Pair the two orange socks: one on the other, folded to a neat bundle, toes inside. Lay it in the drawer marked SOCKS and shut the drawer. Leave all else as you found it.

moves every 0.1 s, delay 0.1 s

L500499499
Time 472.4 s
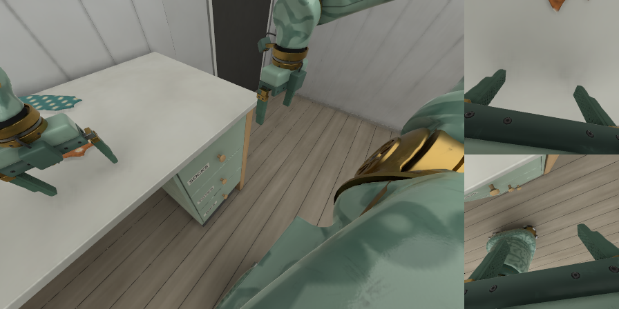C553 R524569337500600500575500566110e588493310 L413577291500600500575500566110e388528223 E458552

E509500
R500499499 E531499
E562498
E596497
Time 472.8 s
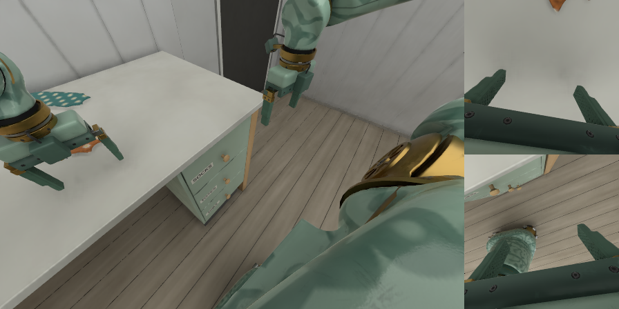C553 R535569333500600500581500558110e596493300 L420577298500600499581500558110e388528233 E464552

L501500500 E624496
E643496
E648495
E642496
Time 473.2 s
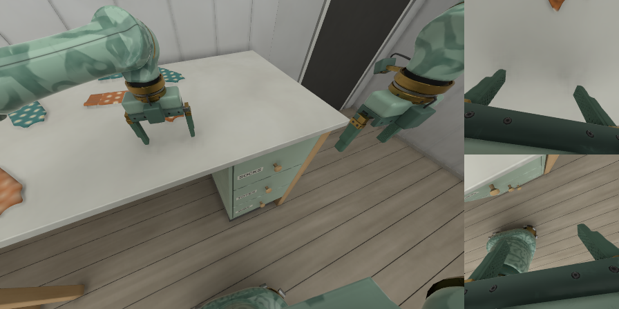C552 R584569295500600500600500507110e619493236 L469577327500600499600500507110e407529288 E495551

E622496
E592497
E556498
hold
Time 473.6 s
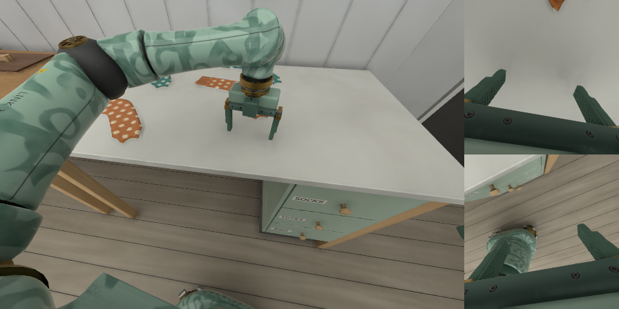C551 R605569250500600500593500463110e610494181 L514578328500600500593500463110e442529320 E521550

hold
hold
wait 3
R500499499 L499498500
R500493498e499495498 L499492499e499484496
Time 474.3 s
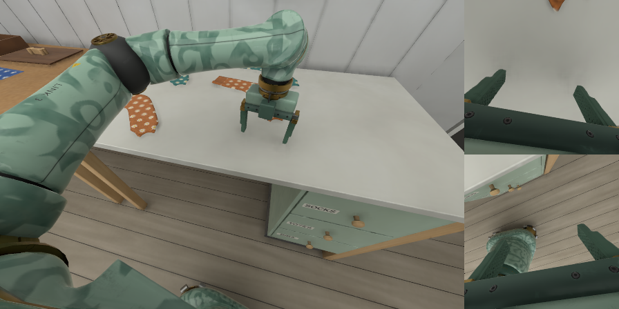C551 R605569246500600500592500460110e609494176 L518578327500600500591500460110e445529322 E523550

R499484498501500500500e498486497 L499483498501500500500e499467491
R499476498e498478497 L500474498e499459487
R499474498e500479498 L499473498e500461487
R500477500e505488498 L500477500e501468488
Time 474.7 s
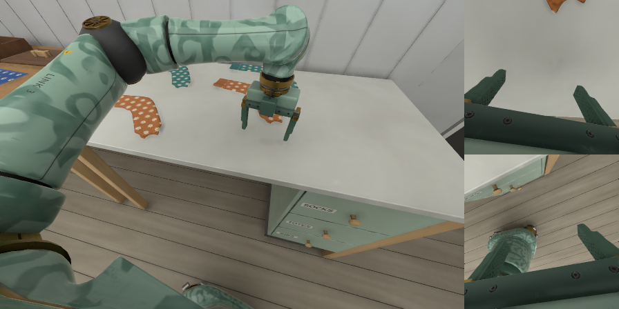C551 R607569249500600501592500460110e609493179 L519576330500600501591501460110e447520321 E523550

R501483501e509494499 L500484501e502475490
R501492501e507497502 L501493501499500500500e502486494
Re503500502 Le501495498
R499501501499500500500
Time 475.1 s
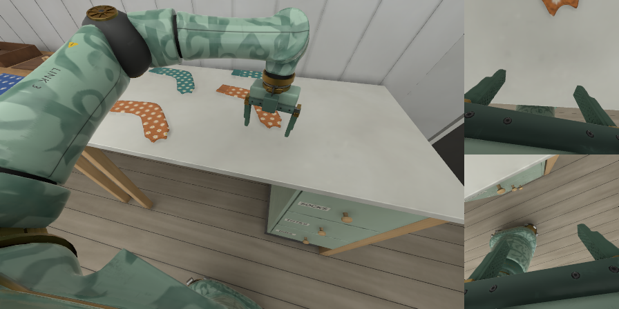C551 R609571253500600501592500460110e614499183 L521579335500600500591500460110e450522322 E523550

hold
hold
hold
R500499499501501500500
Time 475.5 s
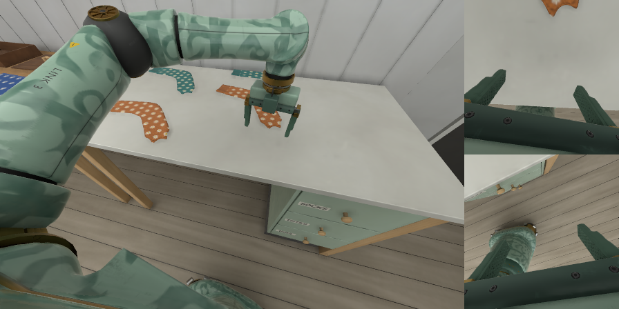C551 R609571253500600500592500460110e613498183 L521579334500600500591500460110e449521321 E523550

R502499498501503500500
R503498495501506500500
R505497492500510500500e501506489
R507497489500514500500e502510486
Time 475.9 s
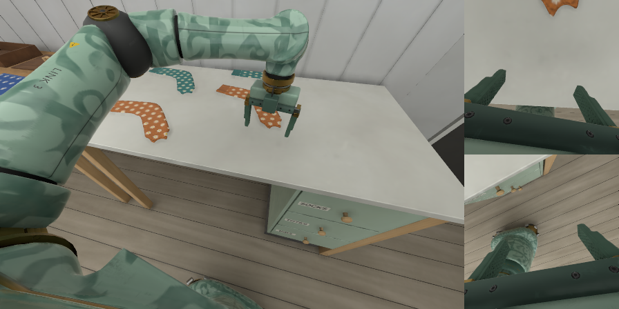C551 R610570251500600501588500452110e614500180 L521579334500600500591500460110e449521321 E523550

R508498487501518501500e502513483
R507499486501522502500e502516481
R506501485501524502500e502519481
R505502486501526503500e503523482
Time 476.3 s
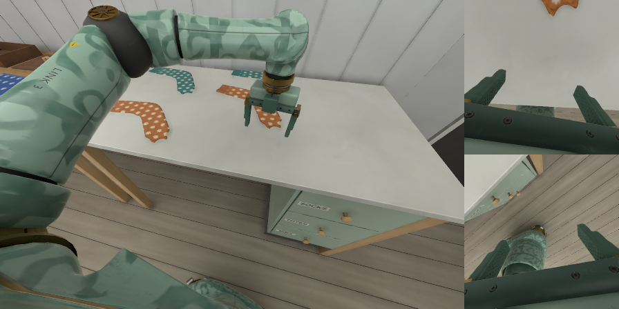C551 R613570246498600503573503431110e614507172 L521579334500600500591500460110e449521321 E523550

R502503488501527504500e504526484
R499505490500528505500e505528488
R496507494499528506500e506531492
R493507498498527506500e507531496
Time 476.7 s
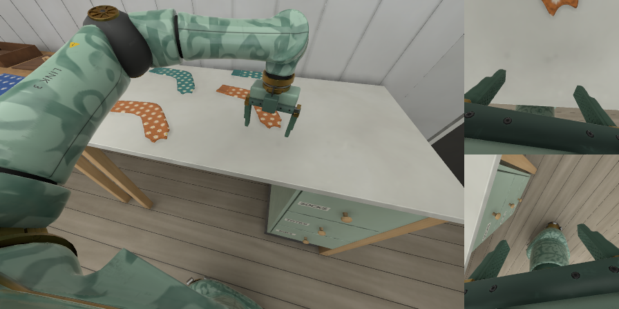C551 R613572242492600506535508407110e616519166 L521579334500600500591500460110e449521321 E523550

R491506501498526505500e508533502
R488505505497525505500e509532508
R486503509497524504500e510529514
R486501512496523503500e509524518
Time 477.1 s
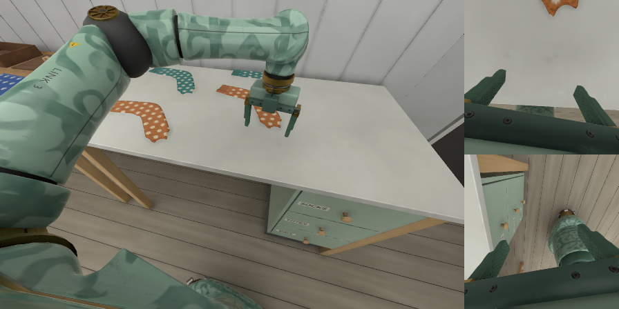C551 R609574243487599507502507400110e620531169 L521578334500600500591500460110e449521322 E523550

R485498513496522501500e509519522
R485497513496520500500e509516525
R486494514496518499500e508510526
R487492514497517497500e507503525
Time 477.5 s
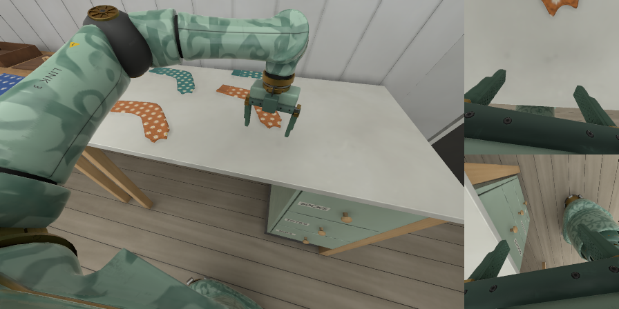C551 R603574250488599504468500405110e623539179 L521579334500600500591500460110e449521322 E523550

R489491512497516496500e505498524
R490490510497514496500e504496522
R492490509498512495500e503494520
R494491507499511495500e502495517
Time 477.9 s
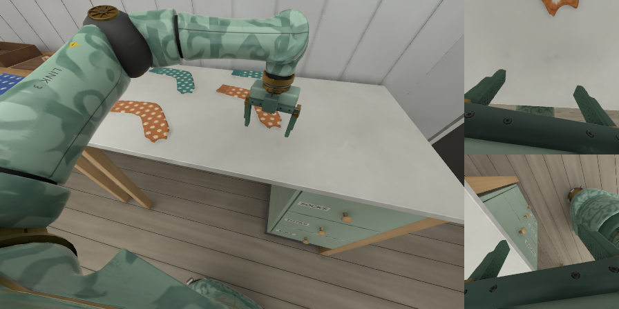C551 R599570254495600502449499414110e625537189 L521579334500600500591500460110e449521321 E523550

R495492505499509496500e501494514
R496493504499507496500e501494511
R497495503500505497500
R499497501
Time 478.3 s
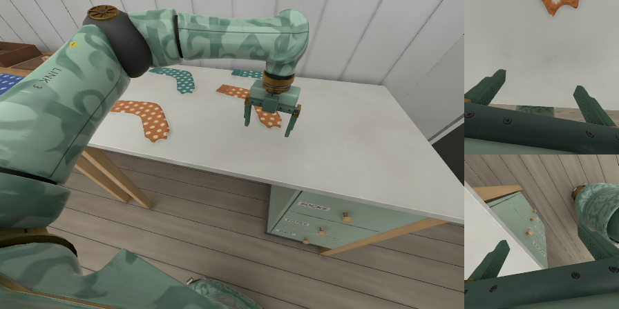C551 R597567256500600501440501420110e625535193 L521579334500600500591500460110e449521321 E523550

hold
R500499499500500500500
hold
hold
hold
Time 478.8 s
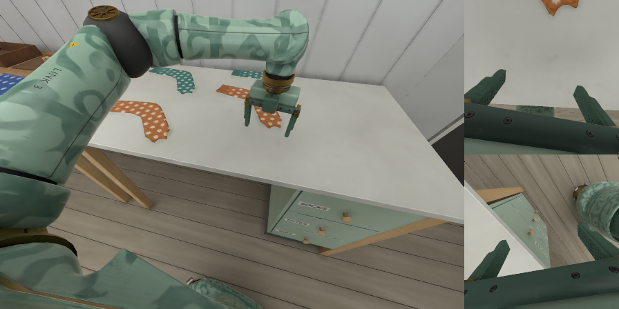C551 R597567256501600501439501421110e625535193 L521579334500600500591500460110e449521321 E523550

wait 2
B502501502
B504503504
B506505506
B508506507
B510507509
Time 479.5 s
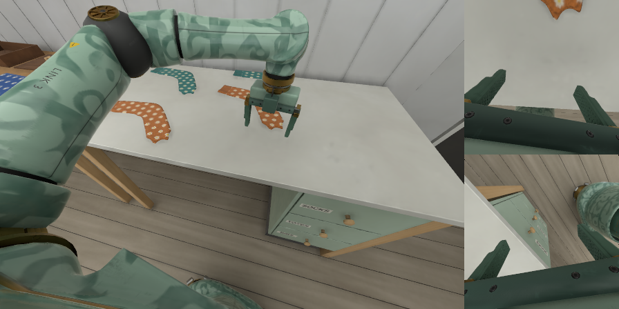C551 R597567256501600501439501421110e625535194 L521579334500600500591500460110e449521322 E523550

B512508510
L499500500 B514509512
B515511514
B516512515
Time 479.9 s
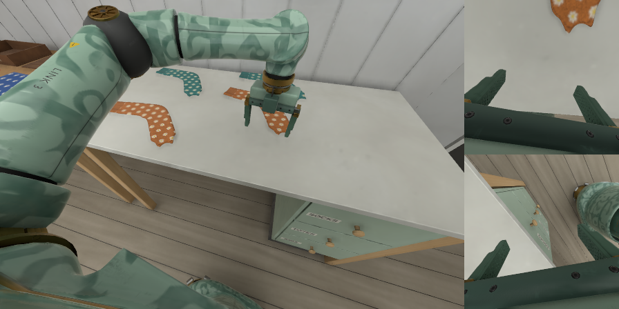C551 R597567256501600501439501421110e625535193 L521579334499600500591500460110e449521321 E523550

B517513516
B519513517
B520514518
B521515519
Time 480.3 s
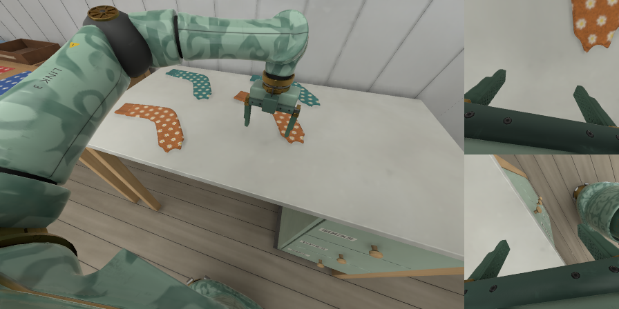C551 R597567256501600501439501421110e625535196 L521579334500600500591500460110e448521322 E523550

B522516520
B523516521
B523517521
B523517521
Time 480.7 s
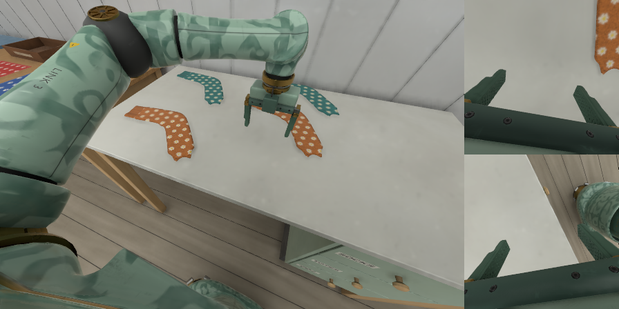C551 R597567256501600501439501421110e625535193 L521579334500600500591500460110e449521321 E523550

B523517521
B523517521
B523517521
B523516521
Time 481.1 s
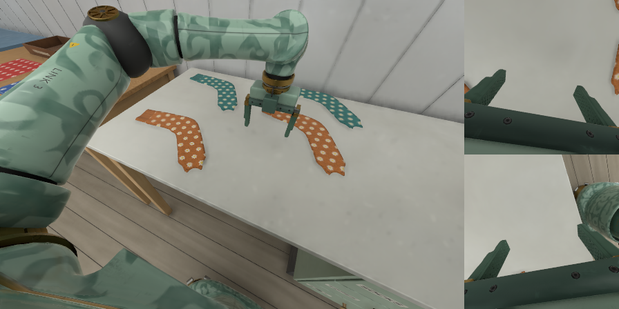C551 R597567256501600501439501421110e625535196 L521579334500600500591500460110e448521323 E523550

B522516520
B521515519
B521515519
B520514518
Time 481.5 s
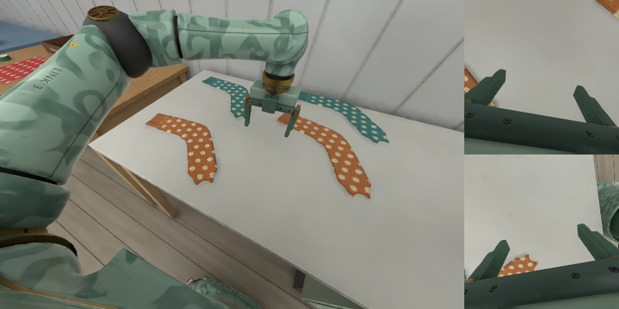C551 R597567256501600501439501421110e625535196 L521579334500600500591500460110e448521323 E523550

B518513517
B517512515
B516511514
B514510513
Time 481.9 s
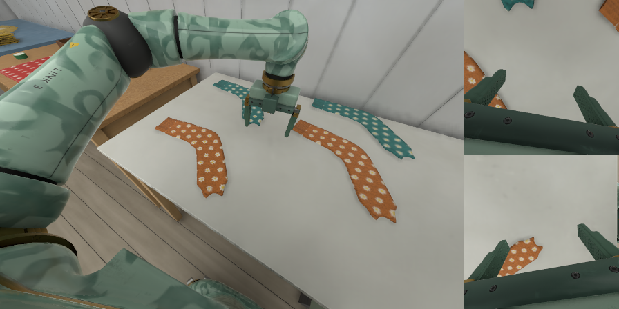C551 R597567256501600501439501421110e626535193 L521579334500600500591500460110e449521321 E523550

B512509511
B511508509
B509506508
R500500500 B507505507
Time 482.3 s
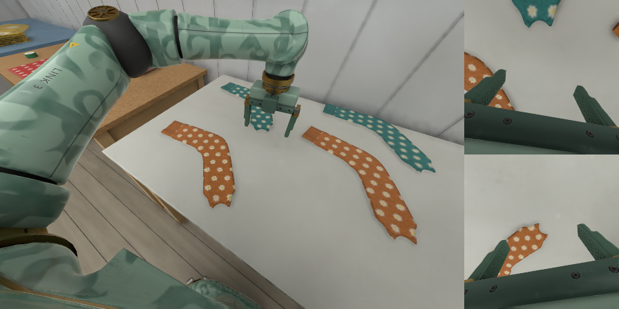C551 R597567256501600501439501421110e626535193 L521579334500600500591500460110e449521321 E523550

B505504505
hold
hold
hold
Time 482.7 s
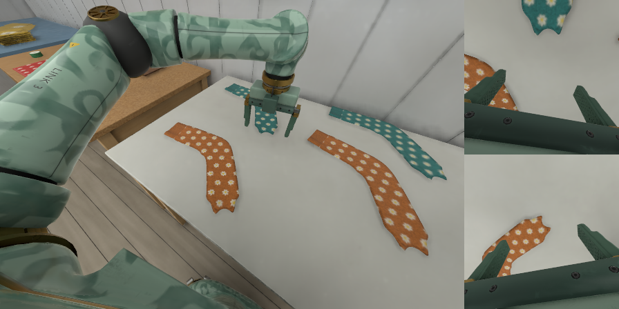C551 R597567256501600501439501421110e626535193 L521579334500600500591500460110e449521321 E523550

E496502
E476507
E448516
E423523
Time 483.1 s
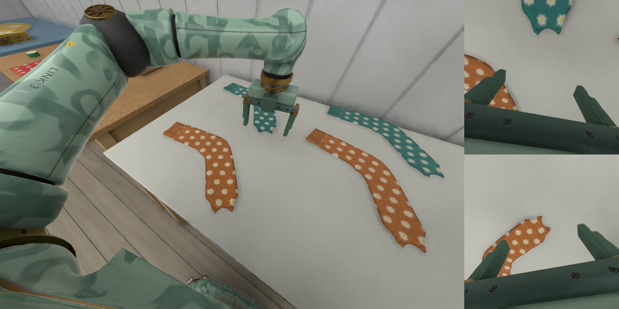C553 R595566265501600501445501416110e628534204 L512578336500600500594500467110e442520318 E518552

E416525
E432520
hold
hold
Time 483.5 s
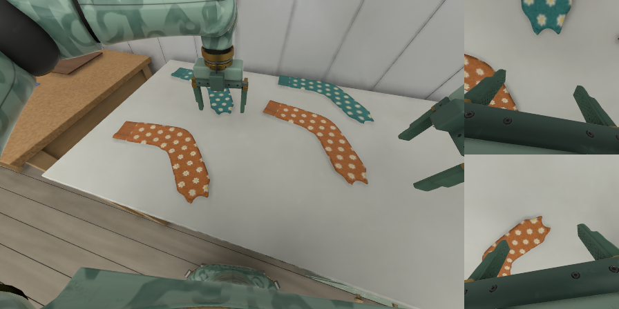C558 R579564294500600501473501404110e629532246 L479576338500600500600500497110e417518299 E501557

hold
hold
hold
hold
hold
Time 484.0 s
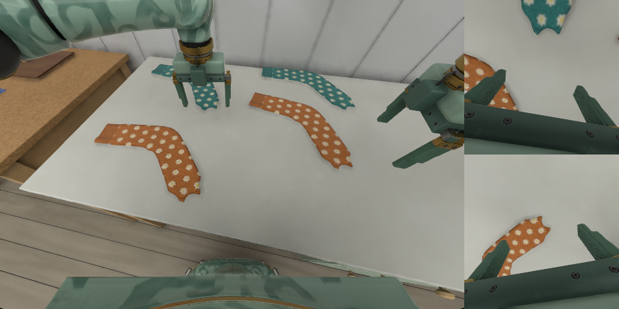C558 R578564296500600501475501403110e628532249 L477576338500600500600500499110e416518298 E500557

R496508501500494500486 L517502515507505499486
R492516502500487500473 L535504530514511497473
R492521503499484500500 L545505537517514496500
R492520503499485500486 L545504537518514496486
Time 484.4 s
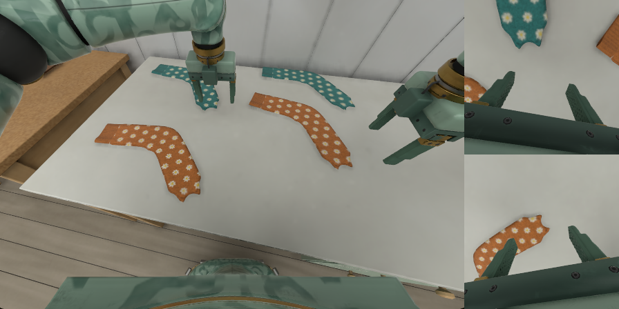C558 R575571297500600500492500400070e628534251 L490578349505598517599498484071e425522300 E500557

R490519503500485500500 L545503537519513496500
R490519503500484501486 L545503537519513496486
R491519503500484501500 L546503538519514496500
R492518503500486500500 L542502535517513496500
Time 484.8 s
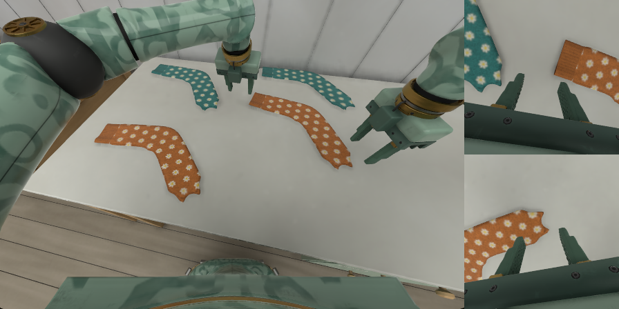C558 R572578299500600500512500401055e627536254 L507580363514592536594499467055e440530301 E500557

R495511501500491500500 L527501522512508497500
R498504500
hold
hold
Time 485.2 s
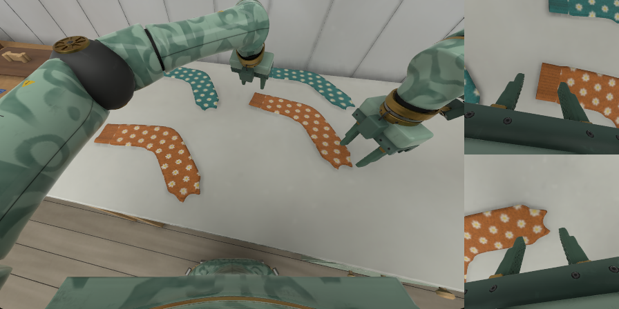C558 R570581299500600500520500402055e626537255 L514580369519588544592500460055e445532301 E500557

hold
hold
R500510501 L501511500
R500521502 L502523500
R501527503 L503529500
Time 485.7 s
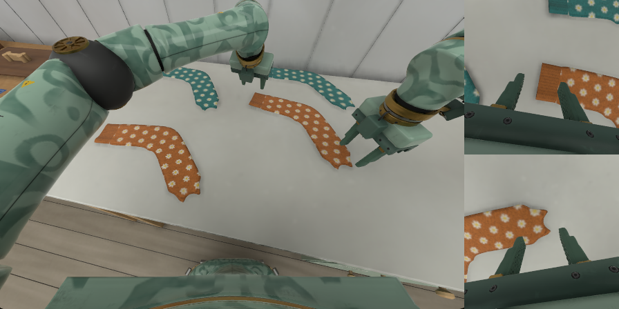C558 R570586300500600500520500402055e626539255 L514585369519588544592500460055e446535301 E500557

R501525503 L503527500
R500517501 L502518499
R500510500 L501510499
R500506500 L500506499e500500500
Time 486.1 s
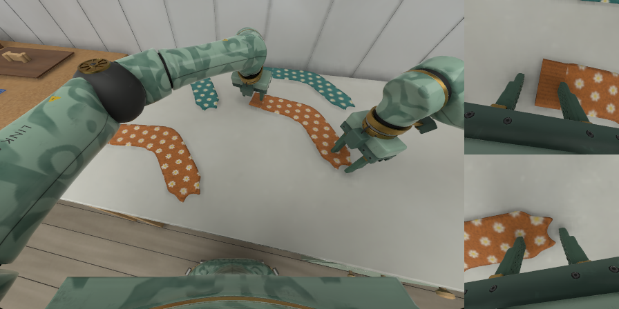C558 R571593301500600500520500402055e626542255 L515593369519588544592500460055e447540300 E500557

R500505500 L499506499
R500507499 L500506500
R500509499 L500507500
L500507500
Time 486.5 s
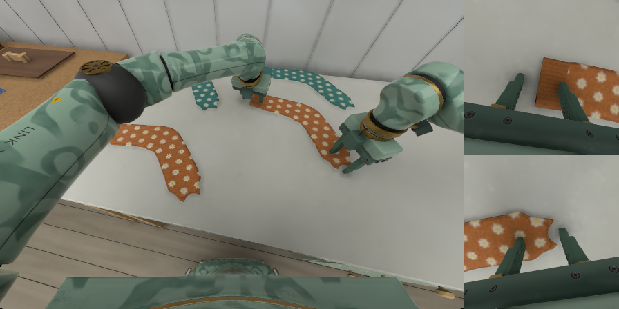C558 R571594302500600502520502402055e626542255 L515594369520587545592500461055e447540301 E500557

R500509499
hold
hold
R499507505 L505506498
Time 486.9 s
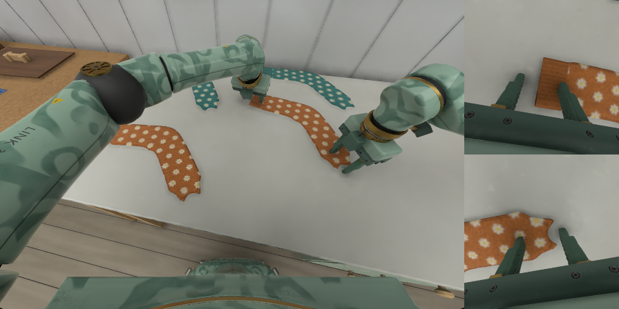C558 R571594302500600503520503402054e626542255 L515594369520587545592499461055e447540301 E500557

R498505511497500500460 L510504496499501502460
R497505515497500500460 L515504494499501502460
R497505513497500500460 L512504496500500502463
R498505506498500500492 L507505497
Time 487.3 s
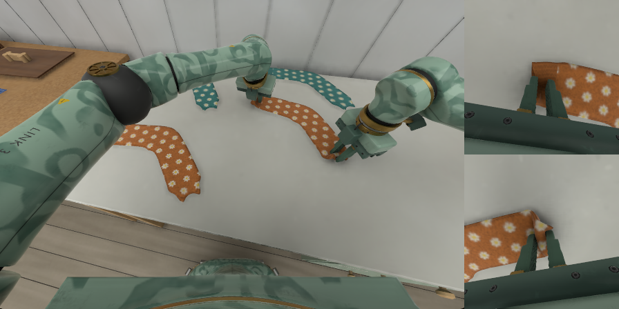C558 R569594307500600501520501402004e624543259 L520594367520587545592500460003e450540300 E500557

R500506502499499500495 L504505498
R500506501
hold
hold
hold
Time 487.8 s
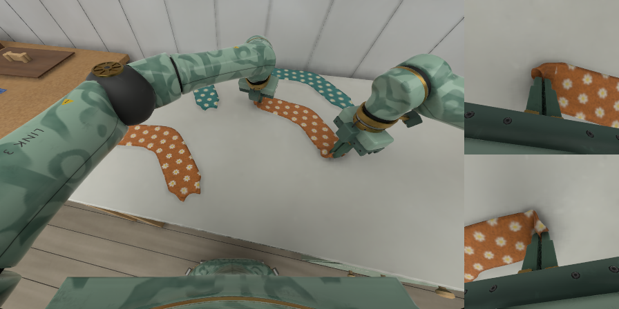C558 R569594307500600501520501402003e624543260 L520594367519587545592500460003e451540300 E500557

R498481504 L500480500
R494458506 L495457500
R480449501 L478448494e472468504
R465457493 L461456485
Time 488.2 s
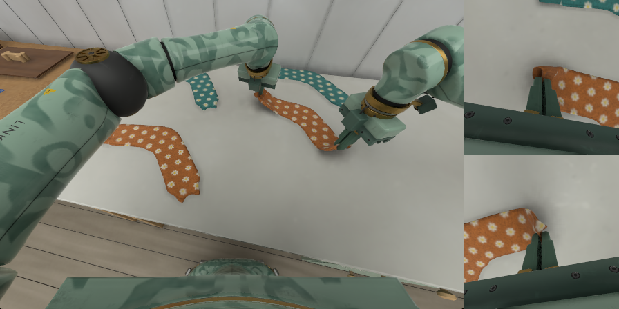C558 R566581308499600501520501402003e621538263 L517581365519587545592500460003e445532301 E500557

R456466489499500499500 L451466482
R453472488 L447473481498500500500
R452477488500499500500 L444478481497499501500
R450483489500498500500 L442483481495497501500
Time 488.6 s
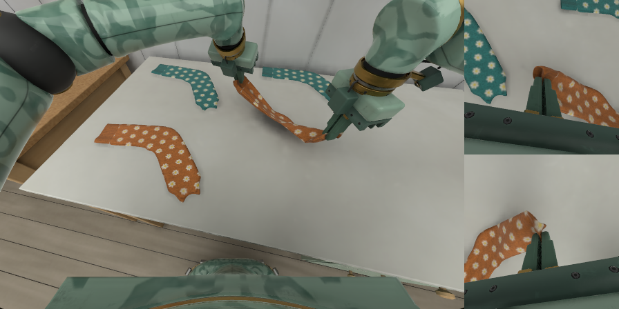C558 R547569304500600500521500402003e611533277 L495569358519588544592500461003e421524300 E500557

R448490491500496501500 L440491483493496502500
R447495494500494501500 L437497485491495503500
R447499496500494501500 L436501486489494503500
R447500496500493501500 L437501486488493503500
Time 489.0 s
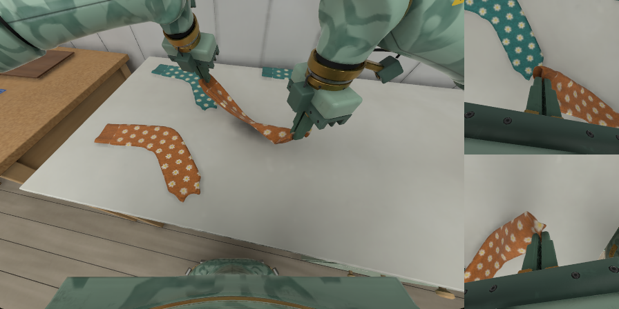C558 R522566301500600500528500404003e593531291 L467566352513593533595498468003e401522293 E500557

R446501496500493501500e450502523 L437502486488493503500
R446501496500493501500e448502519 L436502486489493503500
R446502496500493501500e448501515 L436503487489493503500
R447501497500493501500e449499510 L436502486489493503500
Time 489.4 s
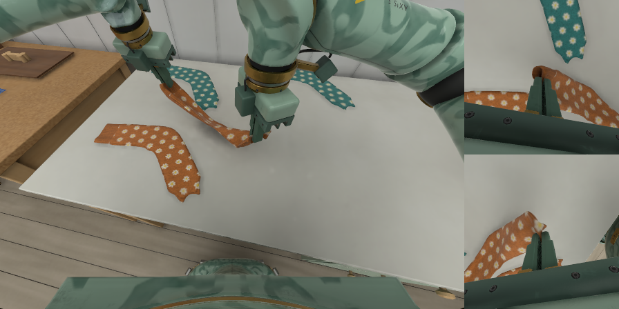C558 R502566300500600500537500407003e572530299 L444567347508597521597498477003e387521285 E500557

R447501497500493501500e448499507 L436502486488493504500
R446501497501493501500e448497503 L436501486488493504500
R446502497501493501500e449497499 L437502486489493503500
R450501497501493501500e452496496 L441501487490493503500
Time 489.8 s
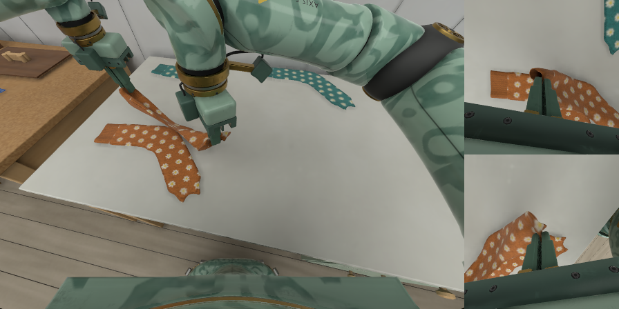C558 R480567299501600500546499411003e550529301 L417568342502600506599499487003e378521276 E500557

R469500498 L462500491493496502500
R489500500
hold
hold
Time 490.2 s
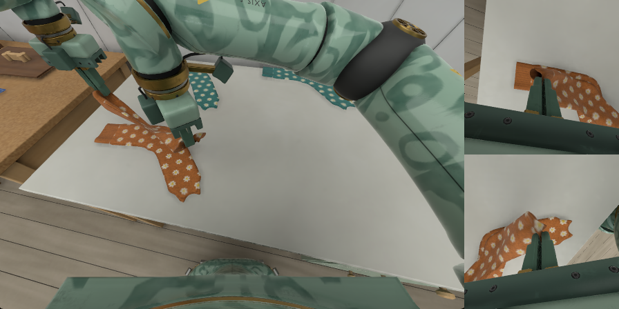C558 R472566298500600500549501413003e542528300 L408568340500600500599500490003e376521274 E500557

L499500499
hold
L499500499
hold
hold
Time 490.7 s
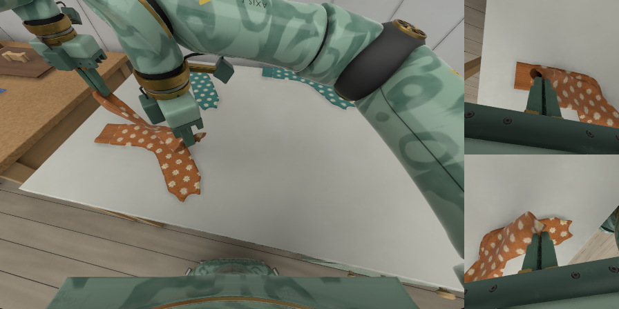C558 R472567298500600500549500413003e542528300 L407568339500600500600500490003e376521274 E500557

hold
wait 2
R496517497 L499517495
R493533494 L498533491
R490539490 L496539488
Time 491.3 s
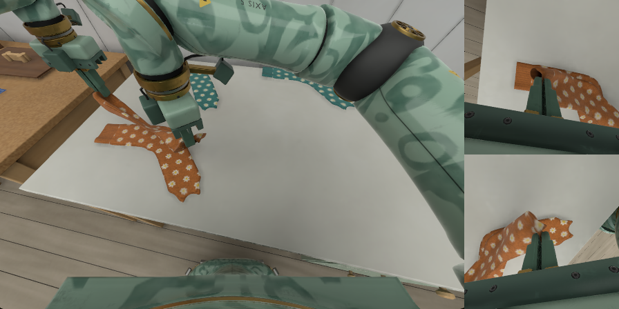C558 R471571298500600500549500413003e541533300 L407573338500600500600500490003e374524273 E500557

R489533487500499500500 L494533486
R489527483e489523496 L491527482
R488522481 L489522480
R487516479 L487516480
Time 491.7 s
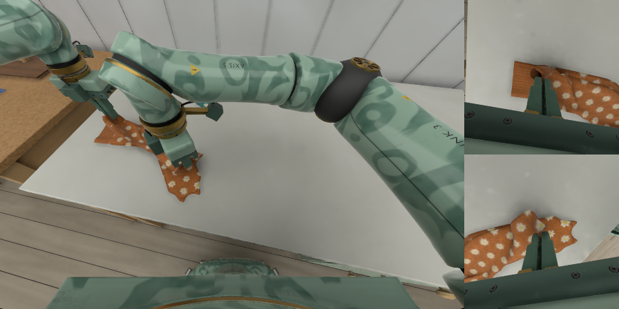C558 R466585292500600500549500413003e536542299 L404586332500600500599500490003e369530267 E500557

R488510480500500500540 L487511480500499500540
R494504485500500501540 L490504487500499500540
R500500491500500501540 L493500495500500500539
R502499496500500500511
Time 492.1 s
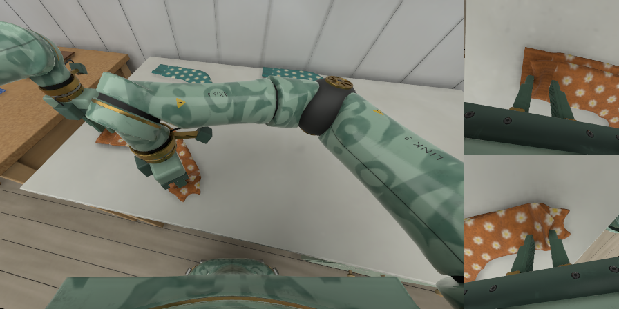C558 R463589285500600500549501413049e533544298 L399590326500600501600500491050e365532261 E500557

hold
hold
hold
hold
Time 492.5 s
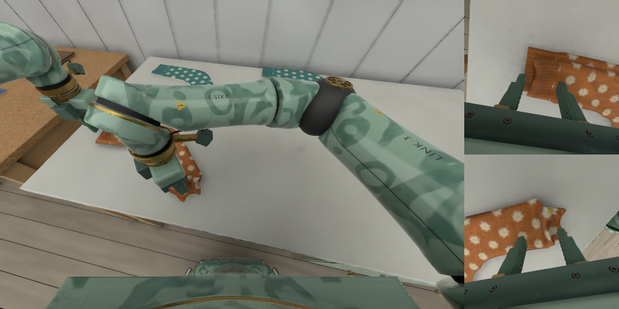C558 R463589285500600500549500413050e533544298 L399590326500600500600500490050e365532261 E500557

hold
hold
hold
L501499500
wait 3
R508478500 L505478496500502500500
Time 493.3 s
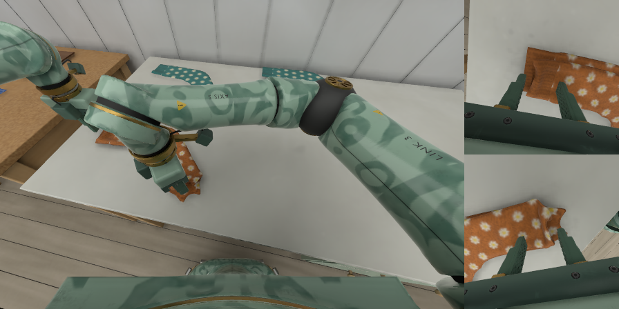C558 R463588285500600500549500413050e533544298 L399590326500600500600500490050e365532261 E500557

R518459501 L512460492500504501503
R536463502e532481509 L524467484500509501500
R553481503500500500503e548495509 L535488477500513501505e501491500
R561492504e559501507 L539500474500515501500
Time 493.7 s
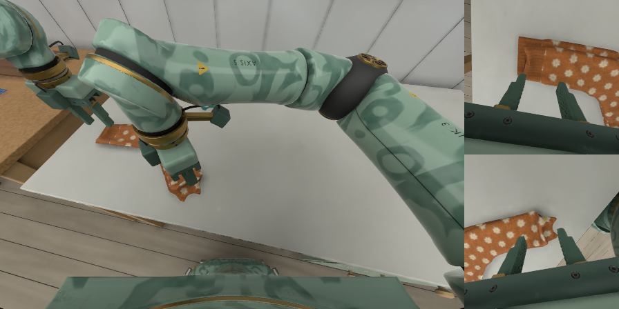C558 R476576286499600501549501413053e545537301 L408579320499600501598501479050e366527261 E500557

R563493503e561499502 L540501473500516501507
R562493503e562498497 L541501472500516501500
R563494503e563497491 L541502473500516501500
R563494503e563496485 L541502473500516501500
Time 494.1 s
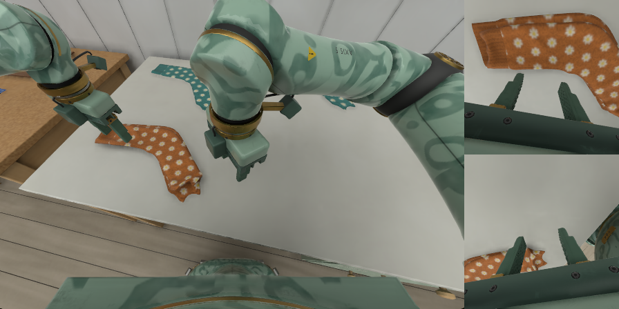C558 R505573287499600501549501413053e571537300 L426580308497600502589504455057e368525264 E500557

R563494503499500499503e564496479 L541502472500517500505
R563493503e564495472 L540501472500517500500
R563494503e563494465 L540502473500516501500
R563493503e561492458 L541502473500516501500
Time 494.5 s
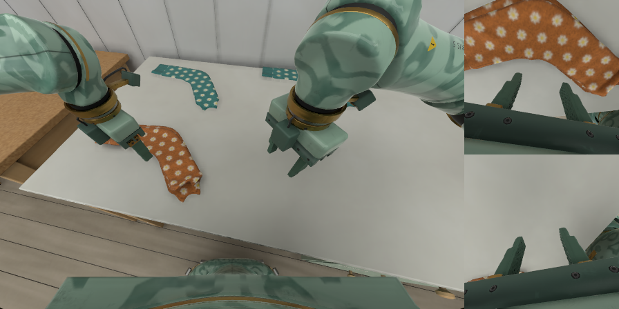C558 R528571289499600500550501413056e598535288 L441581298497600504578505437062e374523273 E500557

R563493503500500499503e555493453 L541502473500516500504
R562493503e550492448 L540501473500516500500
R562494503 L539501473501516501500
R563494503 L540501473501516501500
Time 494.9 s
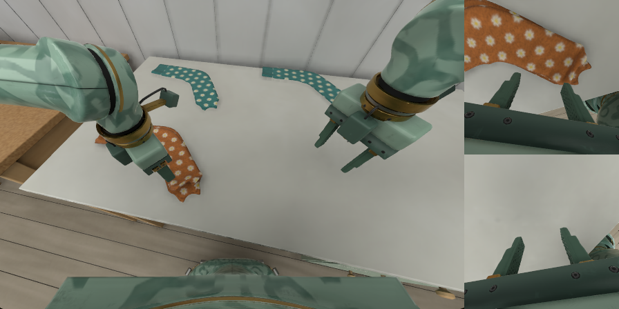C558 R553568290499600500550501413059e620532266 L458581287496600506561507421066e387520285 E500557

R559494503 L538502475500514500500
R538496501 L524501484500509500500
R514498501 L508500494500504499503
R502499500500500498500 L500500499499500499500
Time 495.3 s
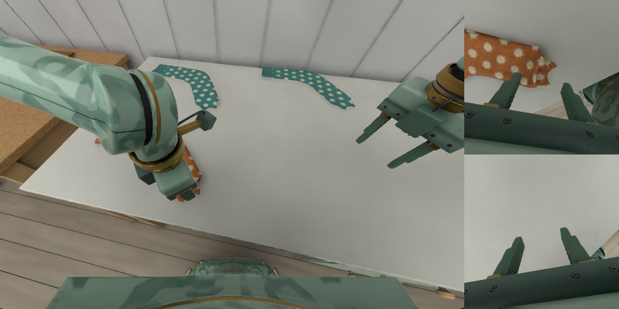C558 R570566291499600500550501413059e628531251 L468582280497600507549507413069e400517292 E500557

R500499500 L499500500
L500499500500500500500
hold
hold
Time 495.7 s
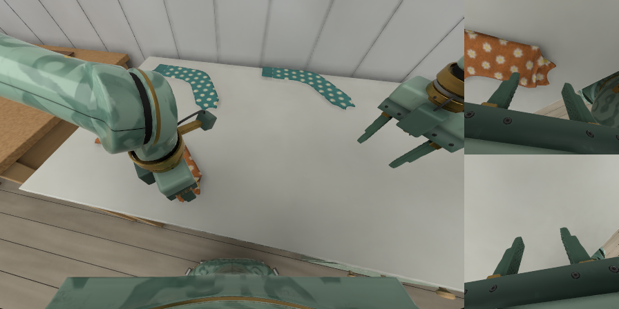C558 R570566291500600500550500413059e627531252 L468582280497600506549507413069e399517291 E500557

hold
L500500499
L500502499
L498510499
L497519499
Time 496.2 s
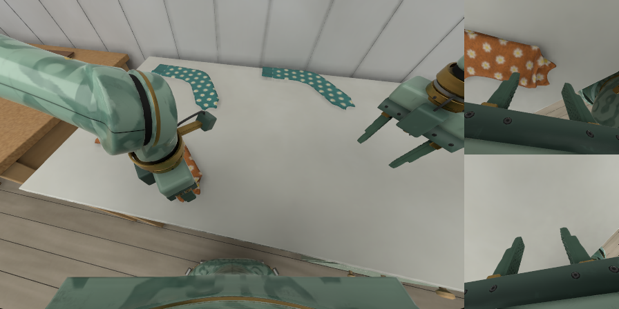C558 R570566291500600500550500413059e627531252 L467585280497600506549507413069e399519292 E500557

L496524500
L496523500
L497517499e498518501
L499511499
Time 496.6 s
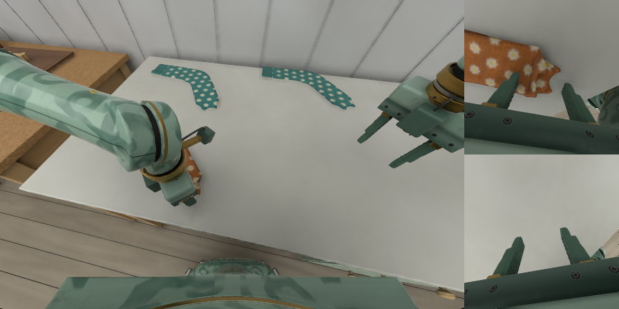C558 R570566291500600500550500413059e627531252 L466594280497600506549507413069e398527293 E500557

L500507500
L500506501
L497505505
L493505512500500500460
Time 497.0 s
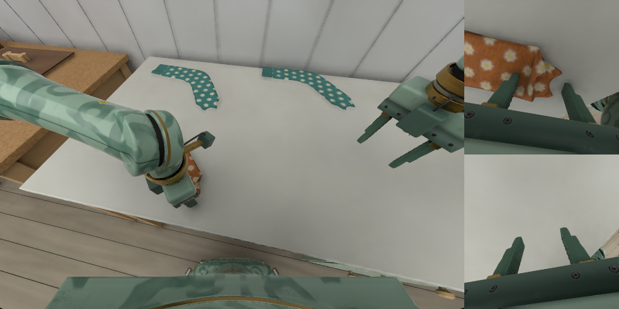C558 R570566291500600500550500413059e627531252 L466595280497600505549506413070e397529293 E500557

L489505518501500501460
L488505520502500501460
L491505515503500501460
hold
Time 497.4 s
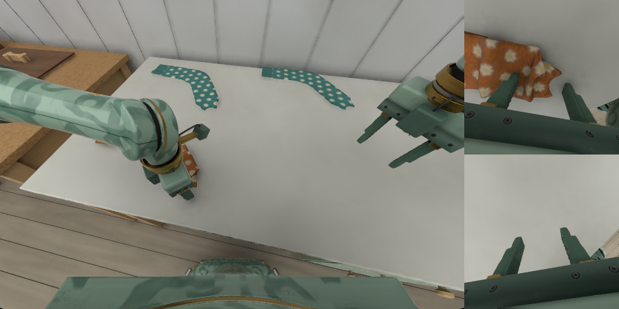C558 R570566291500600500550500413059e627531252 L463595286498600504549505413071e392531290 E500557

hold
R499500501 L496505506502500502460
L497505504499500500468
hold
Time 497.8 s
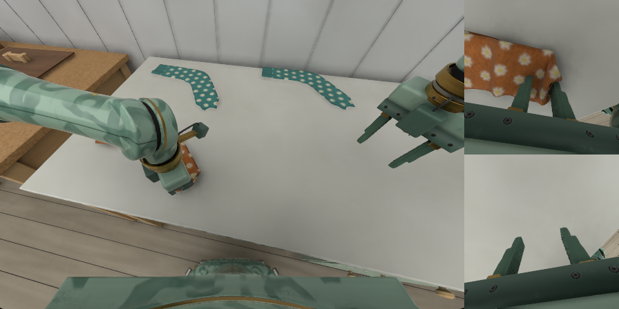C558 R570567291500600500550500413059e627531252 L462595287496600507549508413005e393530290 E500557

hold
L499503499
L494488504498497499500
L488471510496494498500
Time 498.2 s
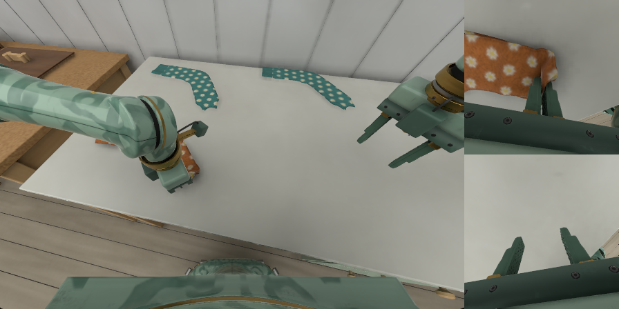C558 R570566291500600500550500413059e627531252 L461591288497600505551506414005e391529289 E500557

L483459516496492497500
L481457519496490497500
L476463523497486498500
L473470526499483500500
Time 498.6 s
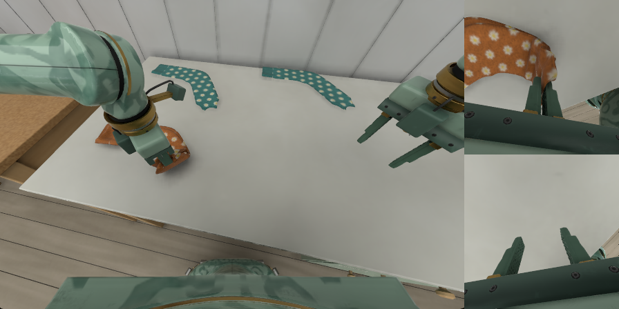C558 R570566291500600500550500413059e627531252 L452575297501600500565499424005e382520280 E500557

L471479527500481501500
L471488527500481500500
L470500528500481500500
L470510528500481501500
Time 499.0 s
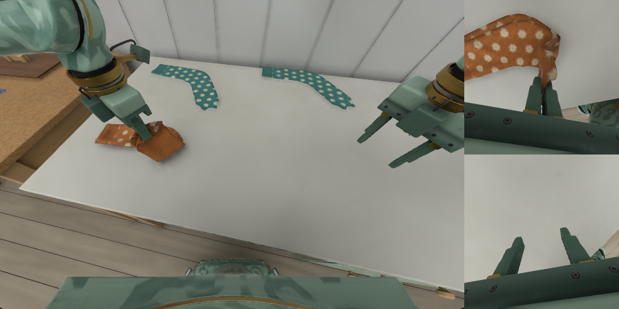C558 R570566291500600500550500413059e627531252 L441572308501600499581499442005e376518274 E500557

L471518528501481501500
L473523526501482500500
L477526522501485500500
L481529518501489500500
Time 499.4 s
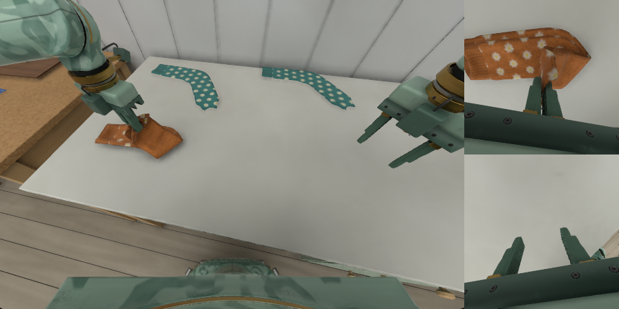C558 R570566291500600500550500413059e627531252 L430580319501600499593499464005e374524272 E500557

L485530514501493501500
L489528511501495501526
L493518506
L496507502
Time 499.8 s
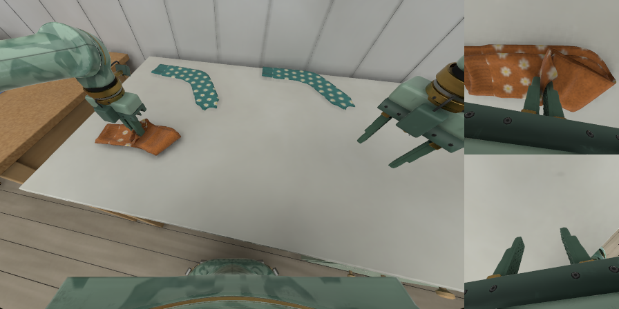C558 R570566291500600500550500413059e627531252 L425591323500600500596500472031e373529273 E500557

L498500500
hold
hold
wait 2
L488499503500500500507
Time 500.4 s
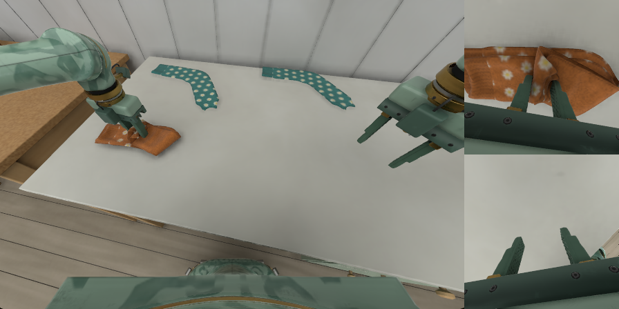C558 R570566291500600500550500413059e627531252 L424592324500600500596500471031e373529272 E500557

L477499506500500500514
L471500507
L472498508500500500506
L472489508
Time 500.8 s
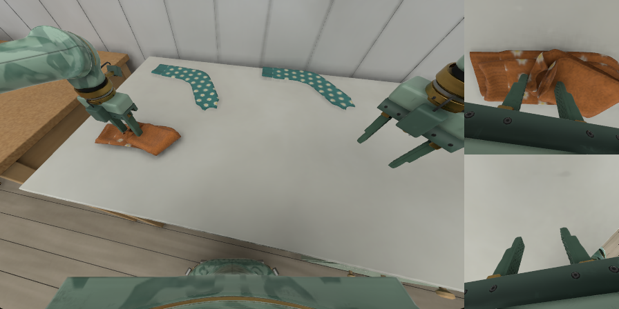C558 R570566291500600500550500413059e627531252 L414591327500600500596500471051e370531269 E500557

L470479507500498499508
L462475501499489496500
L457478495499481494500
L469487494499485495500
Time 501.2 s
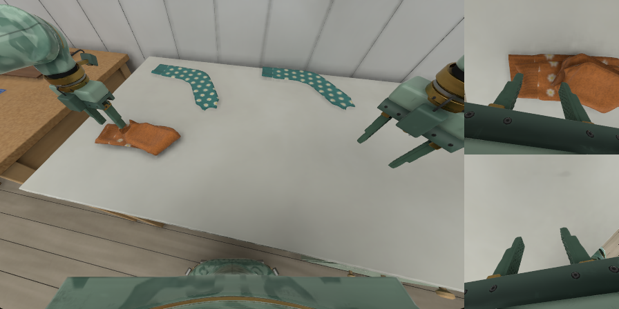C558 R570566291500600500550500413059e627531252 L401583328504600499598496481059e366529261 E500557

hold
hold
L501500500
L500501499
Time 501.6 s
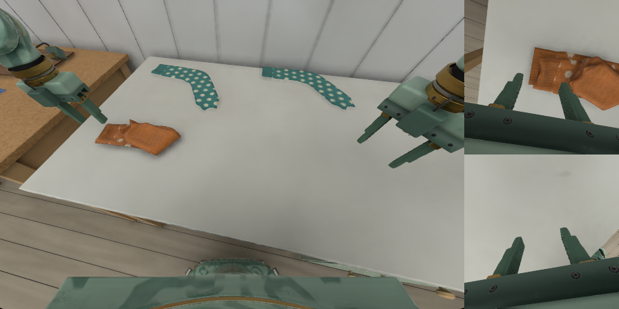C558 R570566291500600500550500413059e627531252 L396581327507600499599493490059e365529260 E500557

L500509499
L500519498
L500524498
L500523498
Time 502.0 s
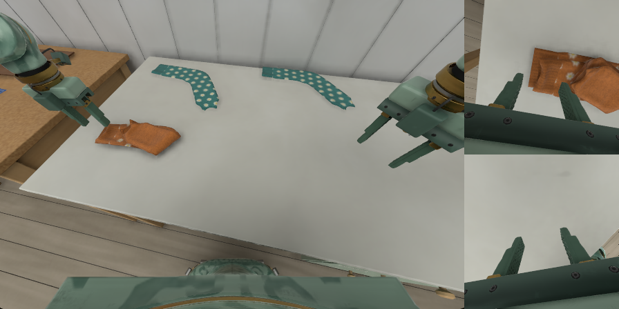C558 R570566291500600500550500413059e627531252 L396588327507600499599493490059e364531260 E500557

L501517498
L500511499
L500508499
L501506499
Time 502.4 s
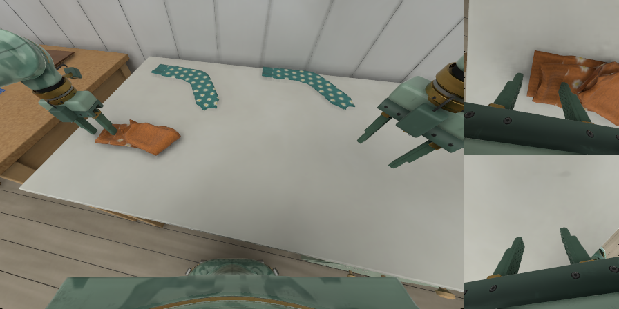C558 R570566291500600500550500413059e627531252 L396594326507600499599493490059e364533260 E500557

L506504499
L512502499500500500460
L516502498500500500460
L515502498500500500460
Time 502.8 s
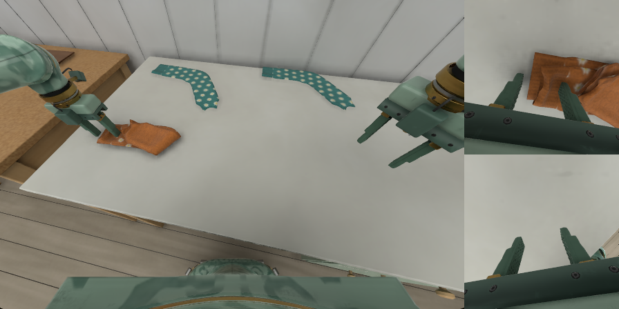C558 R570566291500600500550500413059e627531252 L400595326507600499599493490020e365533261 E500557

L509502499500500500490
L503503499500500500495
hold
hold
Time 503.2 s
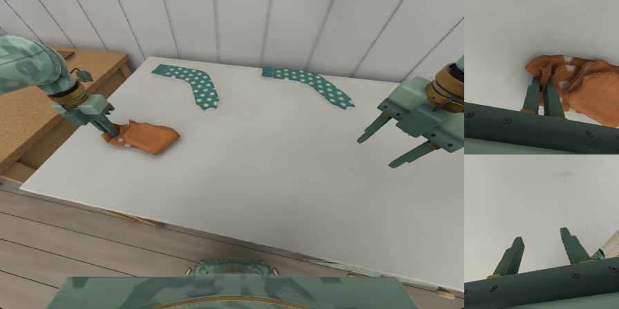C558 R570566291500600500550500413059e627531252 L402595326507600500599493490005e365533261 E500557

hold
hold
L509486499500500503500
L519469498500500505500
L528460498500500506500
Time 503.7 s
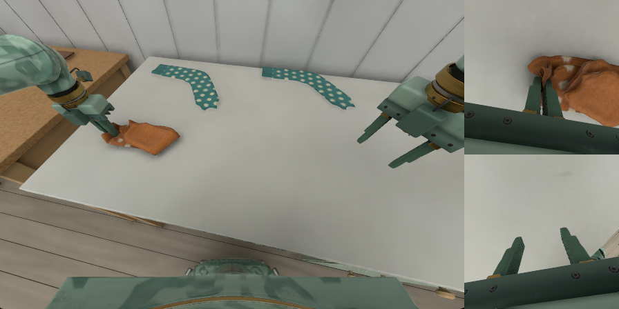C558 R570566291500600500550500413059e628531252 L405591325505600500599495490005e367531263 E500557

L534463497500500504500
L541475497
L545488497
L543504496
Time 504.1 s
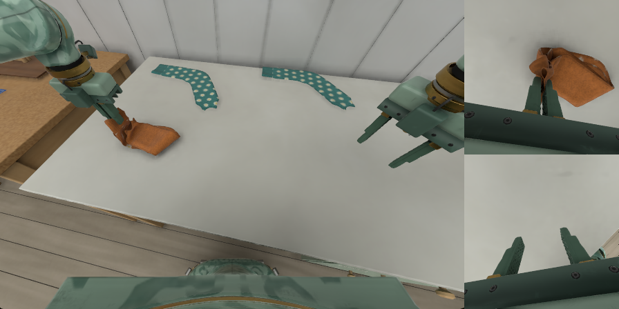C558 R570566291500600500550500413059e627531252 L422578324500600500600500490005e373524271 E500557

L538516497
L530524498
L522525498500500500525
L513517498
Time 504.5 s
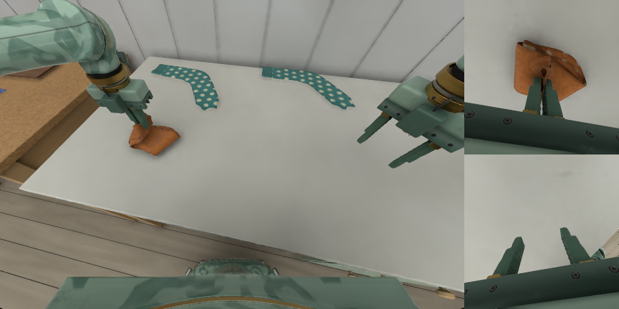C558 R570566291500600500550500413059e627531252 L435587323499600500600501491023e379527278 E500557

L506507499
L502502500
hold
hold
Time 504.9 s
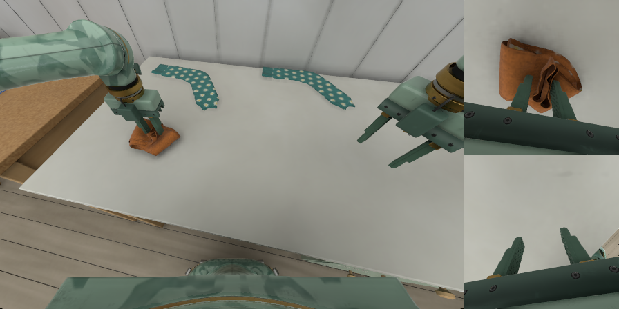C558 R570566291500600500550500413059e627531252 L437589323500600500600500490030e380528279 E500557

hold
L510499498500500500508e505495504
L521499497500500500515
L526499497
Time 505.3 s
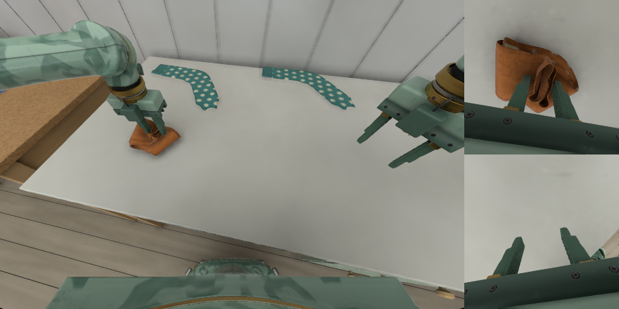C558 R570567291500600500550500413059e627531252 L441589323500600500600500490045e382526282 E500557

L526498497500500500505
L522487498
L517474498
L509461498
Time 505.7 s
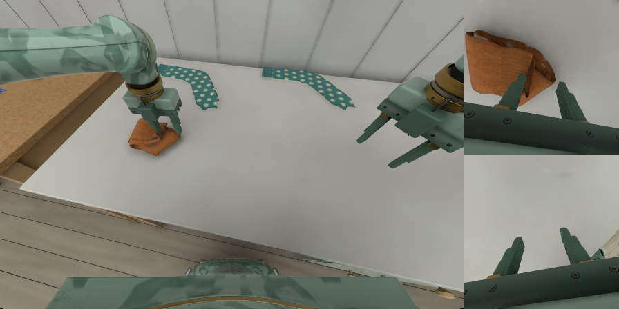C558 R570567291500600500550500413059e627531252 L451582322499600500600501490050e388522286 E500557

L503457499
L500470499500500499500
hold
hold
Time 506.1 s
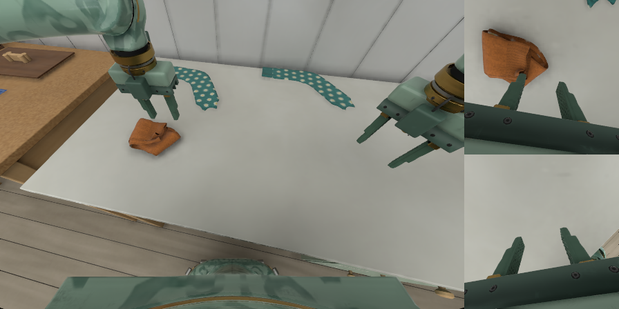C558 R570567291500600500550500413059e627531252 L451572322500600500600500490050e389516284 E500557

L500500500
hold
B497499495
B492496485
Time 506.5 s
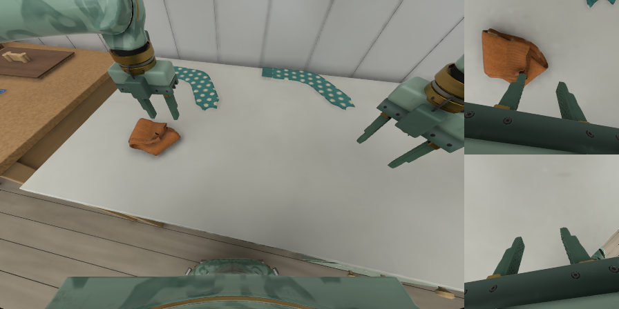C558 R570567291500600500550500413059e628531252 L451572322500600500600500490050e389515284 E500557

B485493473
B479491462
B473489451
B468487442
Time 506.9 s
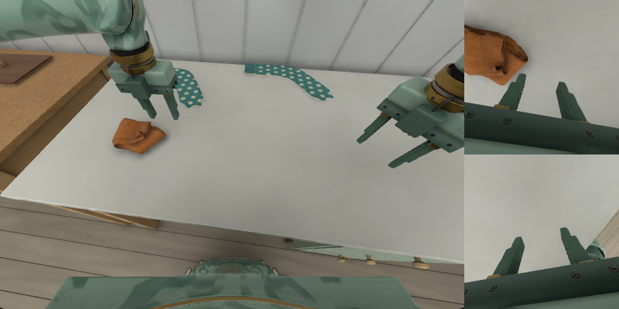C558 R570567291500600500550500413059e626531256 L451572322500600500600500490050e386516284 E500557

B464485435
B460484428
B457483423
B455482420
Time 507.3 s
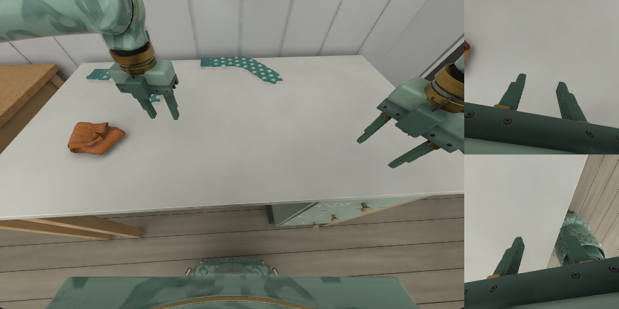C558 R570567291500600500550500413059e627531252 L451572322500600500600500490050e389516284 E500557

B454482419
B454482418
B455482420
B457483424
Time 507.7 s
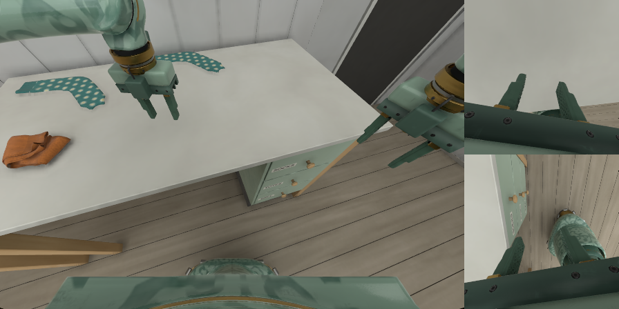C558 R570567291500600500550500413059e627531252 L451572322500600500600500490050e389516284 E500557

B461484429
B464486435
B469487444
B474489454
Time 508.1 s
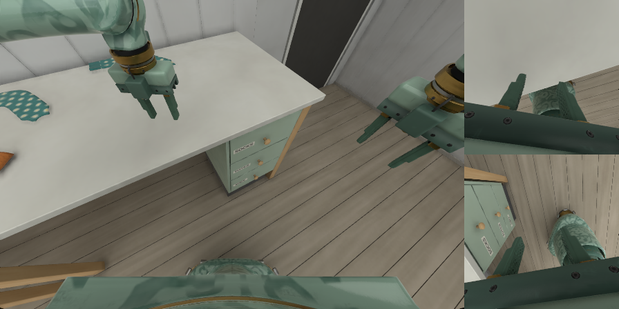C558 R570567291500600500550500413059e625531256 L451572322500600500600500490050e386516284 E500557

B480491464
B486494474
B492496486
hold
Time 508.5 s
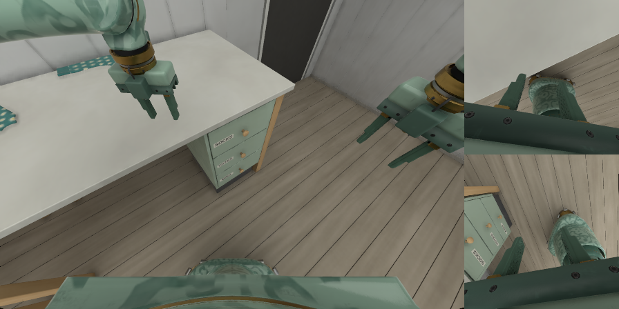C558 R570567291500600500550500413059e627531252 L451572322500600500600500490050e388516285 E500557

hold
hold
hold
hold
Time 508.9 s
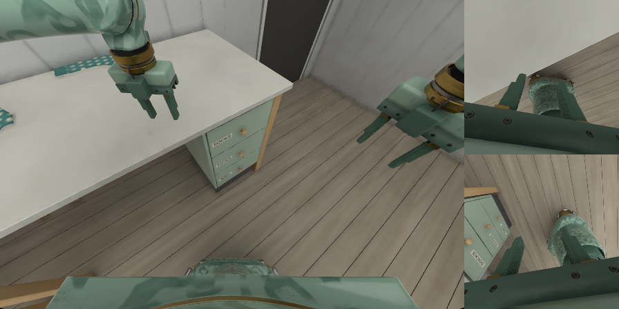C558 R570567291500600500550500413059e627531252 L451572322500600500600500490050e389516284 E500557

R490512508495509507500 L474500492499504501500
R480523516491518515500 L447500484497507501500
R474529521489523518500 L434500481496509501500
R475528521489524519500 L435500480496510502500
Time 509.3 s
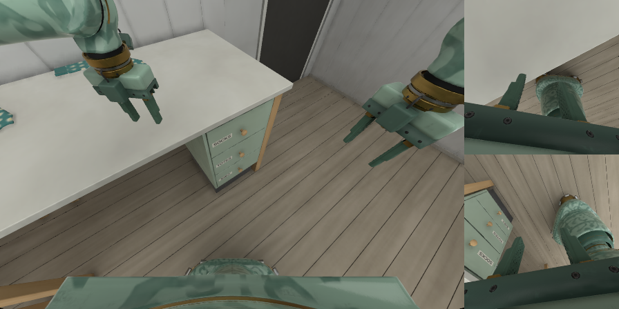C558 R562576298479597490527496404059e626537255 L431572316499600497598500480050e377518274 E500557

R476528521488524520500 L436500481497510503500
R475527522488524520500 L435500480496509503500
R475526523488525519500 L434500481496509502500
R475526524488525519500 L435500481496510502500
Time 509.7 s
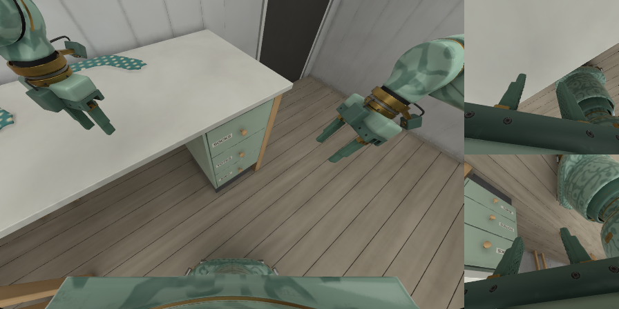C558 R553586306453587486500483401059e624546258 L407573309496600493595501469050e364524257 E500557

R476526524489524519500 L435500481496510503500
R476526525489524519500 L435501481496509503507
R477526525489524519500 L434501481497509503500
R478526526490524519500 L434502481497509503509
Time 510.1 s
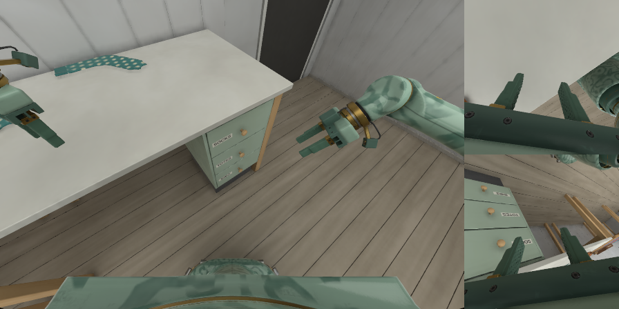C558 R543597317428568493474463411059e621558259 L380573302492599489590502456057e358530241 E500557

R478526526490523518500 L434503481496509503500
R478525527489524519500 L434503481496509503511
R478525527488524519500 L434504481496510503500
R480526527488525519500 L434504480496510503511
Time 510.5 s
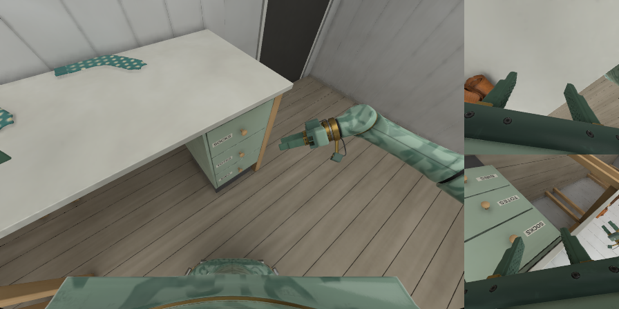C558 R534608328412547510461441429059e615571259 L353575294488598485583502444077e356534231 E500557

R480526528489525519500 L435504481497509503500
R481526528489525519500 L434504481497509503511
R481525528488525519500 L434504481497510503500
R482526528488525519500 L434504481497510503511
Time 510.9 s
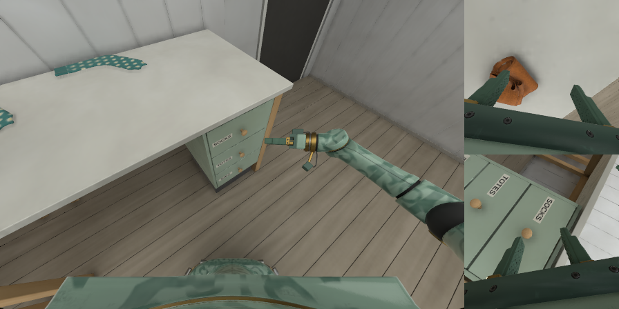C558 R526618340410526535460420456059e604586256 L326577287484597482575500434099e356535228 E500557

R483527528489525519500 L434504481497509503500
R484526527489523517500 L438503483497509503500
R490516517493515510500 L461502489498506503500
R496506506 L485500496
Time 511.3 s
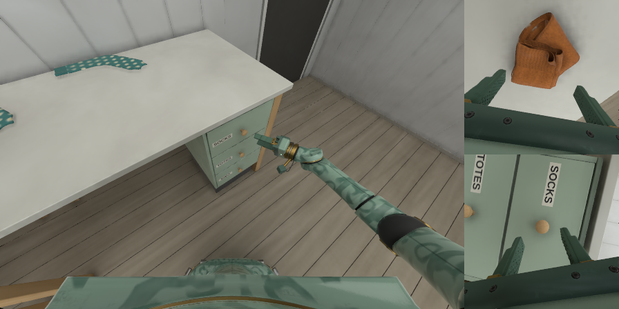C558 R520628350419513557470407479059e589599254 L302579280480596480567499426110e356534232 E500557

R501500500500502501500
hold
hold
hold
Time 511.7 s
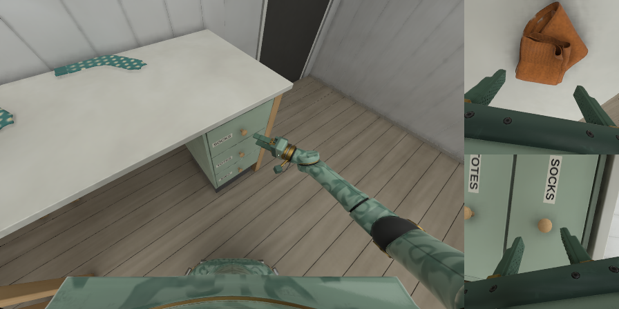C558 R520628350419512558471407479059e588599253 L302578280478596480567500425110e356534232 E500557

L500499499
hold
R500499499
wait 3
R484500514 L506521500
R468501527 L510540501
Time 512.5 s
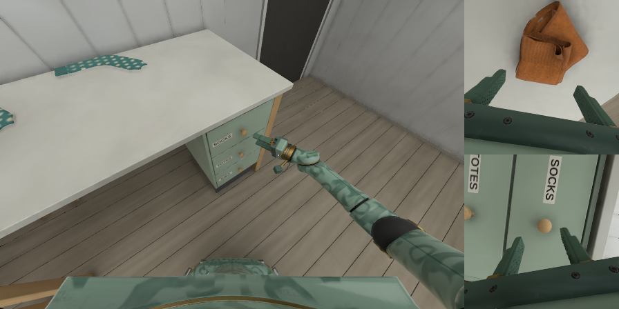C558 R518628352419512558471407479059e586599255 L303581280478596481567500425110e356534232 E500557

R466501527 L507538501
R476502518 L503524500
R485502511 L502514499
R489501508500500499460 L501511499500500500460
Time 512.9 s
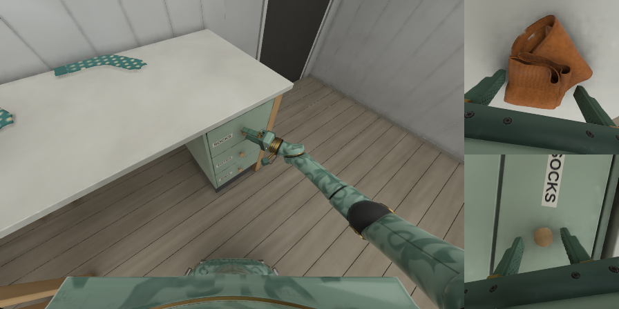C558 R507629360419512558471407479059e575599264 L305593280478596480567500425110e356536230 E500557

R493500505500500499460 L500505500500500500460
R497500502500500500460 L500500500500500500490
R499502502500501500469 L500499500500500499490
L500498501500501499490
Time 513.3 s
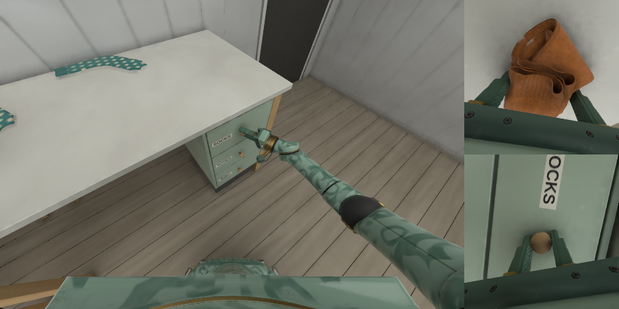C558 R505629362419512558471407479029e574599266 L305595281478596480567500426095e356536231 E500557

L500498500500500500490
L500499500500500500490
L500499501500500500490
L500499501500500500490
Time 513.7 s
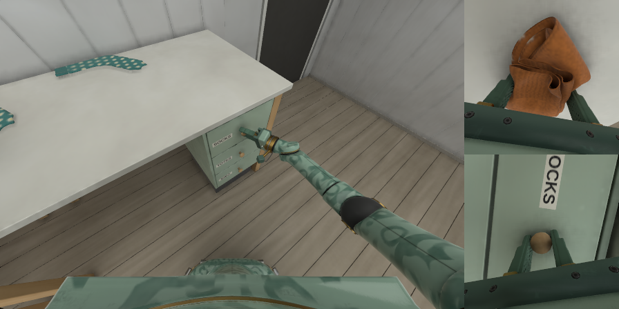C558 R505629362419512558471407479029e574599266 L305594281478596481566500425070e356536230 E500557

L500500501500500500490
L500500501500500500490
L500500500500500500490
L500500501500500500490
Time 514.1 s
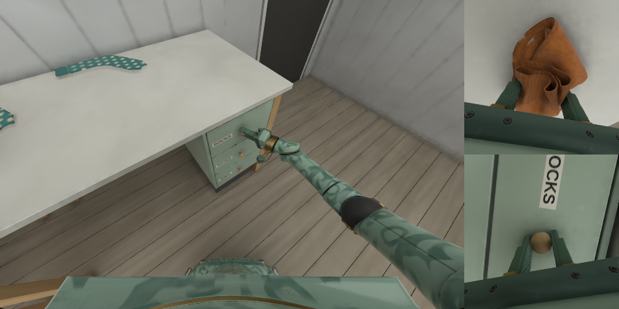C558 R505629362419512558471407479029e574599266 L305594281478596481566500425051e356536230 E500557

L500500501500500500490
L500500501499500500490
L500500500499500500490
R500503499 L503495501500500500490
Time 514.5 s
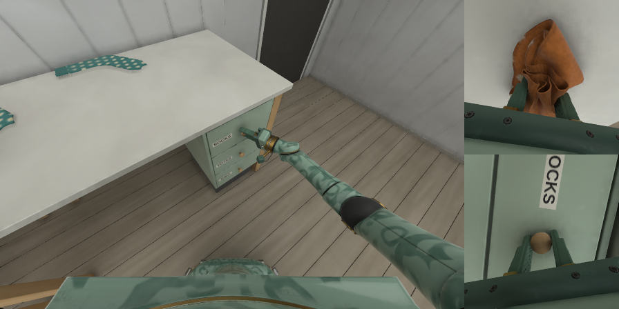C558 R505629362419512558471407479029e574599266 L305594281478596480566500425032e356536231 E500557

R504502493 L511480503500500500490
R509501487 L520467505500500500490
R512500482 L524460505500500500490
R513500481 L527461507500500500490
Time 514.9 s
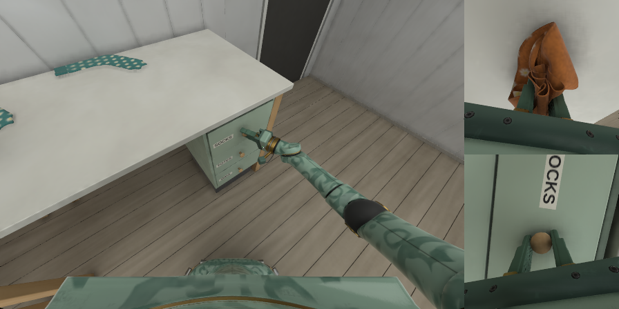C558 R508629357420512558470407479029e578600261 L312582282478596481566500425018e356535227 E500557

R513499480 L533467510500500499491
R514499479 L542475514501500498492
R514498478 L552485518502500497492
R514498479 L560494521502501496492
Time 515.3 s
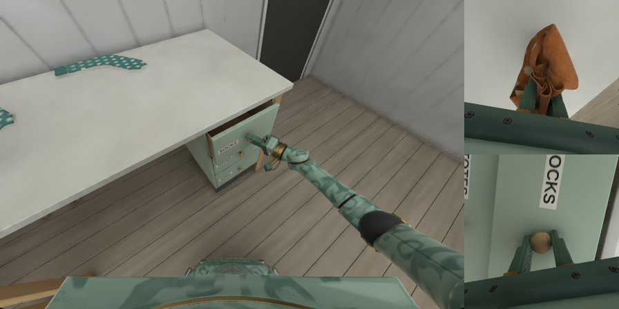C558 R514629349420513559470407479029e586600253 L328572288479596483566501425016e356534228 E500557

R514498479 L564499523502501495500
R515498479 L565500524503501495500
R514498479 L564500524503501495500
R514498480 L565500524503501495500
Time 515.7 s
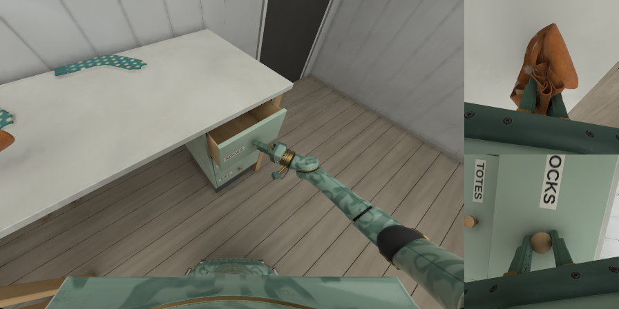C558 R519629342420513558470407479029e593600245 L351572296483598486565500424016e356533234 E500557

R514498480e507500490 L565501523503501495500e505492527
R515498479e513497481 L564501523503501495500
R515498479 L564499524503501495500
R515498479 L565500524503501495500
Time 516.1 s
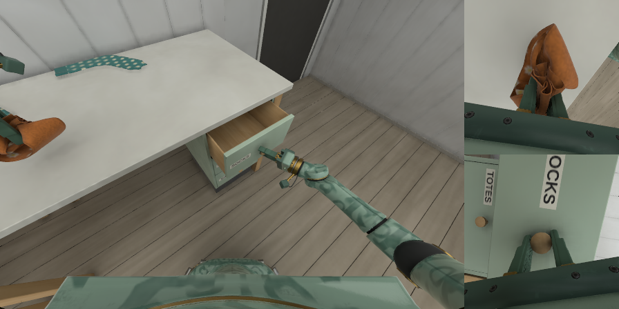C558 R525629333420513558470407479029e598599237 L378572307489599490564500423015e359531247 E500557

R515498480 L565500523504501496500
R515498479 L565500523504501496500e518492539
R515498479 L565499523503501495500e521491539
R515498480 L565499524503501495500
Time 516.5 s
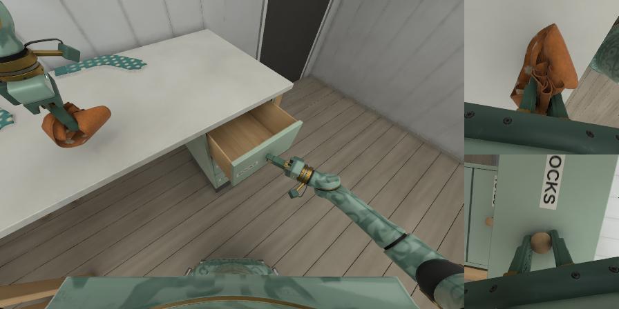C558 R531629325420513558470407479029e602597228 L404572316494600495563500422015e367527263 E500557

R515498480 L565500524504501495500
R515498480 L565500524504501496500
R515498480 L565500523504501495500
R515498480 L565500522504501495500
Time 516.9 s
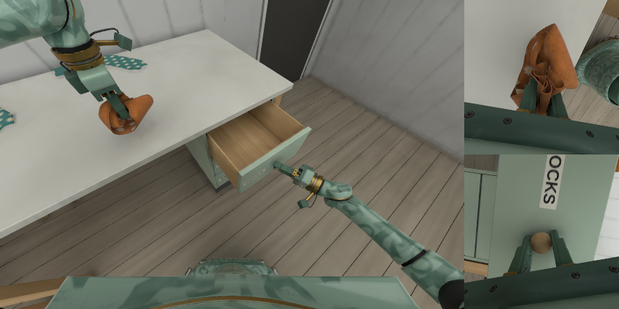C558 R537629317420512558470407479029e606594220 L431573326499600499562499422015e380526279 E500557

R514498481 L565500521504501495500
R513498483 L567500520504501496500
R511498486 L567500517504501496500
R509498488 L568500513504501495500
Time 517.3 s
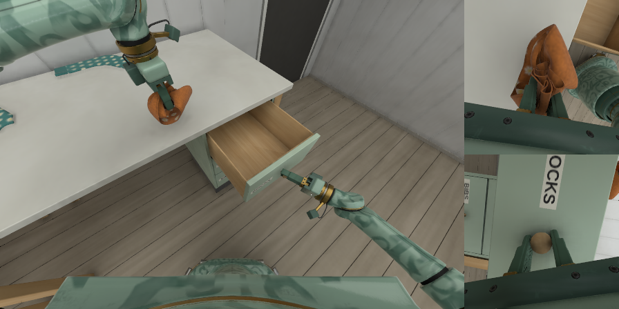C558 R543629309420512558470407479029e608592214 L461573336505600504561500421015e398526293 E500557

R507498491 L568500509504501495500
R505498494 L569500505504502495500
R503498497 L569500502504502495500
R502498498 L569501500504501495500
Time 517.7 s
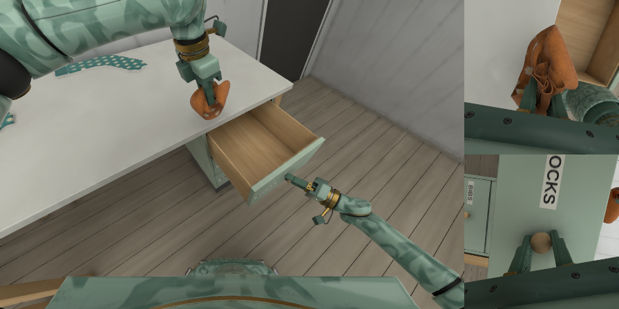C558 R544629306420512558470407479029e609591212 L489573339512599508559499420015e419526300 E500557

L569501499504501495500
R502498499 L569501499504501495500
L569500498505501495500
L559500498504501495500
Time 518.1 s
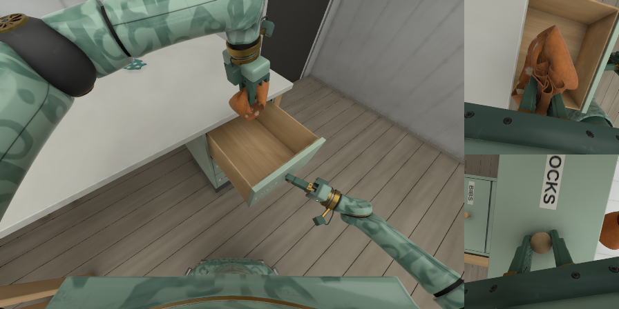C558 R544629306419513558470407479029e609590212 L514574339517598512559499419015e442527301 E500557

L534499498
hold
hold
L500500499
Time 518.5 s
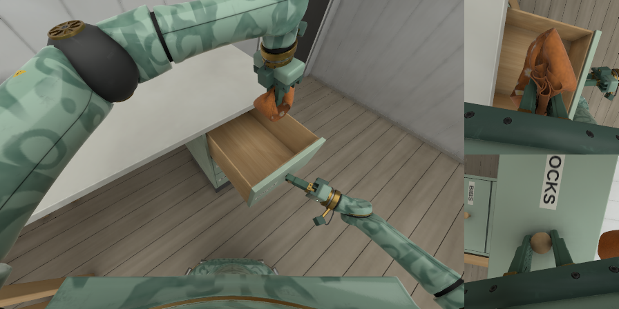C558 R545629306419512558470407479029e609590211 L526574338520597514558500419015e449528300 E500557

hold
hold
L501500499
hold
hold
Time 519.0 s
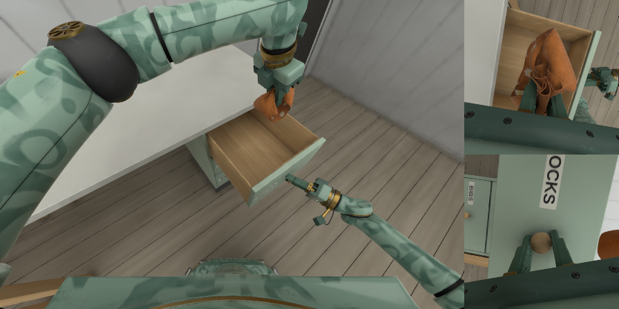C558 R544629306419512558470407479029e609590212 L526574338520597514558500419015e449528300 E500557

hold
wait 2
L500519499
L500540499
L500551499
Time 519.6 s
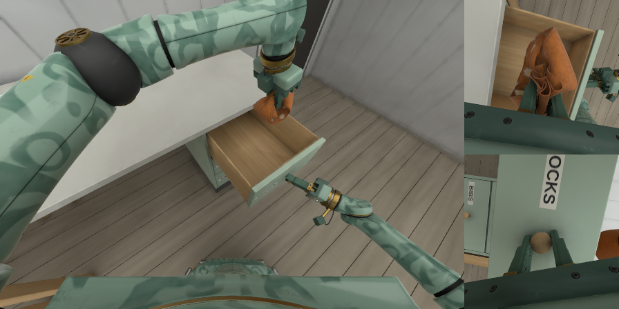C558 R544629306419512558470407479029e609590211 L526585338520597514558500419015e449533300 E500557

L500549499
L500549499
L500549499
L500549499
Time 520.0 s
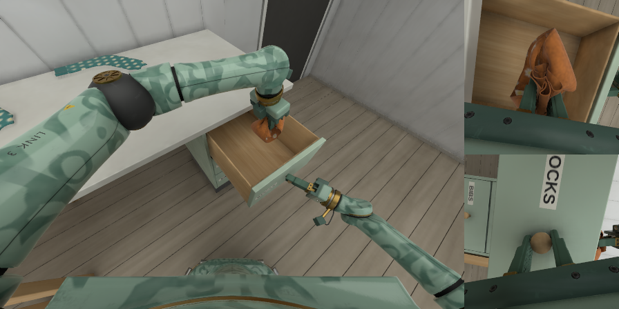C558 R544629306419512558470407479029e609590211 L526604338520597514558499419015e449546299 E500557

L500549499
L499549500
L500549500
L500549499
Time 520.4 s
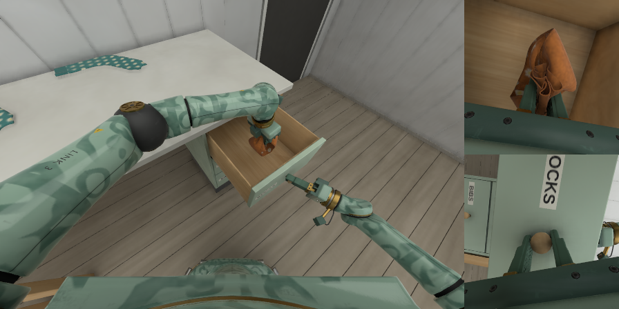C558 R545629306419513558470407479029e609590211 L526628338520597514558499419015e452558296 E500557

L500548499
L500539500
L499528500501500500540
L499513500501500500540
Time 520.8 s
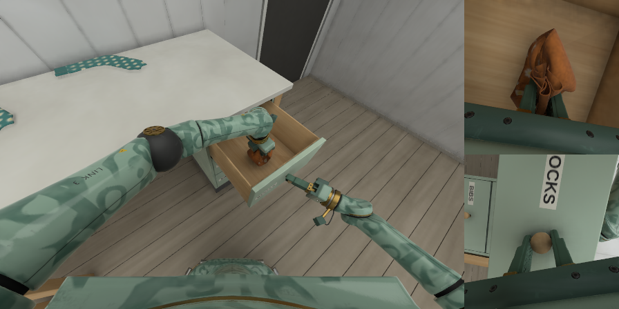C558 R544629306419513558470407479029e609590211 L526642338520597514558499419019e458567291 E500557

L500502499501500500540
L501496500501500500540e499495503
L500492500500500500540
L500476500500500500512
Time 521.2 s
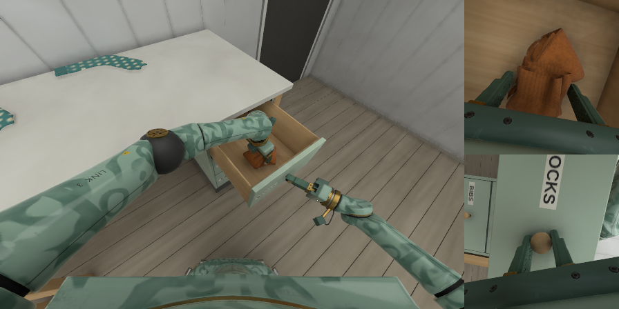C558 R544629306419513558470407479029e609590211 L526642338520597515558500419099e457566291 E500557

L500462499
L500469500
hold
hold
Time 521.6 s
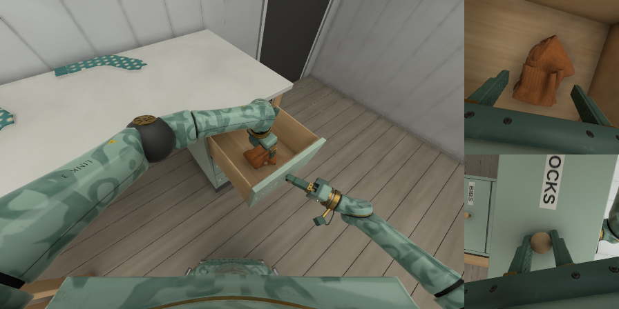C558 R544629306419512558470407479029e609590211 L526631338520597515558500419100e454561295 E500557

L500499499
hold
hold
L500476500
L500453499
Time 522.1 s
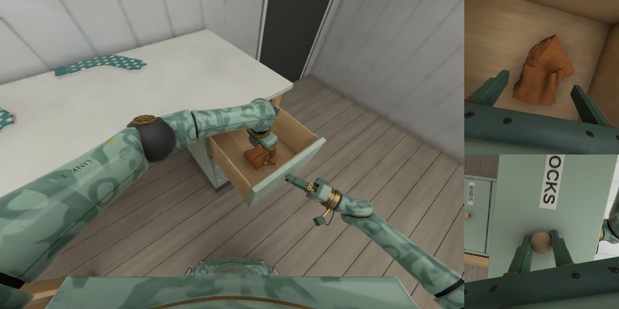C558 R545629306419512558470407479029e609590211 L526625338520597515558500419100e453560295 E500557

L500442499
L499444499e492467510
L500443499
R500498502 L499443499
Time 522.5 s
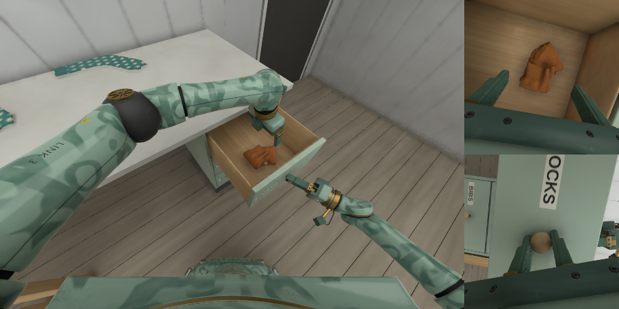C558 R545629306419512558471407479029e609590211 L526605338520597515558500419100e449546299 E500557

R495498508 L494444499
R489498517 L487449499
R479498530 L475460500
R471498541 L466470499
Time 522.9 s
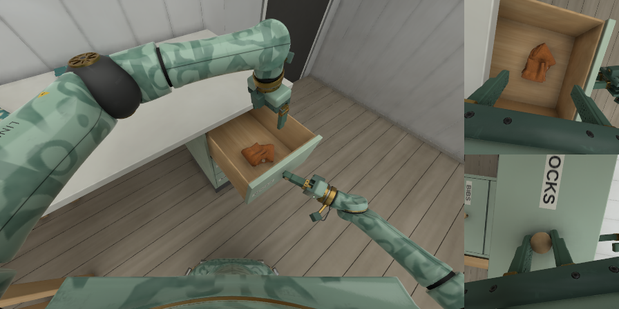C558 R538629314419512558471407479029e607593218 L519583338520597515558500419100e443535302 E500557

R467498547 L462476499
R467498546 L462477500
R467498546 L466479500
R467498546 L472483499
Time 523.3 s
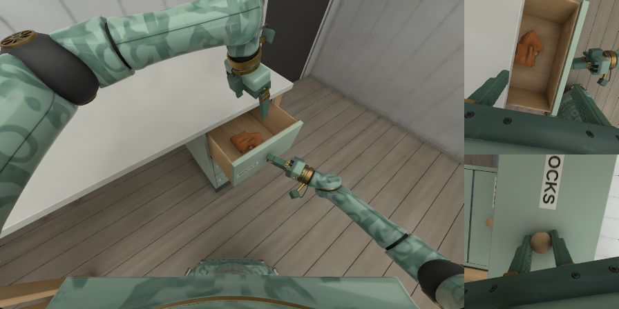C558 R525629334419513558471407479029e599599237 L505574338521597515558500419100e428530302 E500557

R467498546 L483490499
R467499545 L492495499
R467499546
R467499544 L499499500
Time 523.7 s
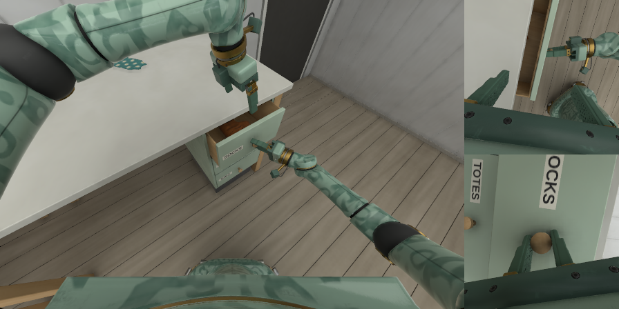C558 R513629350419512558471406479029e585600255 L501572338520597515558500419100e424528301 E500557

R474499535
R481499524
R490499512500500499500
R496499505500500499531
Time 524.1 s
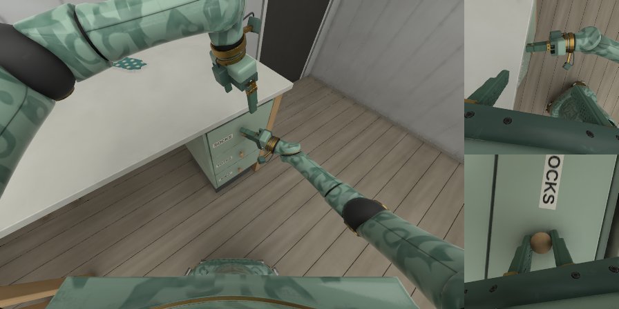C558 R505628361419512558471406479034e574598265 L501572338520597515558500419100e424528301 E500557

L500499499
R499503501
hold
R498500500
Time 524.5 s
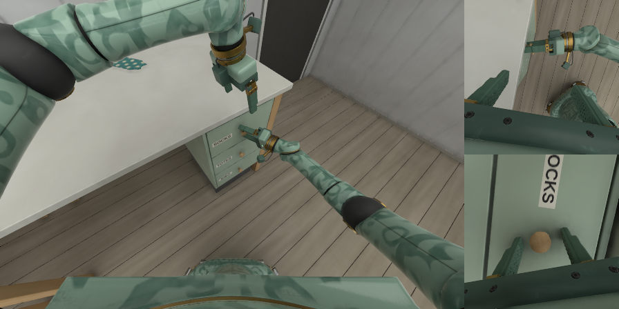C558 R506628361419512558471407479060e574598265 L501572338520597515558500419100e424528301 E500557

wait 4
L499499500
hold
hold
hold
R511498490
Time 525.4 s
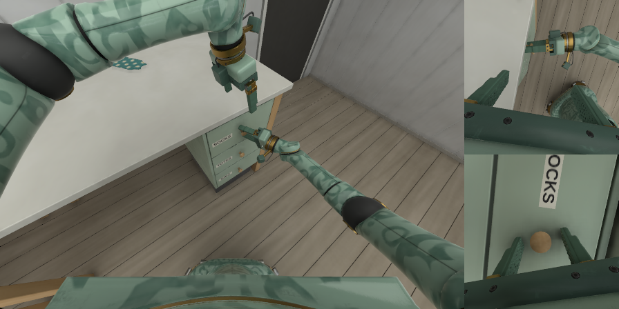C558 R506628361419512558471407479060e574598265 L501572338520597515558500419100e424528301 E500557

R525496481
R533495476
R533494475
R533495475
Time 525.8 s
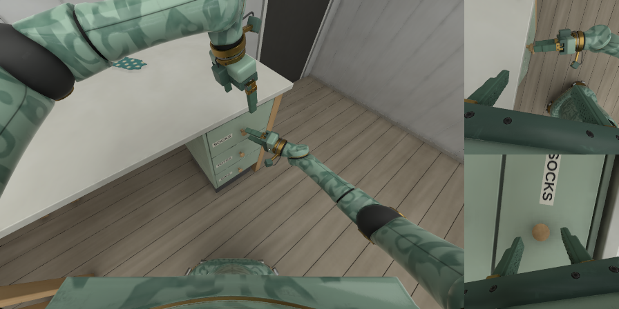C558 R515627354420513558470407479060e587598256 L501572338520597515558500419100e424528301 E500557

R531495477
R519496485
R507499494
hold
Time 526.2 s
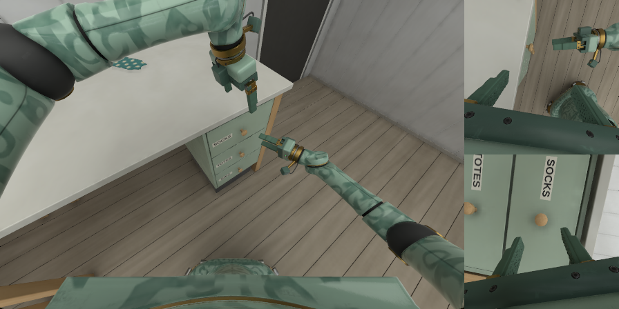C558 R526625346420513558470407479060e595597249 L501572338520597515558500419100e424528301 E500557

hold
hold
hold
hold
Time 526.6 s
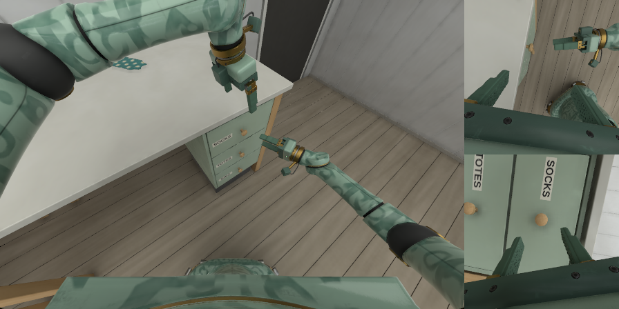C558 R526625346419512558471407479060e594597249 L501572338520597515558500419100e424528301 E500557

hold
hold
hold
hold
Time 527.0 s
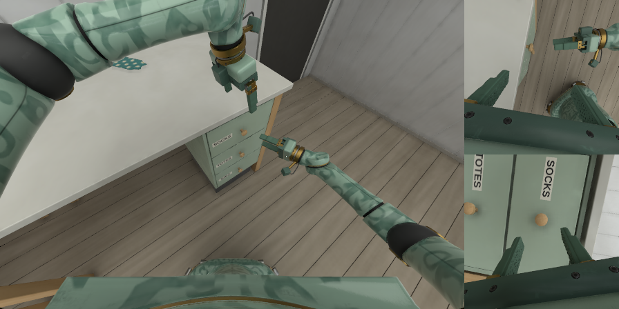C558 R526625346419512558471407479060e594597249 L501572338520597515558500419100e424528301 E500557

hold
hold
hold
hold
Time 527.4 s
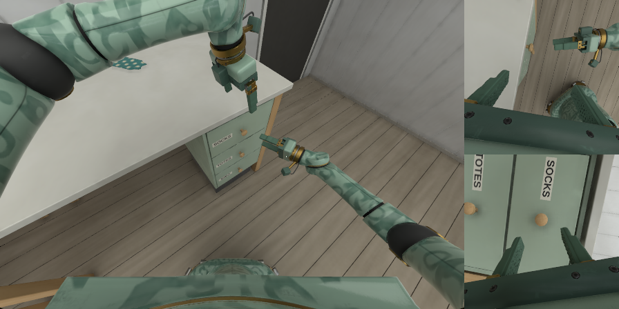C558 R526625346419512558471407479060e594597249 L501572338520597515558500419100e424528301 E500557

done
